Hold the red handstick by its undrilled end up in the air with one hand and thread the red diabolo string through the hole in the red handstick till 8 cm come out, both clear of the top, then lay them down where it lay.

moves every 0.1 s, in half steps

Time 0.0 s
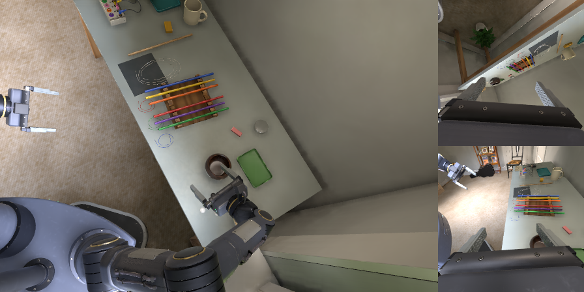C570 R534725296447552567580505559110e516638231 L409742348580556520506459591110e349640302

R499498497 L499498497
R499504497 L498504499
R499516497e500516500 L498516499e499518502
R498532499e500534500 L498532499e500534500
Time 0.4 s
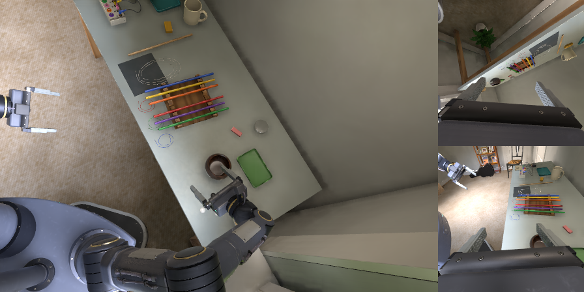C570 R534727296447552567580505559110e516639231 L409745349580556520506460591110e349641303

R498546499e502546501 L499546497e499546502
R498552499e506548502 L499552497e501550509
R499550497e504546501 L498550499e500548506
R499544497e500546500 L498546499e501546503
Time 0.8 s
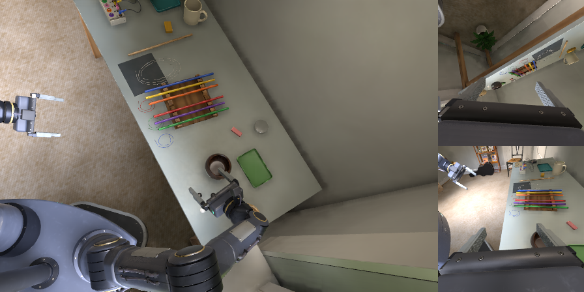C570 R534738296447552567580506559110e517649232 L409755349580556520506460591110e349651304

R499540497e498542499 L499542497e500544500
R498542499e500544500 L499542497e500544500
R498542499e500544500 L500540500e500542500
R498540499e498542499 L500540500e501542498
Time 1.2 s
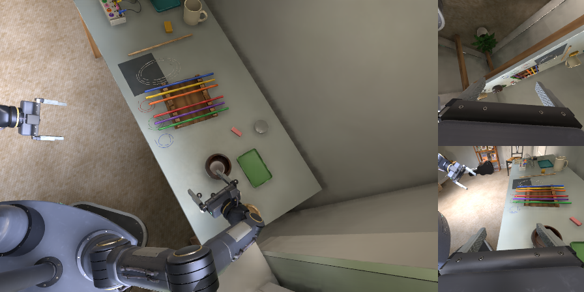C570 R534746296447552567580505559110e517658231 L409764349580556520506460591110e349660304

R499532497e494540498 L499532497e501538492
R499516497e492528499 L499518497e500526489
R499502497
R498498499
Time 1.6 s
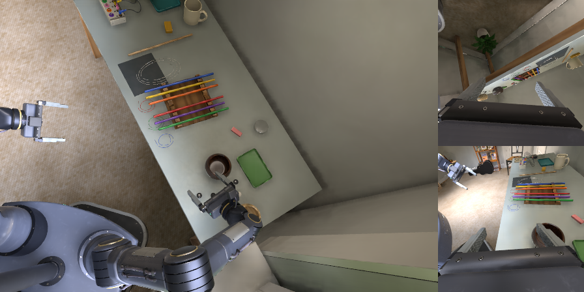C570 R534749296447552567580505559110e515664231 L410767348580556520506459591110e349665302

hold
hold
R494500509501504496460 L499494502499500497460
R489500523500508494460 L503486503497500497460
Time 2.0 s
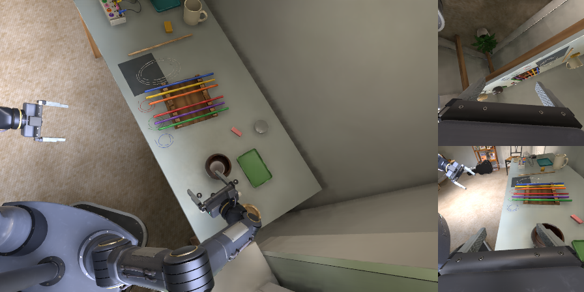C570 R533750297449553568581504558110e515663231 L410766349581556519506460591110e349665302

R480502546499514487460 L506474507493502495460
R474502565498522482500 L513462511492502493460
R467504582498528478460 L516450519489504489460
R463504587498530478460 L521440523486504486460
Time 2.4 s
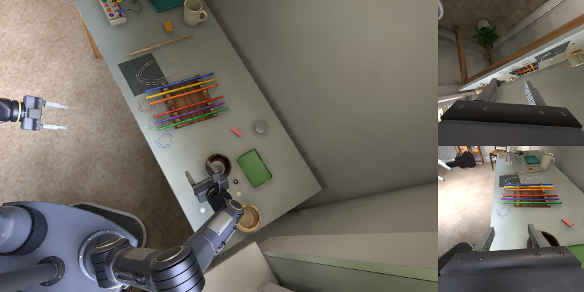C570 R528751311467559574589494545065e509660231 L412758352584552514505466594054e350664301

R459504593496532477460 L524434527484504485463
R458506595496532479460 L526432526485504483500
R456508594492532482465 L526432527485504483500
R455512592491532486500 L528434528485504483500
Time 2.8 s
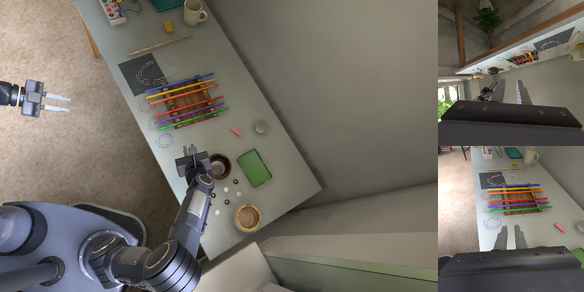C570 R519753331492565575595483525009e507658233 L418745358590544506505476597025e351663300

R451514590490530487500e542524547 L528436528487504484500
R451516584489528489500e554536560 L528440528488504487500
R453514585488528493500e545542581 L529440531487504484500
R447516589485526494500e530544604 L532440532487504484500
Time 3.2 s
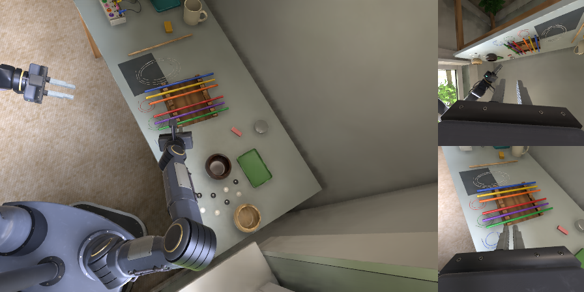C570 R509756349510571569597478508008e516665245 L424732364594534500506485599025e353664303

R442522587482524497500 L532442534487506484500
R439524583480522501500 L535442536488506482500
R438530579477520504500 L535446537490506483500
R438534574474518507500 L536450538490506483500
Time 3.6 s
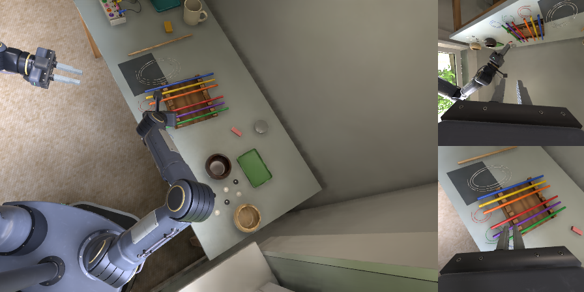C570 R497762366519581555598479496008e516674269 L431721372597523493509492599025e356668309

R435538571470514510500 L540454540490506483500
R435538567468510511500 L541458542490506483500
R438538559467506513500 L545462544491508484500
R441538552466502515500 L545468544493510484500
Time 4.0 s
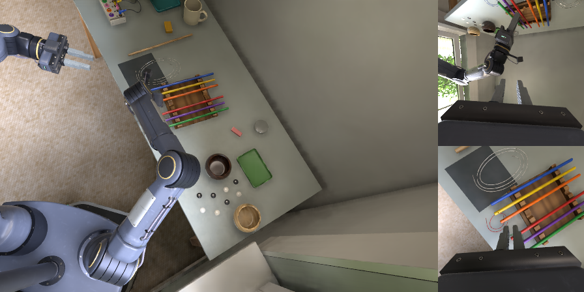C570 R484770379515593533599486494008e509688291 L440713381598511486514498599025e361675318

R446538543466500515500 L547474544494510487500
R447536537466498515500 L547480544496508488500
R451532532469496513500 L541486538496506488500
R457530528471494512500 L533490530497506490500
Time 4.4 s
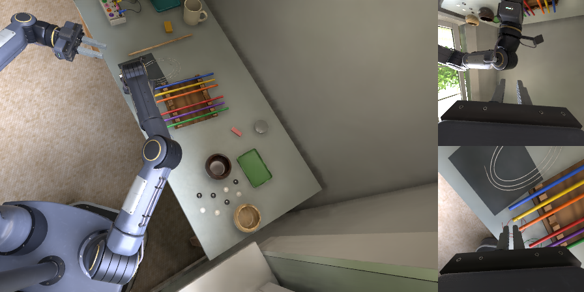C570 R473778387505599510600495498008e497705306 L449710390598503480520500598025e368687328

R469522518478494511500 L524494520499504493500
R480514512484496507500 L516496513500504496500
R492506503 L509496506
hold
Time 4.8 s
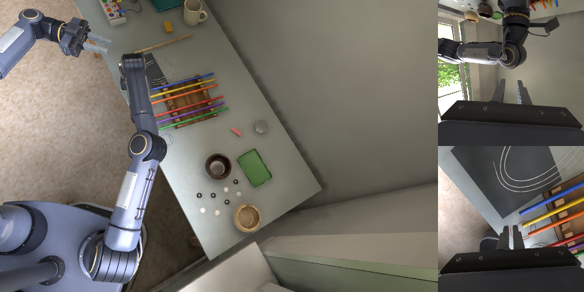C570 R469781389500600500600500501008e487716313 L451709393597500477523500597025e372693332

R501498498500500500500 L501498496
R503498499
hold
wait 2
R500496496 L500498496
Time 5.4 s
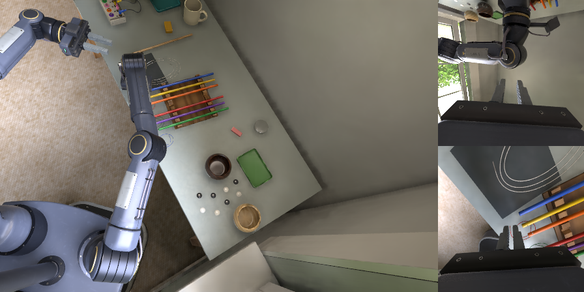C570 R469781389500600500600500501008e486716313 L452709393597500478522500597025e372693332

R500496494
L500496496
R501498496
hold
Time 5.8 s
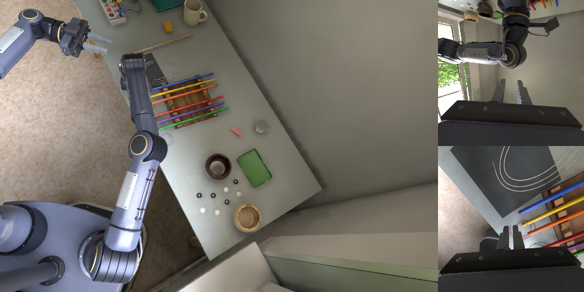C570 R469781389500600500600500501008e487715313 L451709393597500478522500597025e372693332

hold
R498514499
R497528501
R497538501
R497538501
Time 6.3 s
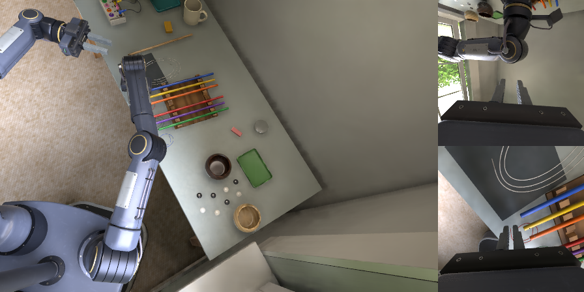C570 R469786390500600500600500501008e486718313 L451709393597500478522500597025e372693332

R498530499
R499518497
R501506496
hold
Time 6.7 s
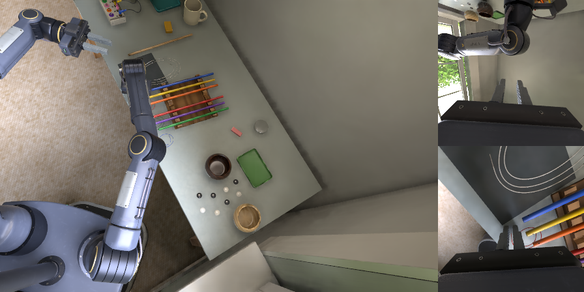C570 R469790390500600500600500501008e486720314 L451709393597500478522500597025e372693332

hold
R501502492
R501502487
R500502483500500500500
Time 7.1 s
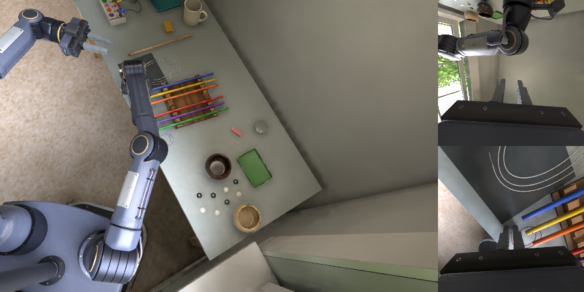C570 R469790389500600500600500501008e487720313 L451709393597500478522500597025e372693332

R498502482
R499502487
hold
R500502494498500499497
hold
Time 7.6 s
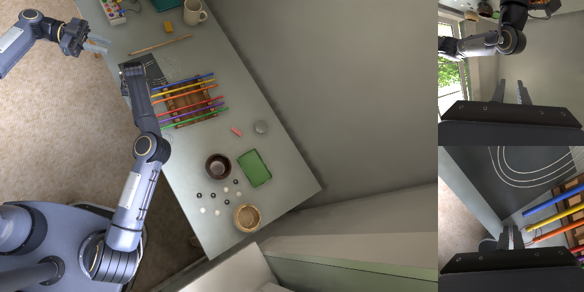C570 R469790387500600500600500501008e490718312 L451709393597500478522500597025e372693332

R500502496500500500500
hold
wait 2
R501498496
R501492496
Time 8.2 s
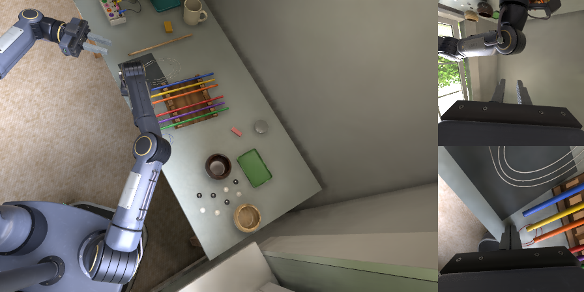C570 R468790387500600500600500501001e490718312 L451709393597500478522500597025e372693332

R497476497
R490456498
R484442498
R481432499504500500500
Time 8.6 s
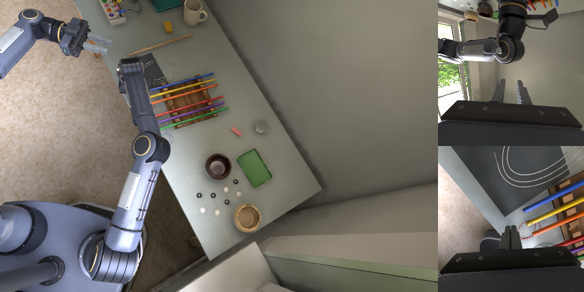C570 R467782387500600500600500501001e489714312 L452709393597500478522500597025e372693332

R481432499511502500500
R488434502520504499500
R499436504526504500500
R505440504532504500500
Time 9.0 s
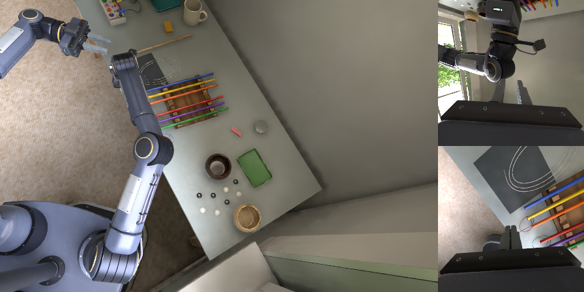C570 R464769388501599512600499499001e493704307 L451709393597500478522500597025e372693332

R507442505535504499500
R507440505537504500500
R505440504537504500500
R505442504538504498500
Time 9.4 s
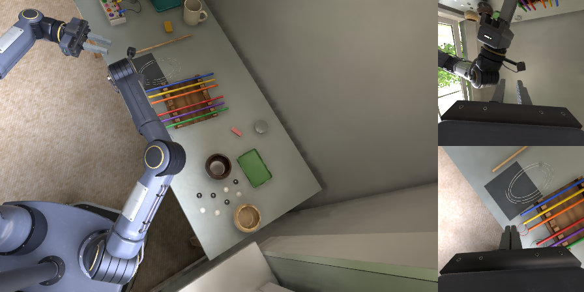C570 R465759389502594534600499496001e500692298 L451709393597500477523500597025e372693332

R505440504538502498500
R505442504535500499500
R506440502535500499500
R502440501538500498500
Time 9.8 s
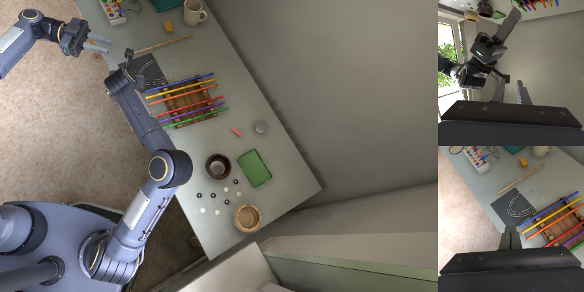C570 R467746390504580559600499495001e504682289 L452709393597500477523500597025e372693332

R502440501538500498500
R499438502538498498500
R499438502538498498500
R500438500537496500500
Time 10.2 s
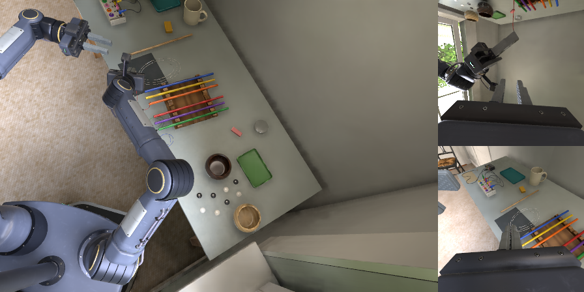C570 R467733391504562578600499495001e503674281 L452709393597500477523500597025e372693332

R501438498537496500500
R499440497535496499500
R496442499535496499500
R497438497537496500500
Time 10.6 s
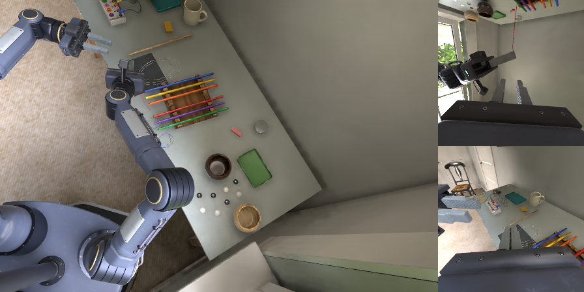C570 R467721391502541591600499498001e504670275 L452709393597500478522500597025e372693332

R497438497539494500500
R495436496539494500500
R495440496536494501500
R494442493536492501500
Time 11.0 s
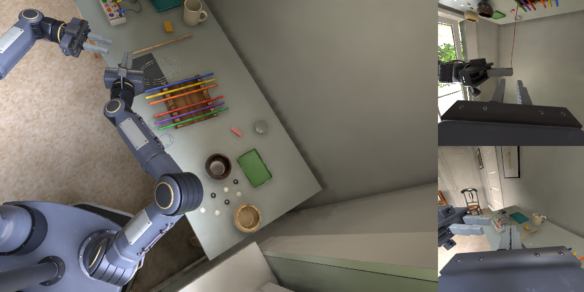C570 R466709390498516599600500502001e510672273 L452709393597500478522500597025e372693332

R496452494530494501500
R496466494521496502500
R495480496513496501500
hold
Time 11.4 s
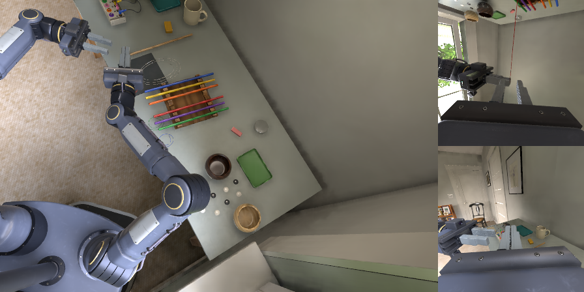C570 R465702390494500600600500506001e514675273 L452709393597500478522500597025e372693332

hold
hold
hold
R501498498
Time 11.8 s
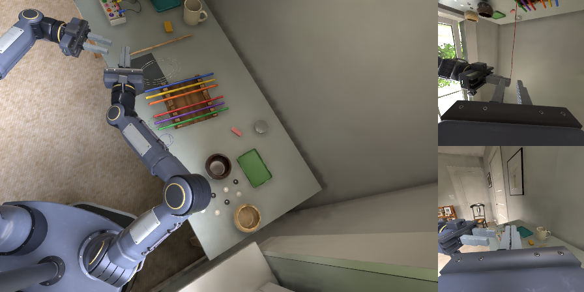C570 R465702390494500600600500506001e514676273 L452709393597500478522500597025e372693332

hold
hold
hold
hold
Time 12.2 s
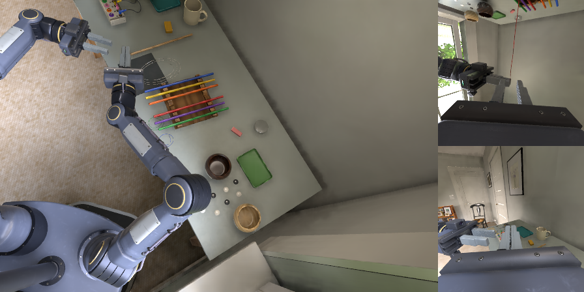C570 R465702390494500600600500506001e514676273 L452709393597500478522500597025e372693332

hold
hold
hold
L511498494500500500497
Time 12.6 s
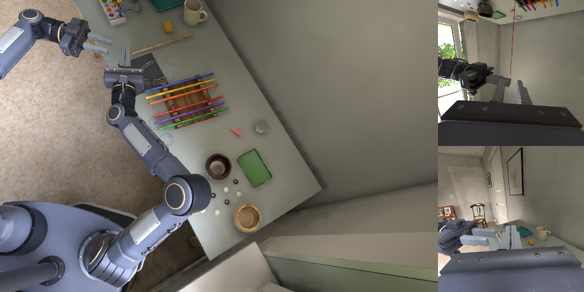C570 R465702390494500600600500506001e514676273 L452709393597500478522500597025e372693332

L523498490500500500496
L542498487
L553498485500500500497
L553498485
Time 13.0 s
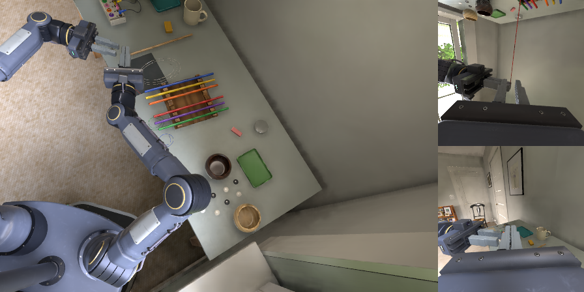C570 R465702390494500600600500506001e514676273 L459709391597500477523500597018e375693332

L544498487500500500497
L532498491
L520498493
hold
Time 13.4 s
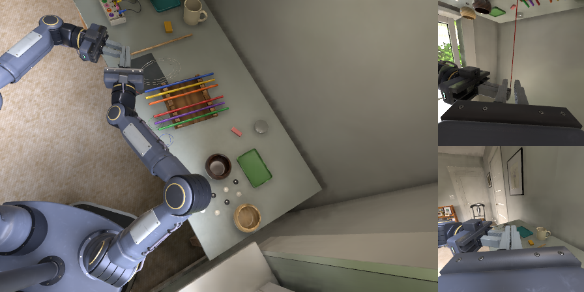C570 R465702390494500600600500506001e514676273 L466709389597500477523500597015e379693332

hold
L499498497
L499498497500500500497
hold
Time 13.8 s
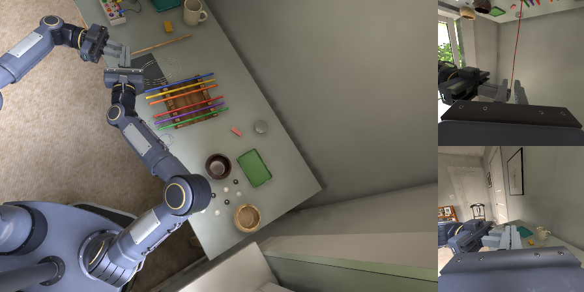C570 R465702390494500600600500506001e514676273 L467709389597500477523500597015e379693332

hold
L499498497500500500496
hold
L499498497500500500497
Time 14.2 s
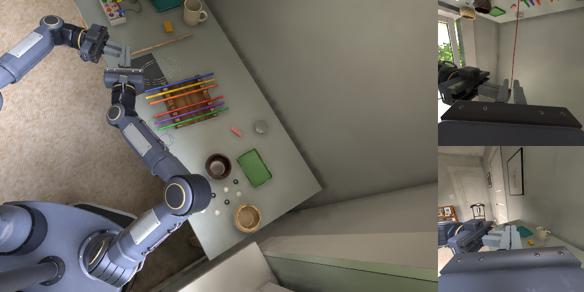C570 R465702390494500600600500506001e514676273 L467709389597500477523500597011e379693332

hold
L499498497502500501497
hold
hold
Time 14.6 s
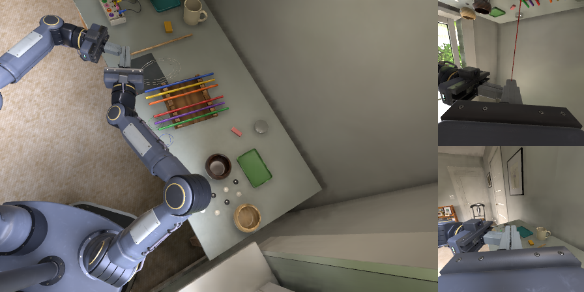C570 R465702390494500600600500506001e514676273 L467709389597501477523500597000e379693332

hold
hold
hold
hold
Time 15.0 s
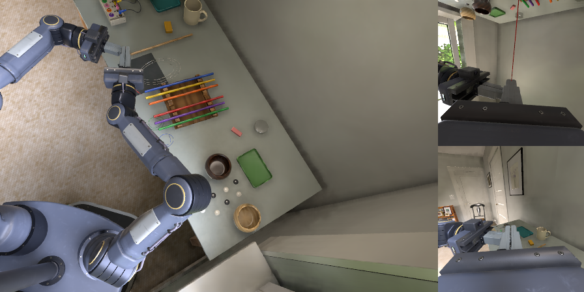C570 R465702390494500600600500506001e514676273 L467709389597501477523500597000e379693332

hold
hold
hold
hold
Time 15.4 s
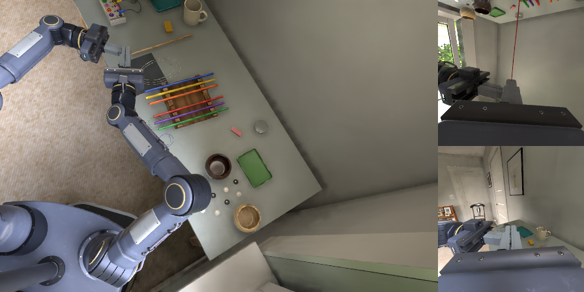C570 R465702390494500600600500506001e514676273 L467709389597501477523500597000e379693332

hold
hold
hold
hold
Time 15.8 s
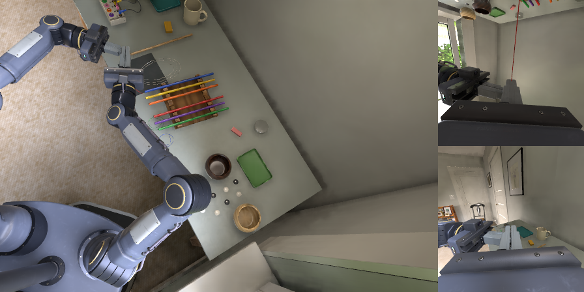C570 R465702390494500600600500506001e514676273 L467709389597501477523500597000e379693332

hold
hold
hold
hold
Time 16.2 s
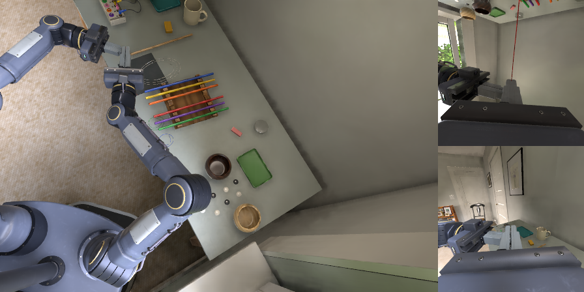C570 R465702390494500600600500506001e514676273 L467709389597501477523500597000e379693332

hold
hold
hold
hold
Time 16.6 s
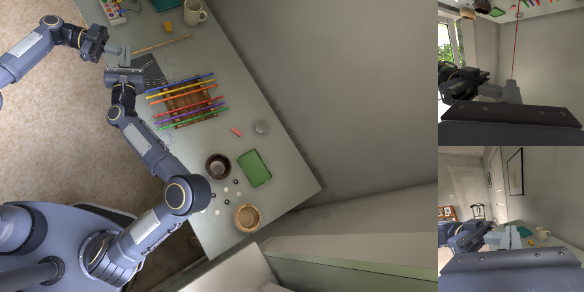C570 R465702390494500600600500506001e514676273 L467709389597501477523500597000e379693332

hold
hold
hold
hold
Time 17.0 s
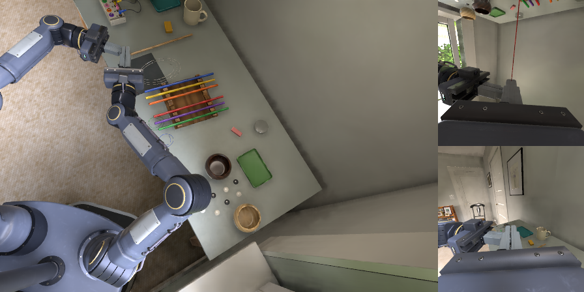C570 R465702390494500600600500506001e514676273 L467709389597501477523500597000e379693332

hold
hold
hold
hold
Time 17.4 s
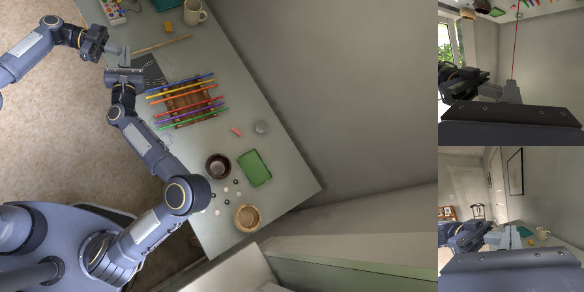C570 R465702390494500600600500506001e514676273 L467709389597501477523500597000e379693332

hold
hold
hold
hold
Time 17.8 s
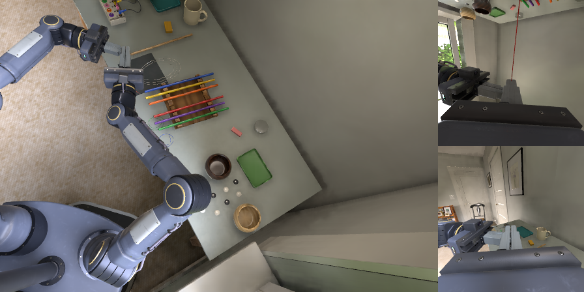C570 R465702390494500600600500506001e514676273 L467709389597501477523500597000e379693332

hold
hold
hold
hold
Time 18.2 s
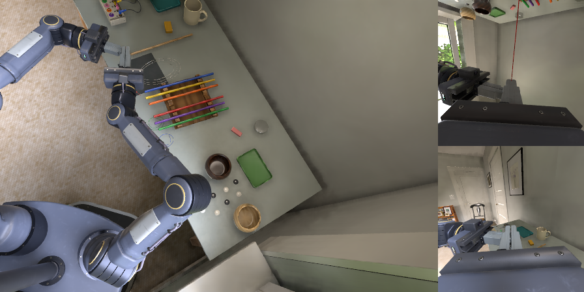C570 R465702390494500600600500506001e514676273 L467709389597501477523500597000e379693332

hold
hold
hold
hold
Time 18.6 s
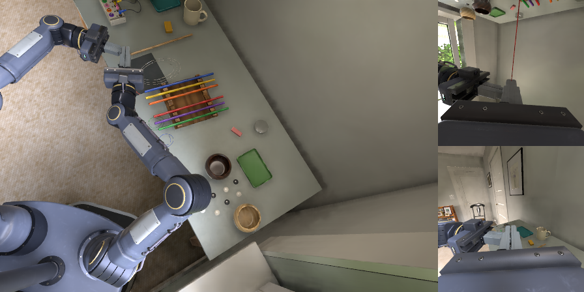C570 R465702390494500600600500506001e514676273 L467709389597501477523500597000e379693332

hold
hold
hold
hold
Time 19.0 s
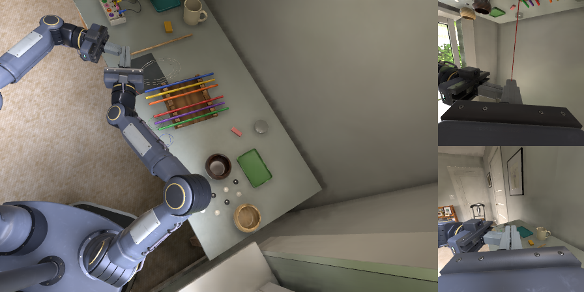C570 R465702390494500600600500506001e514676273 L467709389597501477523500597000e379693332

hold
hold
hold
hold
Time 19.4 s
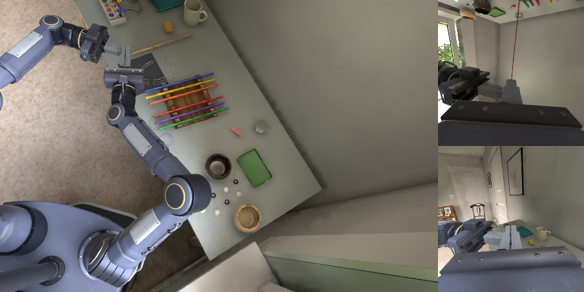C570 R465702390494500600600500506001e514676273 L467709389597501477523500597000e379693332

hold
hold
hold
hold
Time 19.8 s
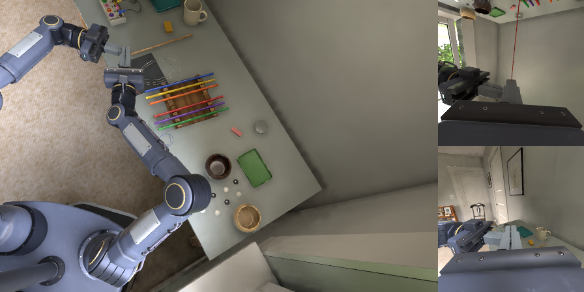C570 R465702390494500600600500506001e514676273 L467709389597501477523500597000e379693332

hold
hold
hold
hold
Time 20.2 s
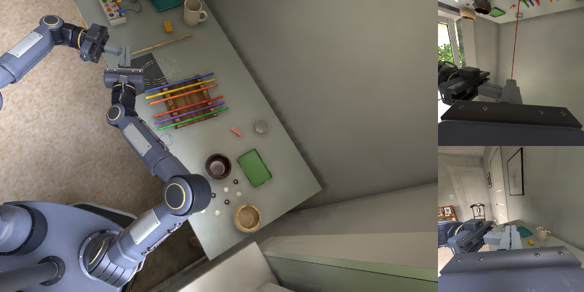C570 R465702390494500600600500506001e514676273 L467709389597501477523500597000e379693332

R499498497500500500519
hold
hold
hold
hold
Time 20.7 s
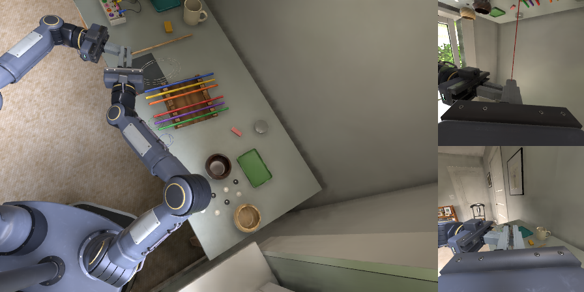C570 R465702390494500600600500506015e514675273 L467709389597501477523500597000e379693332

hold
hold
R499498491
R500500483500502500500
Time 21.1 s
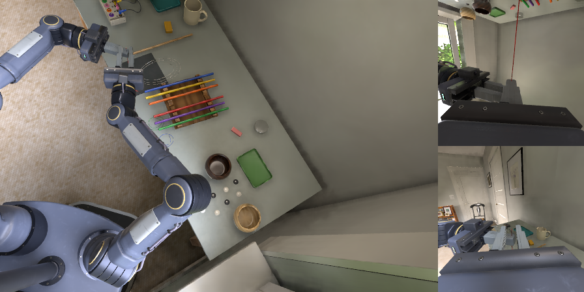C570 R465702389494500600600500506020e514675273 L467709389597501477523500597000e379693332

R509504471497504501500
R520512467495508502500
R538526474491514505500
R554544489488520508500
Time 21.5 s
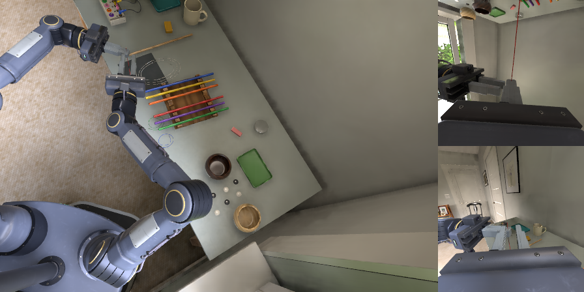C570 R469705384499503600600502501020e515673269 L466708389597500477523500597000e379693332

R568556501482526512500
R574562508480530513500
R577562511480532512500
R575560511482530512500
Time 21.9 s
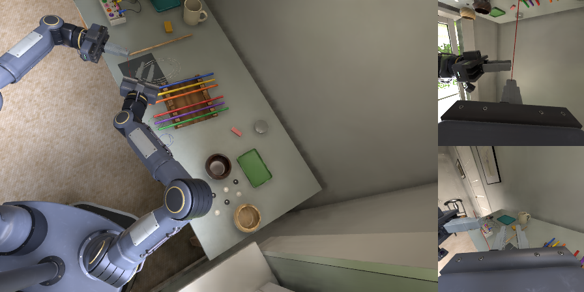C570 R484717386518516597598509480020e515674271 L467709389597501477523500597000e379693332

R576564509480530512500
R576562509480530512500
R576566509480532512500
R574564510482532512500
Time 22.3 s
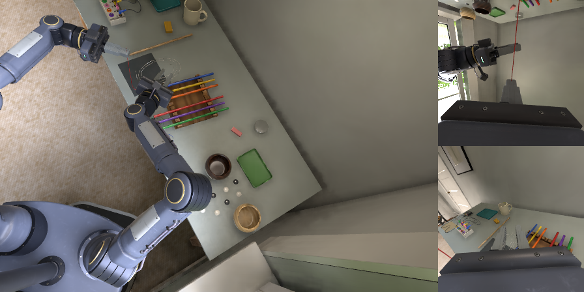C570 R499730388536531588590513458020e515678276 L467709389597501477523500597000e379693332

R574564508480530512500
R576566509481530510500
R577566507481532510500
R578570510480532512500
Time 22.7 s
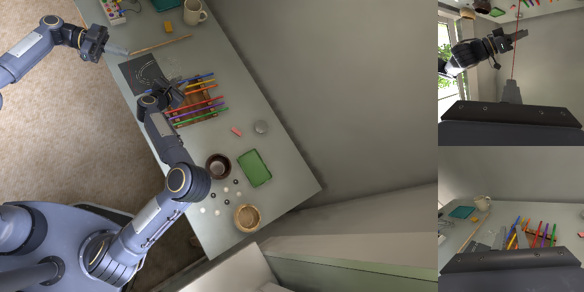C570 R515744390551546573578513438020e515684283 L467709389597501477523500597000e379692332

R581572508480534512500
R581572508481534510500
R579572508481534510500
R579572508481532510500
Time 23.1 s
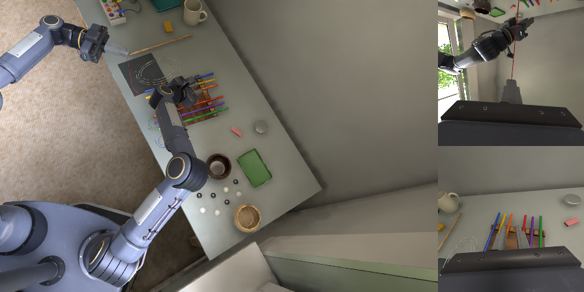C570 R532759393562559552560508420020e515696292 L467709389597501477523500597000e379692332

R574570508481530510500
R568564508484530509500
R552550505489524506500
R533530503492514503500
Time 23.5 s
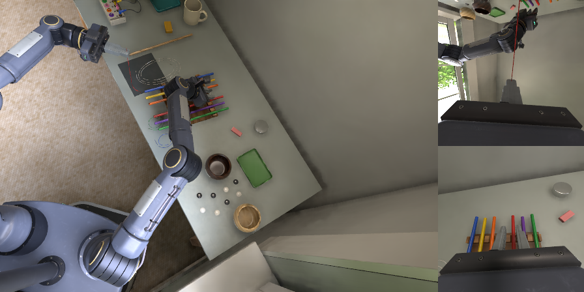C570 R546773395566568531542501409020e512711301 L467709389597501477523500597000e379692332

R517512500497508501500
hold
R499498497500500500500
hold
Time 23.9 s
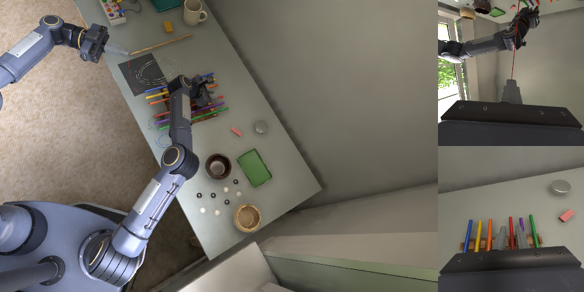C570 R548775395567569528539500408020e511714302 L467709389597501477523500597000e379692332

L499500497
hold
hold
R498498499
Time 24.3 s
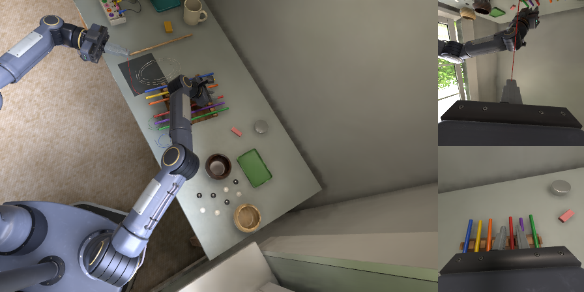C570 R548775395566569528539500408020e511714302 L467709389597501477523500597000e379692332

hold
hold
hold
hold
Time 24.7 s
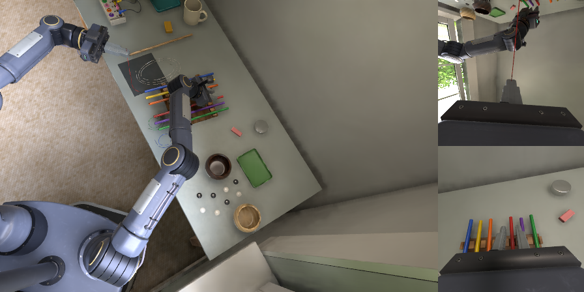C570 R548775395566569528539500408020e511714302 L467709389597501477523500597000e379692332

hold
R502508501
R506518500
R514532503
R517536505
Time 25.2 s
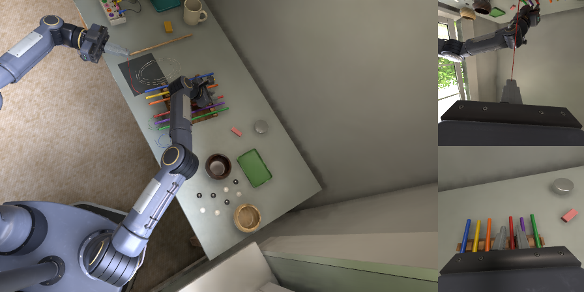C570 R549779396566569528539500408020e511717303 L467709389597501477523500597000e379692332

R517536505
R517528505
R516520504
R509512504
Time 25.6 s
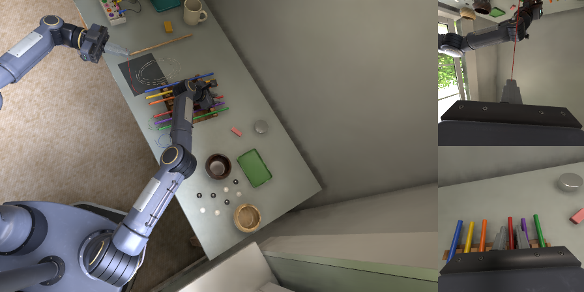C570 R553785397566569528539500408020e510723305 L467709389597501477523500597000e379692332

hold
hold
hold
R499498497500500500480
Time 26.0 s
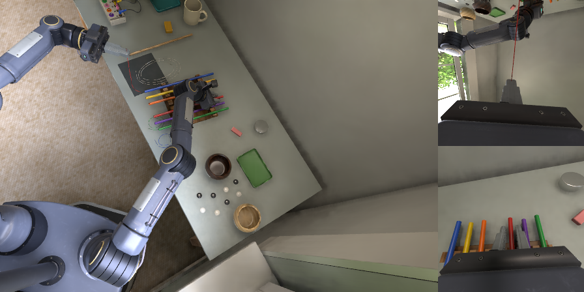C570 R554786397566569528539500408020e510724305 L467709389597501477523500597000e379692332

hold
hold
hold
hold
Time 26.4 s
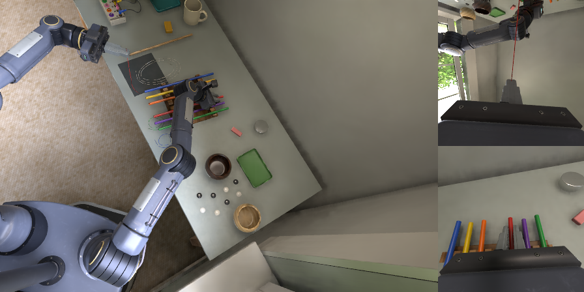C570 R554786398566569528539500408009e510724305 L467709389597501477523500597000e379692332

hold
hold
hold
R499494497 L500496494504500500500
R499492497 L504492489511502500500
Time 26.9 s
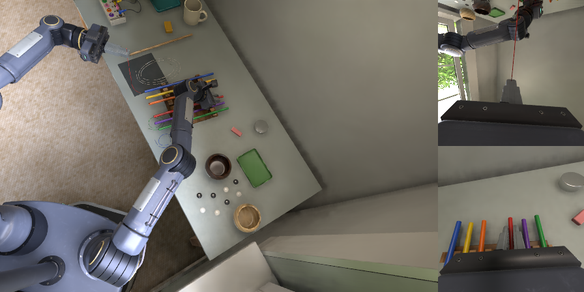C570 R554786398566569528539500408009e510724305 L467709389597501477523498597000e379692331

R499486497 L511488478518506503500
R497482497 L514484471526508504500
R495472496 L518480466532510506500e523480485
R491464494 L519480464536510508500
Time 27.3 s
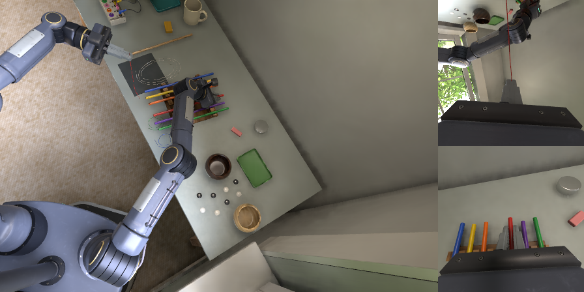C570 R553782397566569528539500408009e510722305 L470705384596509472529481594000e381689329

R491458490502502501500 L519480462536512506500
R493456484504504501500 L517482462536512506500
R497458475505508504500 L519480464536512506500
R499460470509510506500 L519480462536512508500
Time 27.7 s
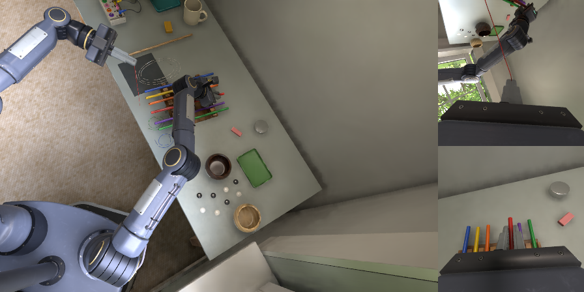C570 R552773394566570528536503407009e512714302 L474702377593521469538459583000e384683325

R503462460510512508500 L519482462538512508500
R508464454512516509500 L519480464538512507500
R508466452513518510500 L520480465538512507500
R507468449513518510500 L520480465538512507500
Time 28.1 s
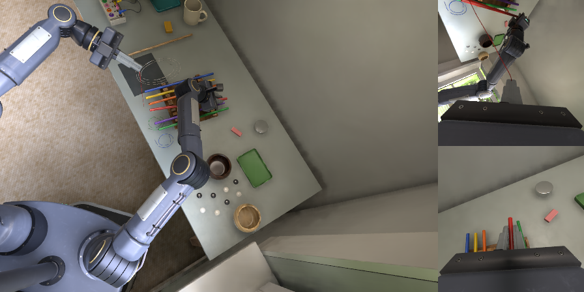C570 R554767386565571527526512404009e518705294 L478699370589533468546443568000e387678320

R507470449513516510500 L518480466536512508500
R508468447514518508500 L518482466536512508500
R508468447514518508500 L518482466536510508500
R508466447514518508500 L518482466536510506500
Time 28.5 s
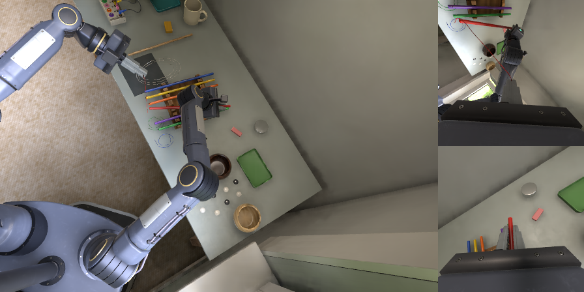C570 R556760375564572526512525404009e523696285 L483695363584547472555429545000e390673314

R509466445516518509500 L517482468536512506500
R508464447516518509500 L519482469536512508500
R508466447516516509500 L518482471536512508500
R506464447517516507500 L516480470536512508500
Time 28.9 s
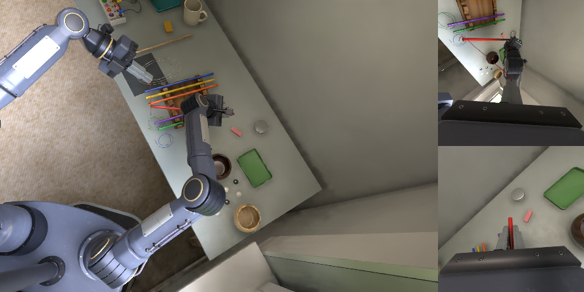C570 R558754364563573527499536407009e526688275 L487691357579558478561424521000e393669309

R507464445517516507500 L516480470536512506500
R506464447515516506500 L517480468536512506500
R507466445515516506500e504470448 L518482471536510508500
R505464444517516505500 L518482471536510508500
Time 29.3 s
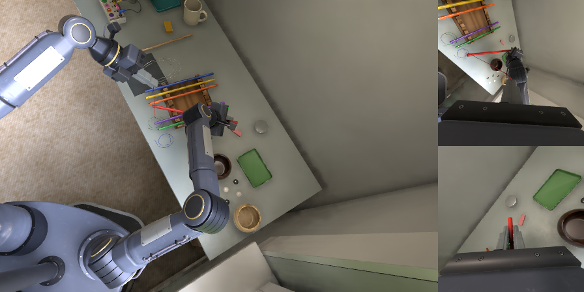C570 R559747353563572529487546412009e526680263 L491688351574566488566425497000e396665302

R505462444517516505500 L518480471536512508500
R505462444517516505500 L518480471536512506500
R506462442519516506500 L518482471536512506500
R505460439519516506500 L518482471536512508500
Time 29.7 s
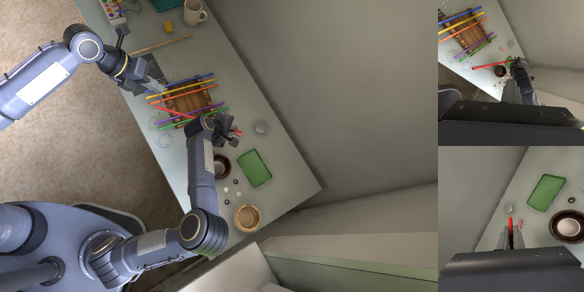C570 R561740342564570531475557422009e524672251 L496684346570571499568432472000e398662295

R505458439519516506500 L518480471536512508500
R504460441519514506500 L518478471536512508500
R503462443520514504500 L518478471536512506500
R502460441520514504500 L518478471538512507500
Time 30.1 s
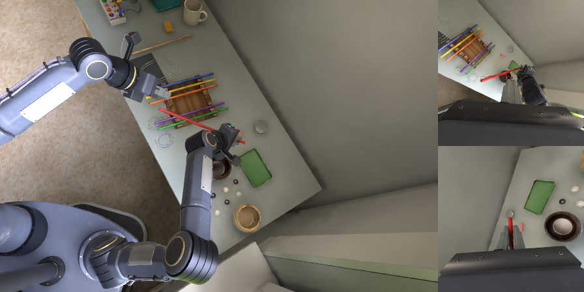C570 R562732330565568534466566433009e516664239 L500680340567573512568446450000e401660289

R502460441520512504500 L518480471536512506500
R504460441520512504500 L520480471536514508500e519496462
R504460441520512504500 L520480471536512508500e519498464
R502460441520512504500 L520480471536512506500e514496465
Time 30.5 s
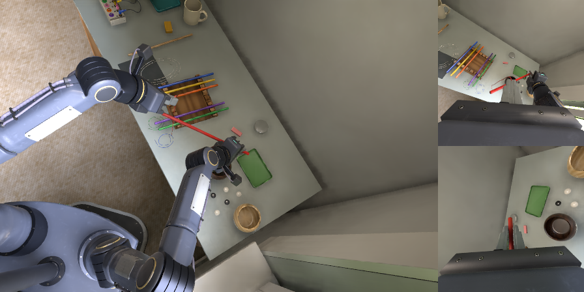C570 R563724318566564538459574447009e503657228 L505676334564572525565465433000e403659281

R501462444521510502500 L516486472533512504500
R499462448521508502500 L513494473528510505500
R501468455516508502500 L509510478520506504500
R500474463512506503500 L504522480512504503500
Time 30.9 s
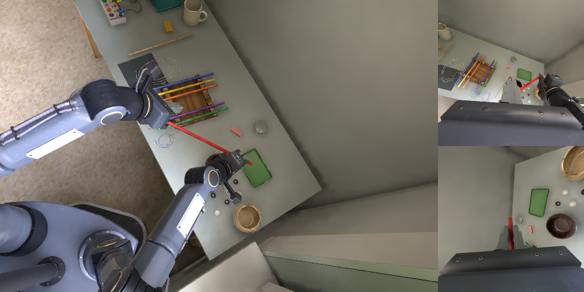C570 R564717308568560542455579459009e488652221 L507677330564569533562479424000e404657275

R500482474508504501500 L496524488
R498488484506502500500 L495518491
R499494493 L495508496
hold
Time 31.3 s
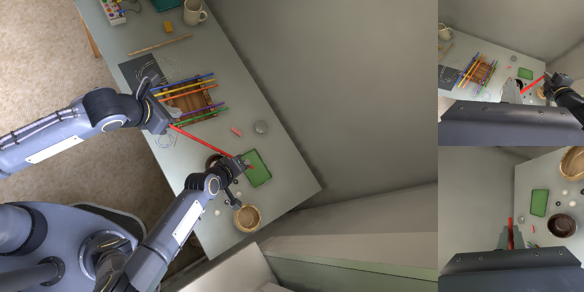C570 R564716305568559544454581463009e483651220 L507680328564569534561481423000e402656273

hold
hold
R497496497
hold
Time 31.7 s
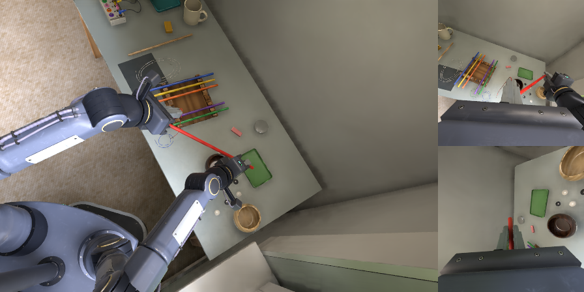C570 R564715305568559543454581463009e483651220 L507680328564569534561480423000e402656273

hold
L494498498
hold
hold
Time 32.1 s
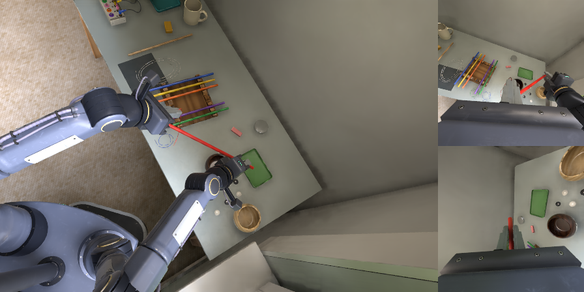C570 R564715305568559543454581463009e483651220 L507680328564569534561480423000e401656273

hold
hold
hold
hold
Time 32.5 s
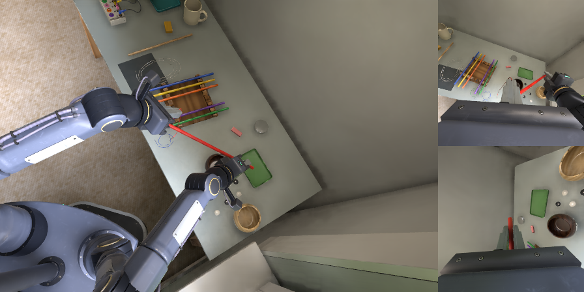C570 R564716305568559543454581463009e483651220 L507680328564569533561480423000e402656273

hold
hold
hold
hold
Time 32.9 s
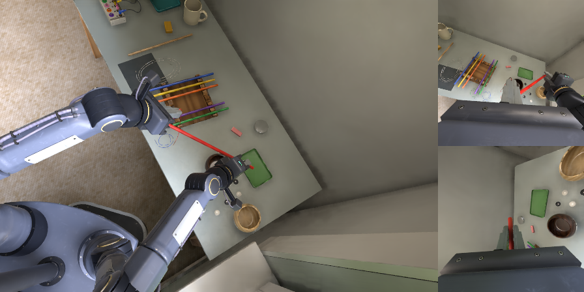C570 R564716305568559543454581463009e483651220 L507680328564569533561480423000e402656273

hold
hold
hold
hold
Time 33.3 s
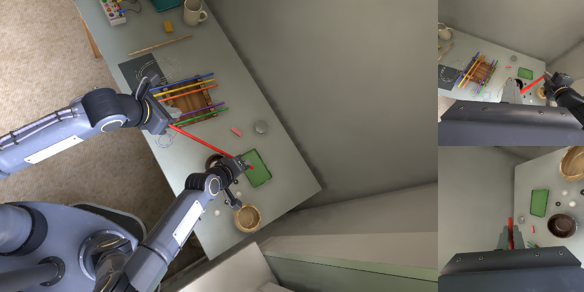C570 R564715305568559543454581463009e483651220 L507680328564569533561480423000e401656273

hold
hold
hold
hold
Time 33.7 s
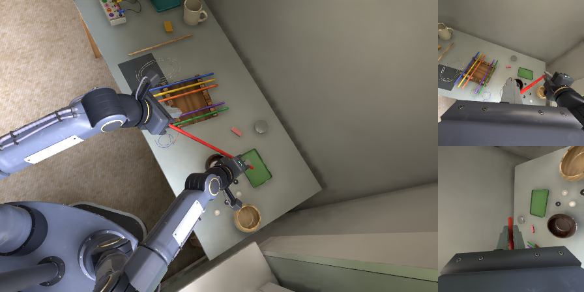C570 R564715305568559543454581463009e483651220 L507680328564569533561480423000e401656273

hold
hold
hold
hold
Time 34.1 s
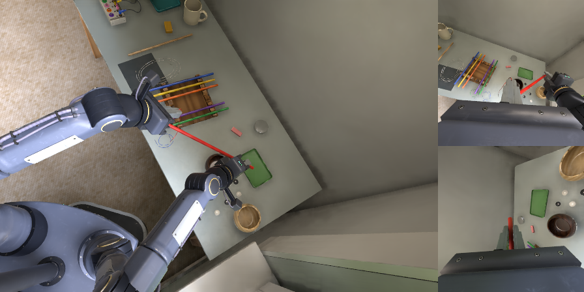C570 R564715305568559543454581463009e483651220 L507680328564569533561480423000e401656273

hold
hold
hold
hold
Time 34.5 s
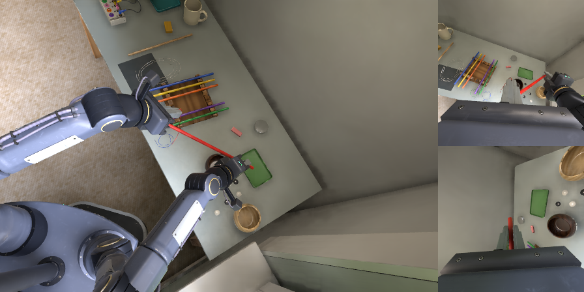C570 R564715305568559543454581463009e483651220 L507680328564569533561480423000e401656273

hold
hold
L498502499499502504500
L499506497497504507500
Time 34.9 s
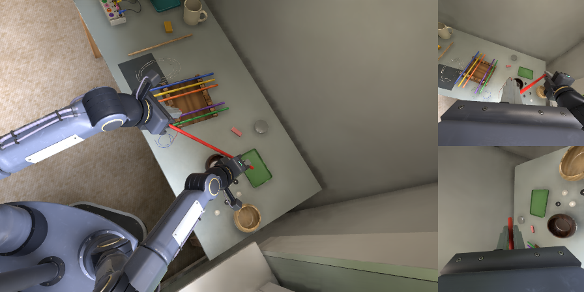C570 R564715305568559543454581463009e483651220 L507681328563570532561481423000e402656273

L497508497497504507500
L493506495
L493504495499502502500
L496502494
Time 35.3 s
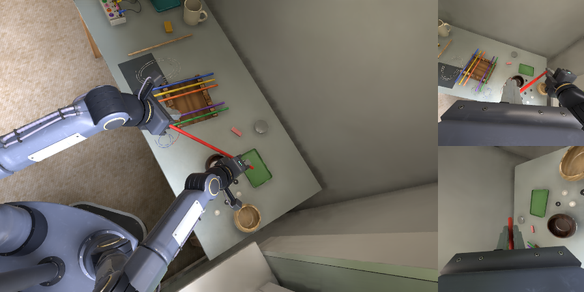C570 R564715305568559543454581463009e483651220 L507682328562573530560482422000e403657274

hold
hold
hold
L494498498
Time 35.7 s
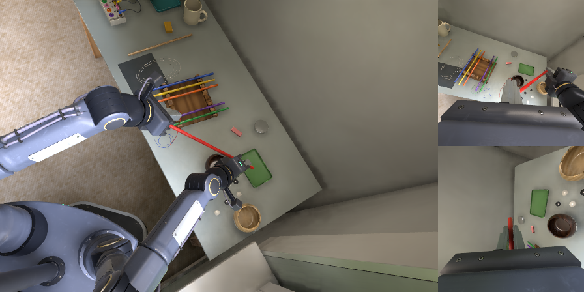C570 R564715305568559543454581463009e483651220 L507682327562573530560482422000e403657274

hold
L496498499
hold
hold
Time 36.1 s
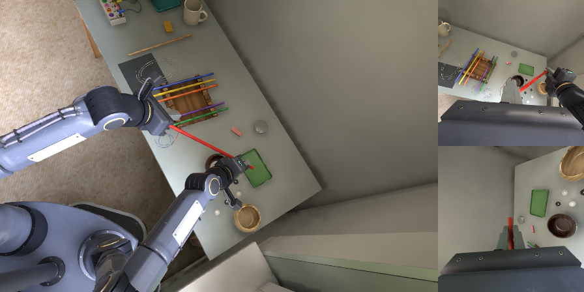C570 R564716305568559543454581463009e483651220 L507682327562573530560482422000e403657274

hold
hold
hold
hold
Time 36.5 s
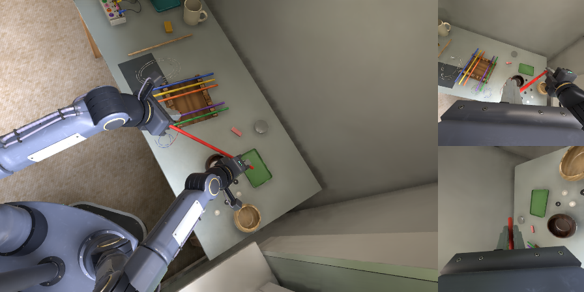C570 R564716305568559543454581463009e483651220 L507682327562573530560482422000e403657274

hold
hold
hold
hold
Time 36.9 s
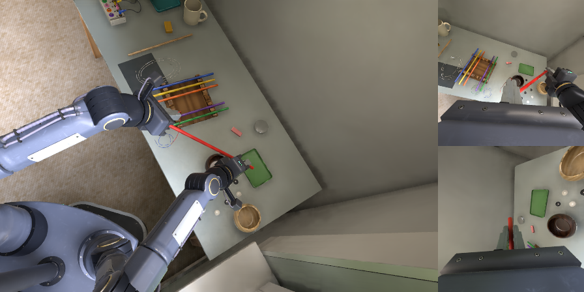C570 R564715305568559543454581463009e483651220 L507682327562573530560482422000e403657274

hold
L497498497
hold
L495500496
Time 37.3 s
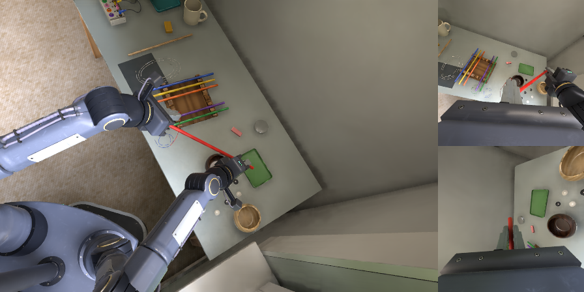C570 R564715305568559543454581463009e483651220 L507682327562573530560482422000e403657274

hold
L494500498
L497500497
L497500497
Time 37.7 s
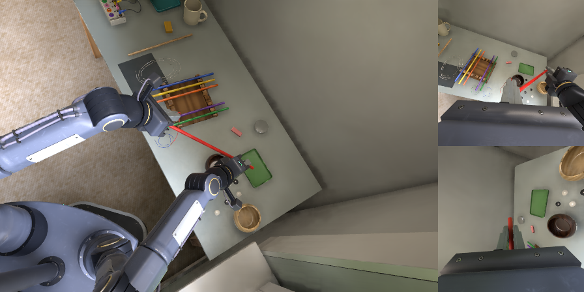C570 R564715305568559543454581463009e483651220 L506683327562573530560482422000e402657274

L497500497
hold
hold
hold
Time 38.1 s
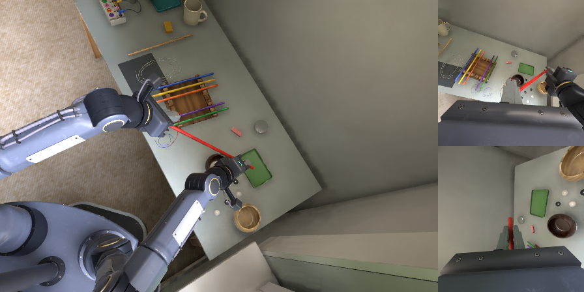C570 R564715305568559543454581463009e483651220 L506683327562573530560482422000e402656274

L495500496
L493502495
L492504493
L492506493
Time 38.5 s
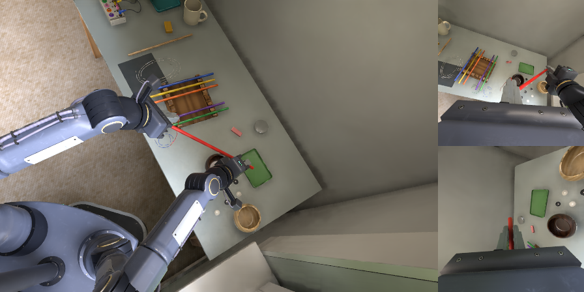C570 R564715305568559543454581463009e483651220 L506684326562573530560482422000e401656273

L491508490
L490508492
L492504493
L493504495
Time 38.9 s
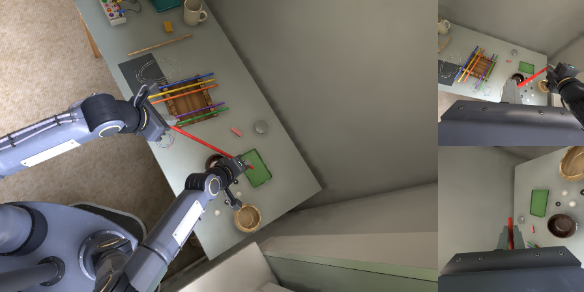C570 R564716305568559543454581463009e483651220 L504686325562573530560482422000e399655272

hold
hold
hold
hold
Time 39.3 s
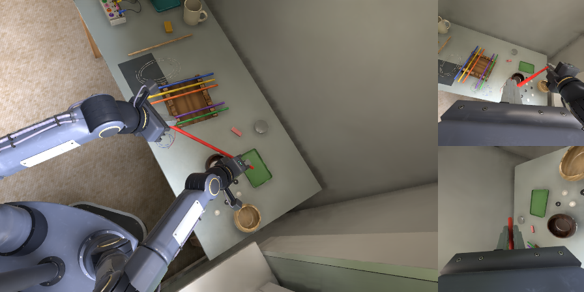C570 R564716305568559543454581463009e483651220 L504686325562573530560482422000e399655272

hold
hold
hold
hold
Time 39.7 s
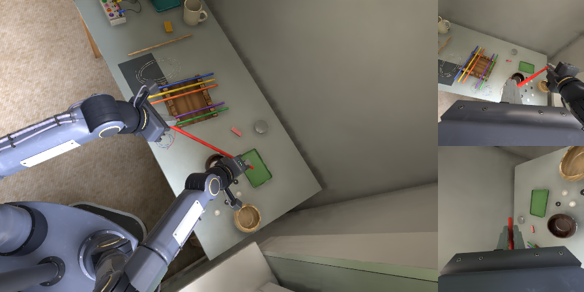C570 R564716305568559543454581463009e483651220 L504686325562573530560482422000e399655272

hold
hold
hold
hold
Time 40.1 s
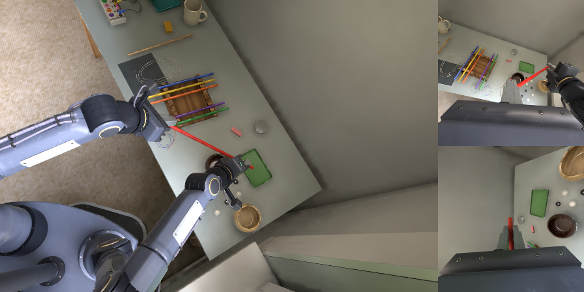C570 R564716305568559543454581463009e483651220 L504686325561573530560482422000e399655272

hold
hold
hold
hold
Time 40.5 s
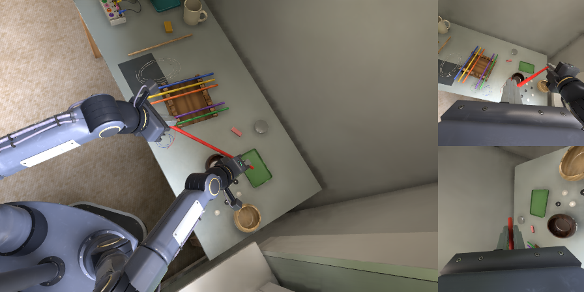C570 R564716305568559543454581463009e483651220 L504686325561573530560482422000e399655272

hold
hold
L496498499500500500520
hold
hold
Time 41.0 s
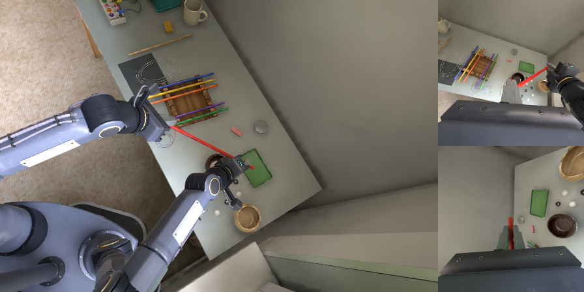C570 R564716305568559543454581463009e483651220 L504686325561573530560482422000e399655272

hold
hold
hold
hold
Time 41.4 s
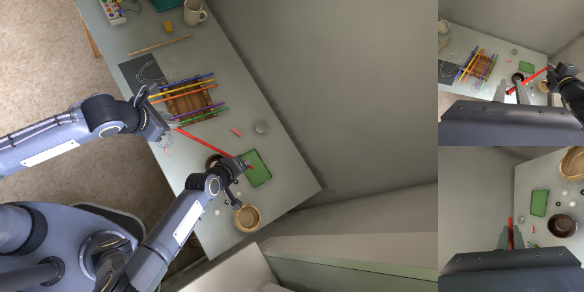C570 R564716305568559543454581463009e483651220 L504686325561573530560482422020e399655272

L494492498
L491486496
L484478491
L477474487
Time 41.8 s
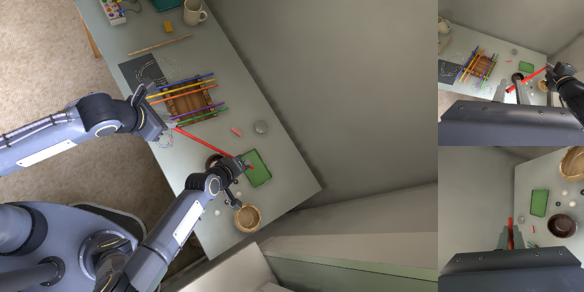C570 R564716305568559543454581463009e483651220 L503683324561573530560482422020e398655272

L471486480501498496500
L469506475502498494497
L474524474503496493500
L481530477502496494500
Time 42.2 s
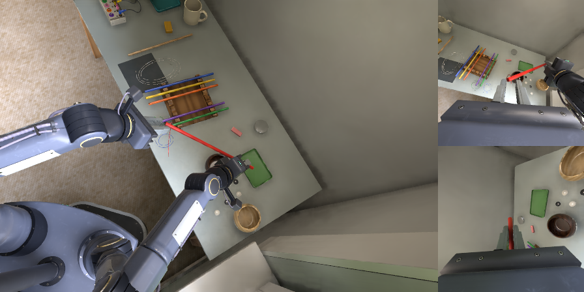C570 R564715305568559543454581463009e483651220 L498685319564570533561481423020e390652268

L496530488501498496500
L510524502
L516518509
L512512507500500500497
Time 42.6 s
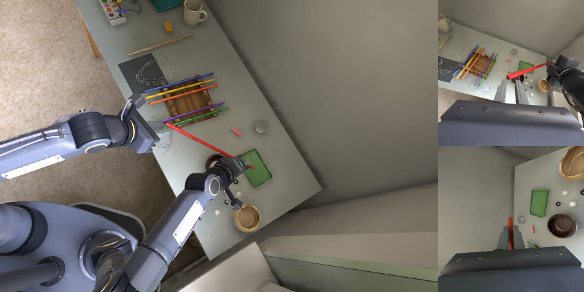C570 R564716305568559543454581463009e483651220 L500690320564569533561480423014e390652267

L506506502
hold
L496498499
hold
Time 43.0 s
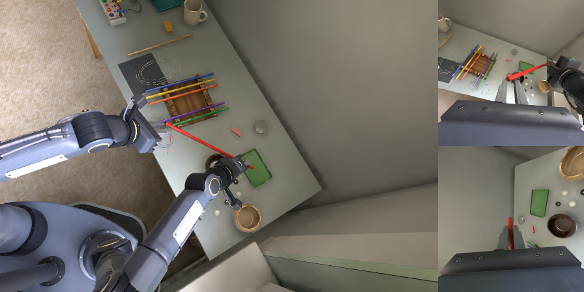C570 R564716305568559543454581463009e483651220 L500691320564569533561480423014e391652268

hold
hold
hold
hold
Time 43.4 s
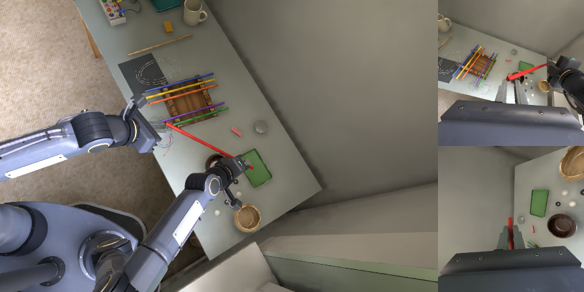C570 R564716305568559543454581463009e483651220 L500691320564569533561480423014e391652268

hold
hold
hold
hold
hold
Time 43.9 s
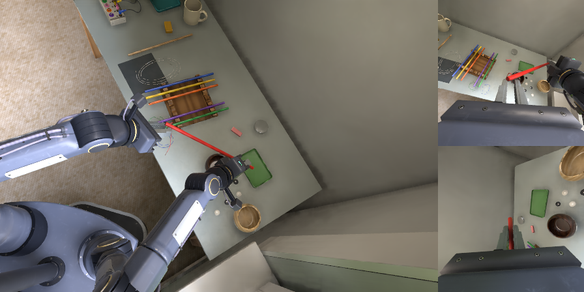C570 R564716305568559543454581463009e483651220 L500691320564569533561480423014e391652268

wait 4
L496498499500500500497
L496498499500500500496
hold
hold
hold
L498498499501500498497
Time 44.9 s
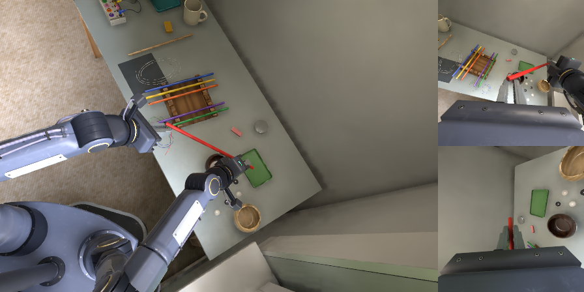C570 R564716305568559543454581463009e483651220 L500691320564569533561480423010e391652268

hold
L496500499500500500497
hold
hold
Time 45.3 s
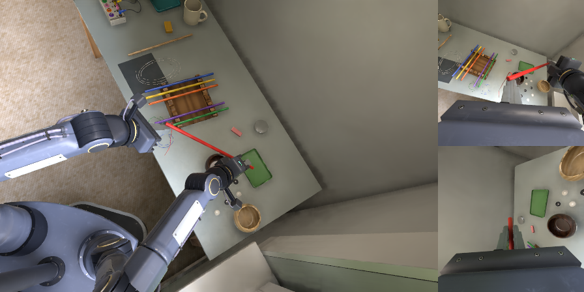C570 R564716305568559543454581463009e483651220 L500691320564569533561480423000e391652268

hold
L497500497
L494502493
L489508489
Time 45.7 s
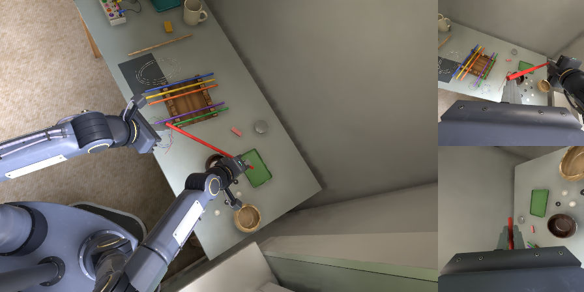C570 R564716305568559543454581463009e483651220 L500691320564569533561480423000e391652268

L483516484
L477526476
L473534470
L472538467
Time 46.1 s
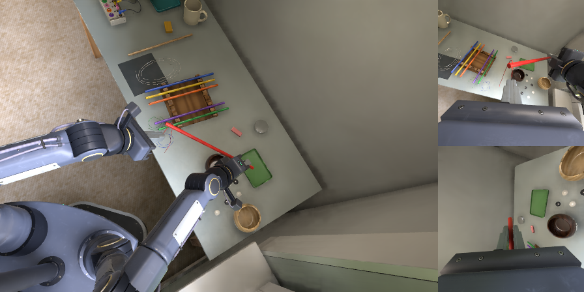C570 R564716305568559543454581463009e483651220 L496697316564569533561480423000e387651265

L470540467
L469538468
L471536469
L477528476
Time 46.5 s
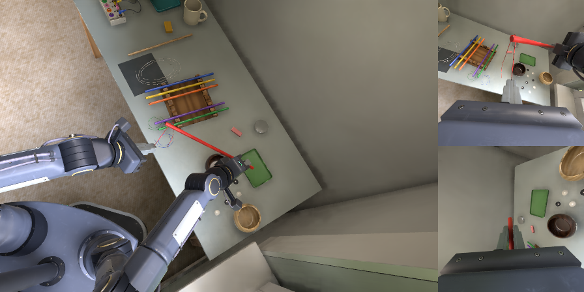C570 R564715305568559543454581463009e483651220 L491704309564569533561480423000e381650262

L485518483
L492506493
L495502496
hold
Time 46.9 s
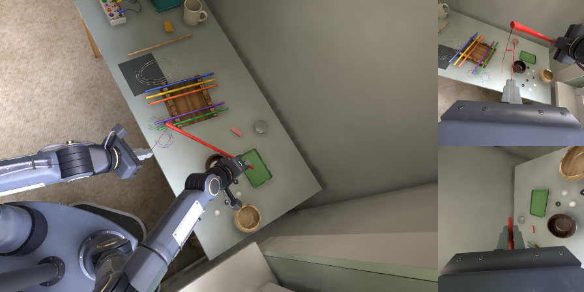C570 R564715305568559543454581463009e483651220 L489707307564569533561480423000e380650261

hold
hold
hold
hold
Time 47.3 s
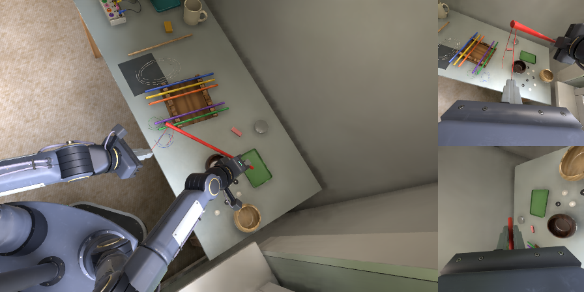C570 R564715305568559543454581463009e483651220 L489707307564569533561480423000e380650261

hold
hold
hold
hold
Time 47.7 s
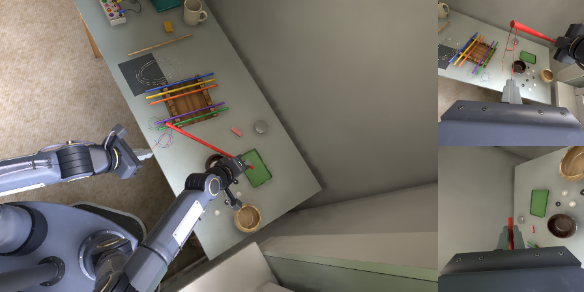C570 R564715305568559543454581463009e483651220 L489707307564569533561480423000e380650261

hold
hold
hold
hold
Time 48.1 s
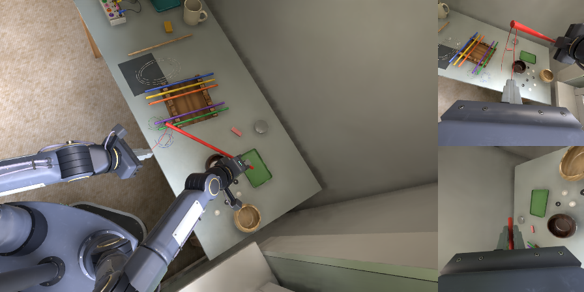C570 R564715305568559543454581463009e483651220 L489707307564569533561480423000e380650261

hold
hold
hold
hold
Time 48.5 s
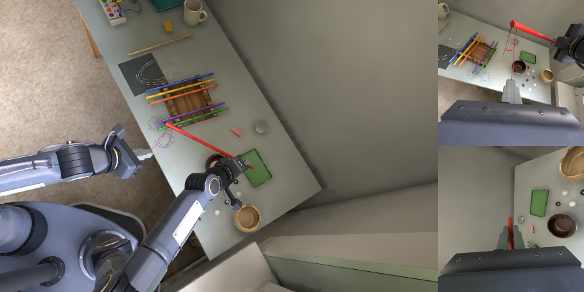C570 R564715305568559543454581463009e483651220 L489707307564569533561480423000e380650261

hold
hold
hold
hold
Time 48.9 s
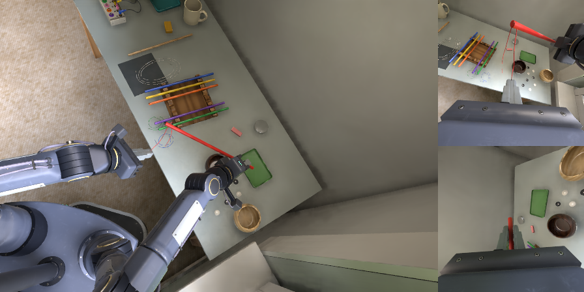C570 R564715305568559543454581463009e483651220 L489707307564569533561480423000e380650261

hold
L498498499500500500530
hold
hold
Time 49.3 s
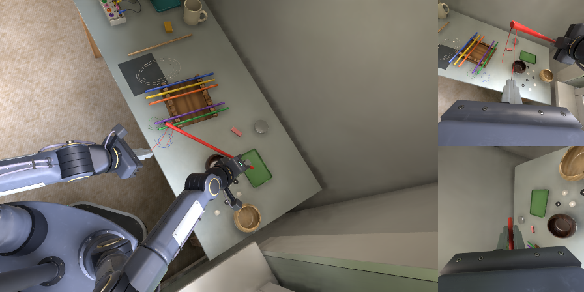C570 R564715305568559543454581463009e483651220 L490707307564569533561480423002e380650261

hold
hold
hold
L496498499
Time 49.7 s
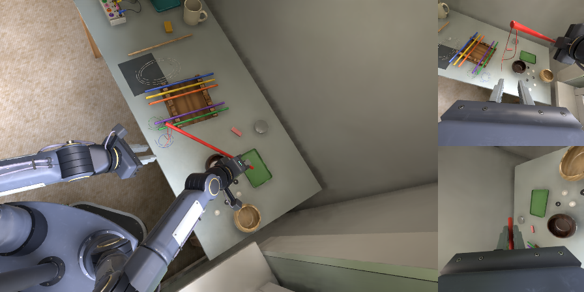C570 R564715305568559543454581463009e483651220 L490707307564569533561480423030e380650261

L493494497
R497498501 L485488494
R498502510498500499500 L474478490
R499506523492500499500 L463470490502500501504
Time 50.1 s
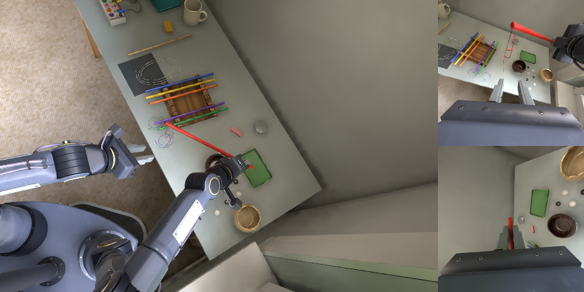C570 R564716306568559543454580462009e484652220 L487705306564569533561480423030e377649261

R499512547483498500500 L447470498
R499516566474496500500 L433476512500500500508
R501522584468494498500 L424486524
R501526591467492497500 L425494531500500500506
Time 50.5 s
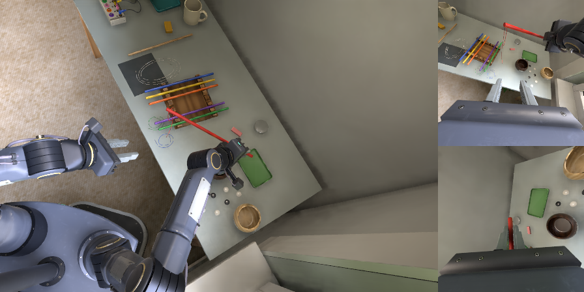C570 R565719318567566534455573449009e502656227 L475700308564569533561481423038e364650262

R498530592465490497500 L440498528
R498528585465490497500 L460498519
R498528581465490497500e566564604 L479498509
R496528580465488497500e550566608
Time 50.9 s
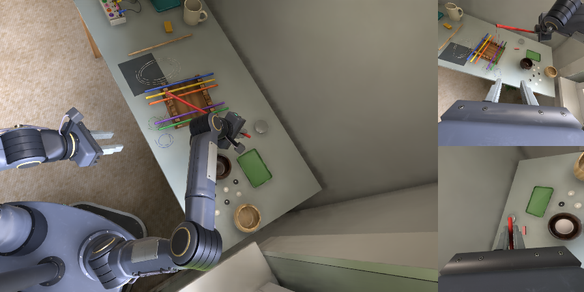C570 R565726337566572521461558429009e521669247 L466700313564569533561481423040e356651264

R491530576465488497500
R490530574465488495500
R489530571465486495500
R490528569465484495500
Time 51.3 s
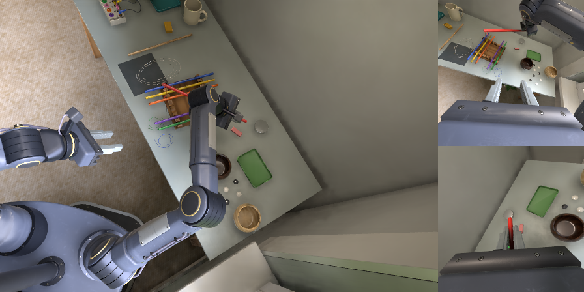C570 R563732352567574509469538413009e524681269 L466700313564569534561481423040e356651264

R490528567467484496500
R489530566467484496500
R487532566466484493500
R486532563469482492500
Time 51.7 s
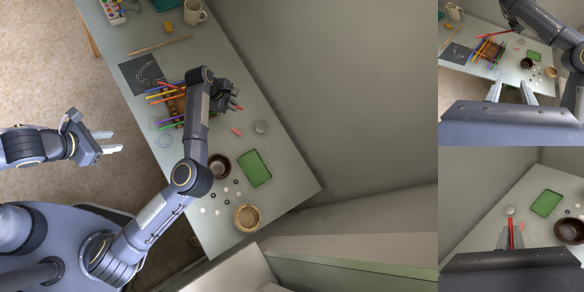C570 R561739366568573498480516403009e517694289 L466700313564569534561481423040e356651264

R486540561473478492500
R487548559479474494500
R485560559487470495500
R485568559494466498500
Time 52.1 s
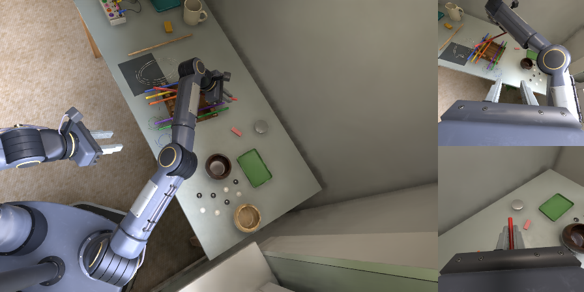C570 R559749379572569499498501400009e508707302 L466700313564569534561481423040e356651264

R483574558498462499500
R484576556500460500500
R483576554502462501500
R484578550502464501500
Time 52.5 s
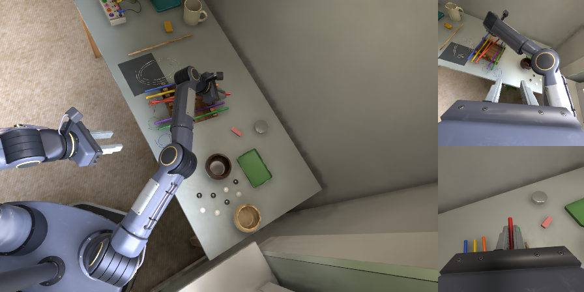C570 R556765391570569517524499403009e510714303 L466700313564569534561481423040e356651264

R486572540502472501500
R492568527502480501500
R495556513502490501500
R499548504
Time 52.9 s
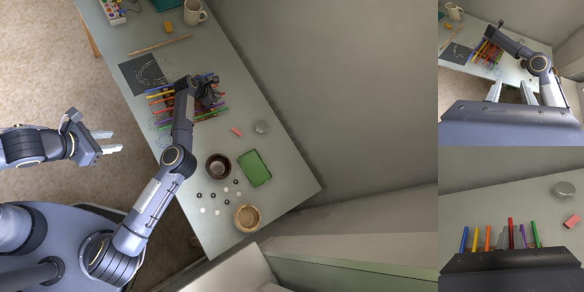C570 R554779397567569528538500408009e510721305 L466700313564569533561481423040e356651264

R498534499500498500500
R499526497
R497516497
R499508497
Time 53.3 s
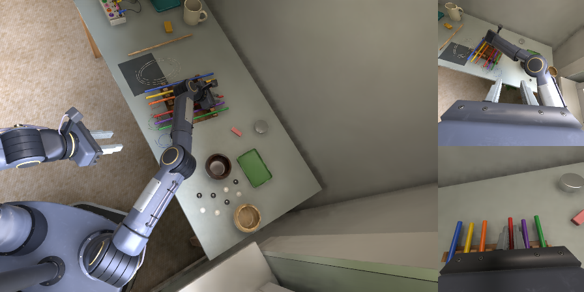C570 R554786397566569528539500408009e510724305 L466700313564569533561481423040e356651264

hold
hold
hold
hold
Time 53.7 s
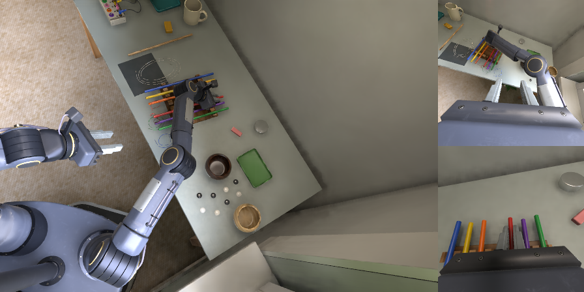C570 R554786397566569528539500408009e510725305 L466700313564569533561481423040e356651264

hold
L499500497
hold
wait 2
R498498499500500500511
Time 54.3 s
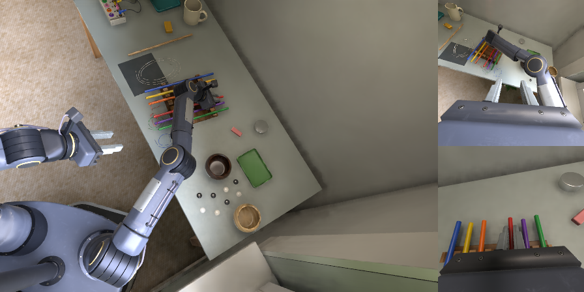C570 R554786397566569528539500408009e510725305 L466700313564569533561481423040e356651264

hold
hold
R499498497
hold
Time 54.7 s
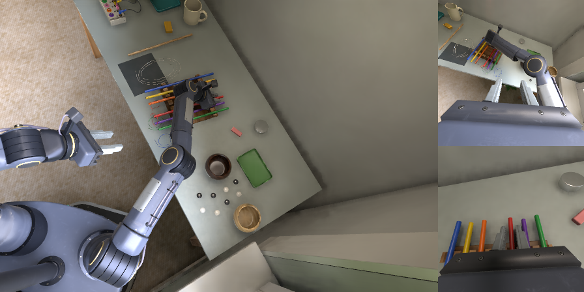C570 R554786397566569528539500408020e510725305 L466700313564569533561481423040e356651264

hold
R497494497
R493488495
R486476492 L499498497
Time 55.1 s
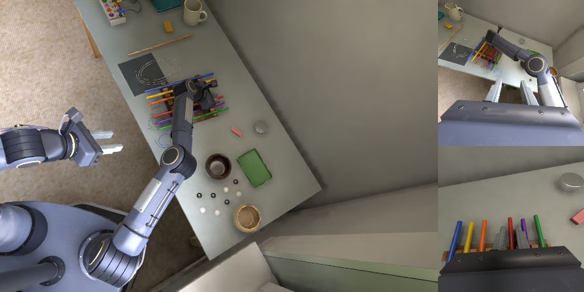C570 R553785397566569528539500408020e510724305 L466700313564569533561481423040e356651264

R475462488
R463446485500500500506
R452434479
R442424477500500500513
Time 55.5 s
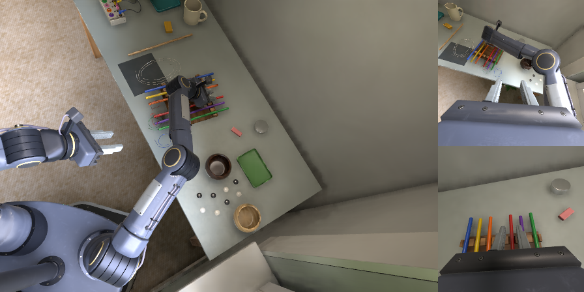C570 R545774394566569528539500408030e512714302 L466700313564569533561481423040e356651264

R439418474
R439416474500500500505
R441420474
R451436478
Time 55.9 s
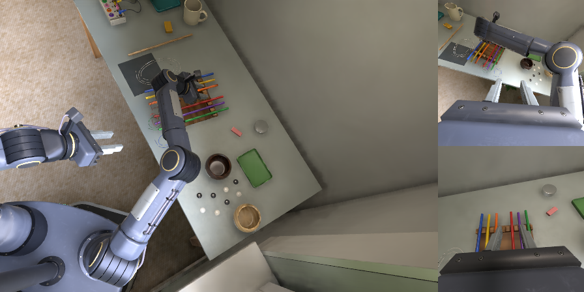C570 R533757389566569529539500408038e511701298 L466700313564569533561481423040e356651264

R465454484
R482474491
hold
R496496499500500500503
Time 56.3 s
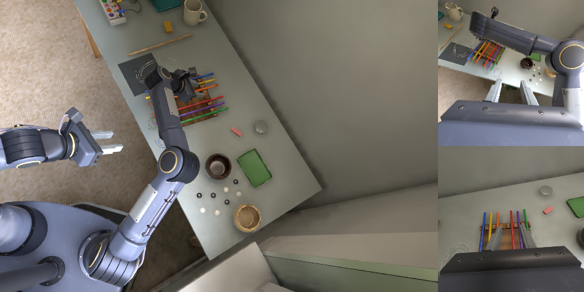C570 R530753387566569528539500408038e509696296 L466700313564569533561481423040e356651264

hold
hold
hold
hold
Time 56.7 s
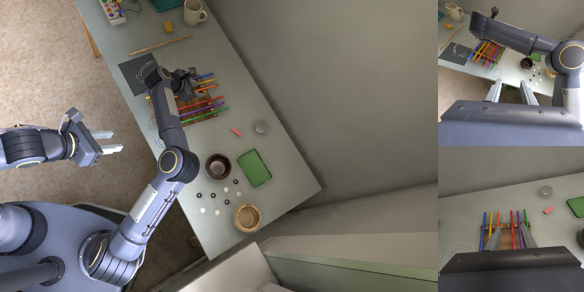C570 R530753387566569528539500408041e509696296 L466700313564569533561481423040e356651264

hold
hold
hold
hold
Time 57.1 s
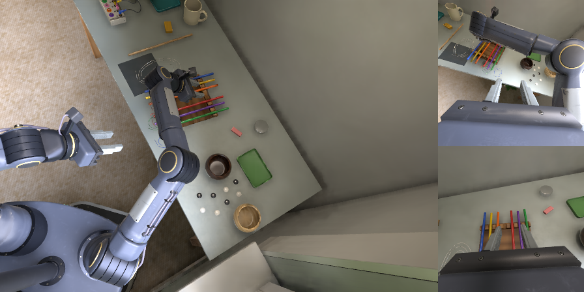C570 R530753387566569528539500408041e509696296 L466700313564569533561481423040e356651264

hold
hold
hold
hold
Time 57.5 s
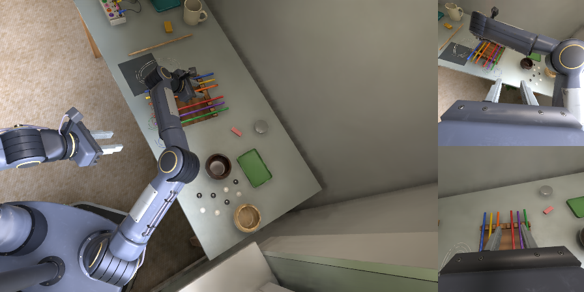C570 R530753387566569528539500408041e509696296 L466700313564569533561481423040e356651264

done
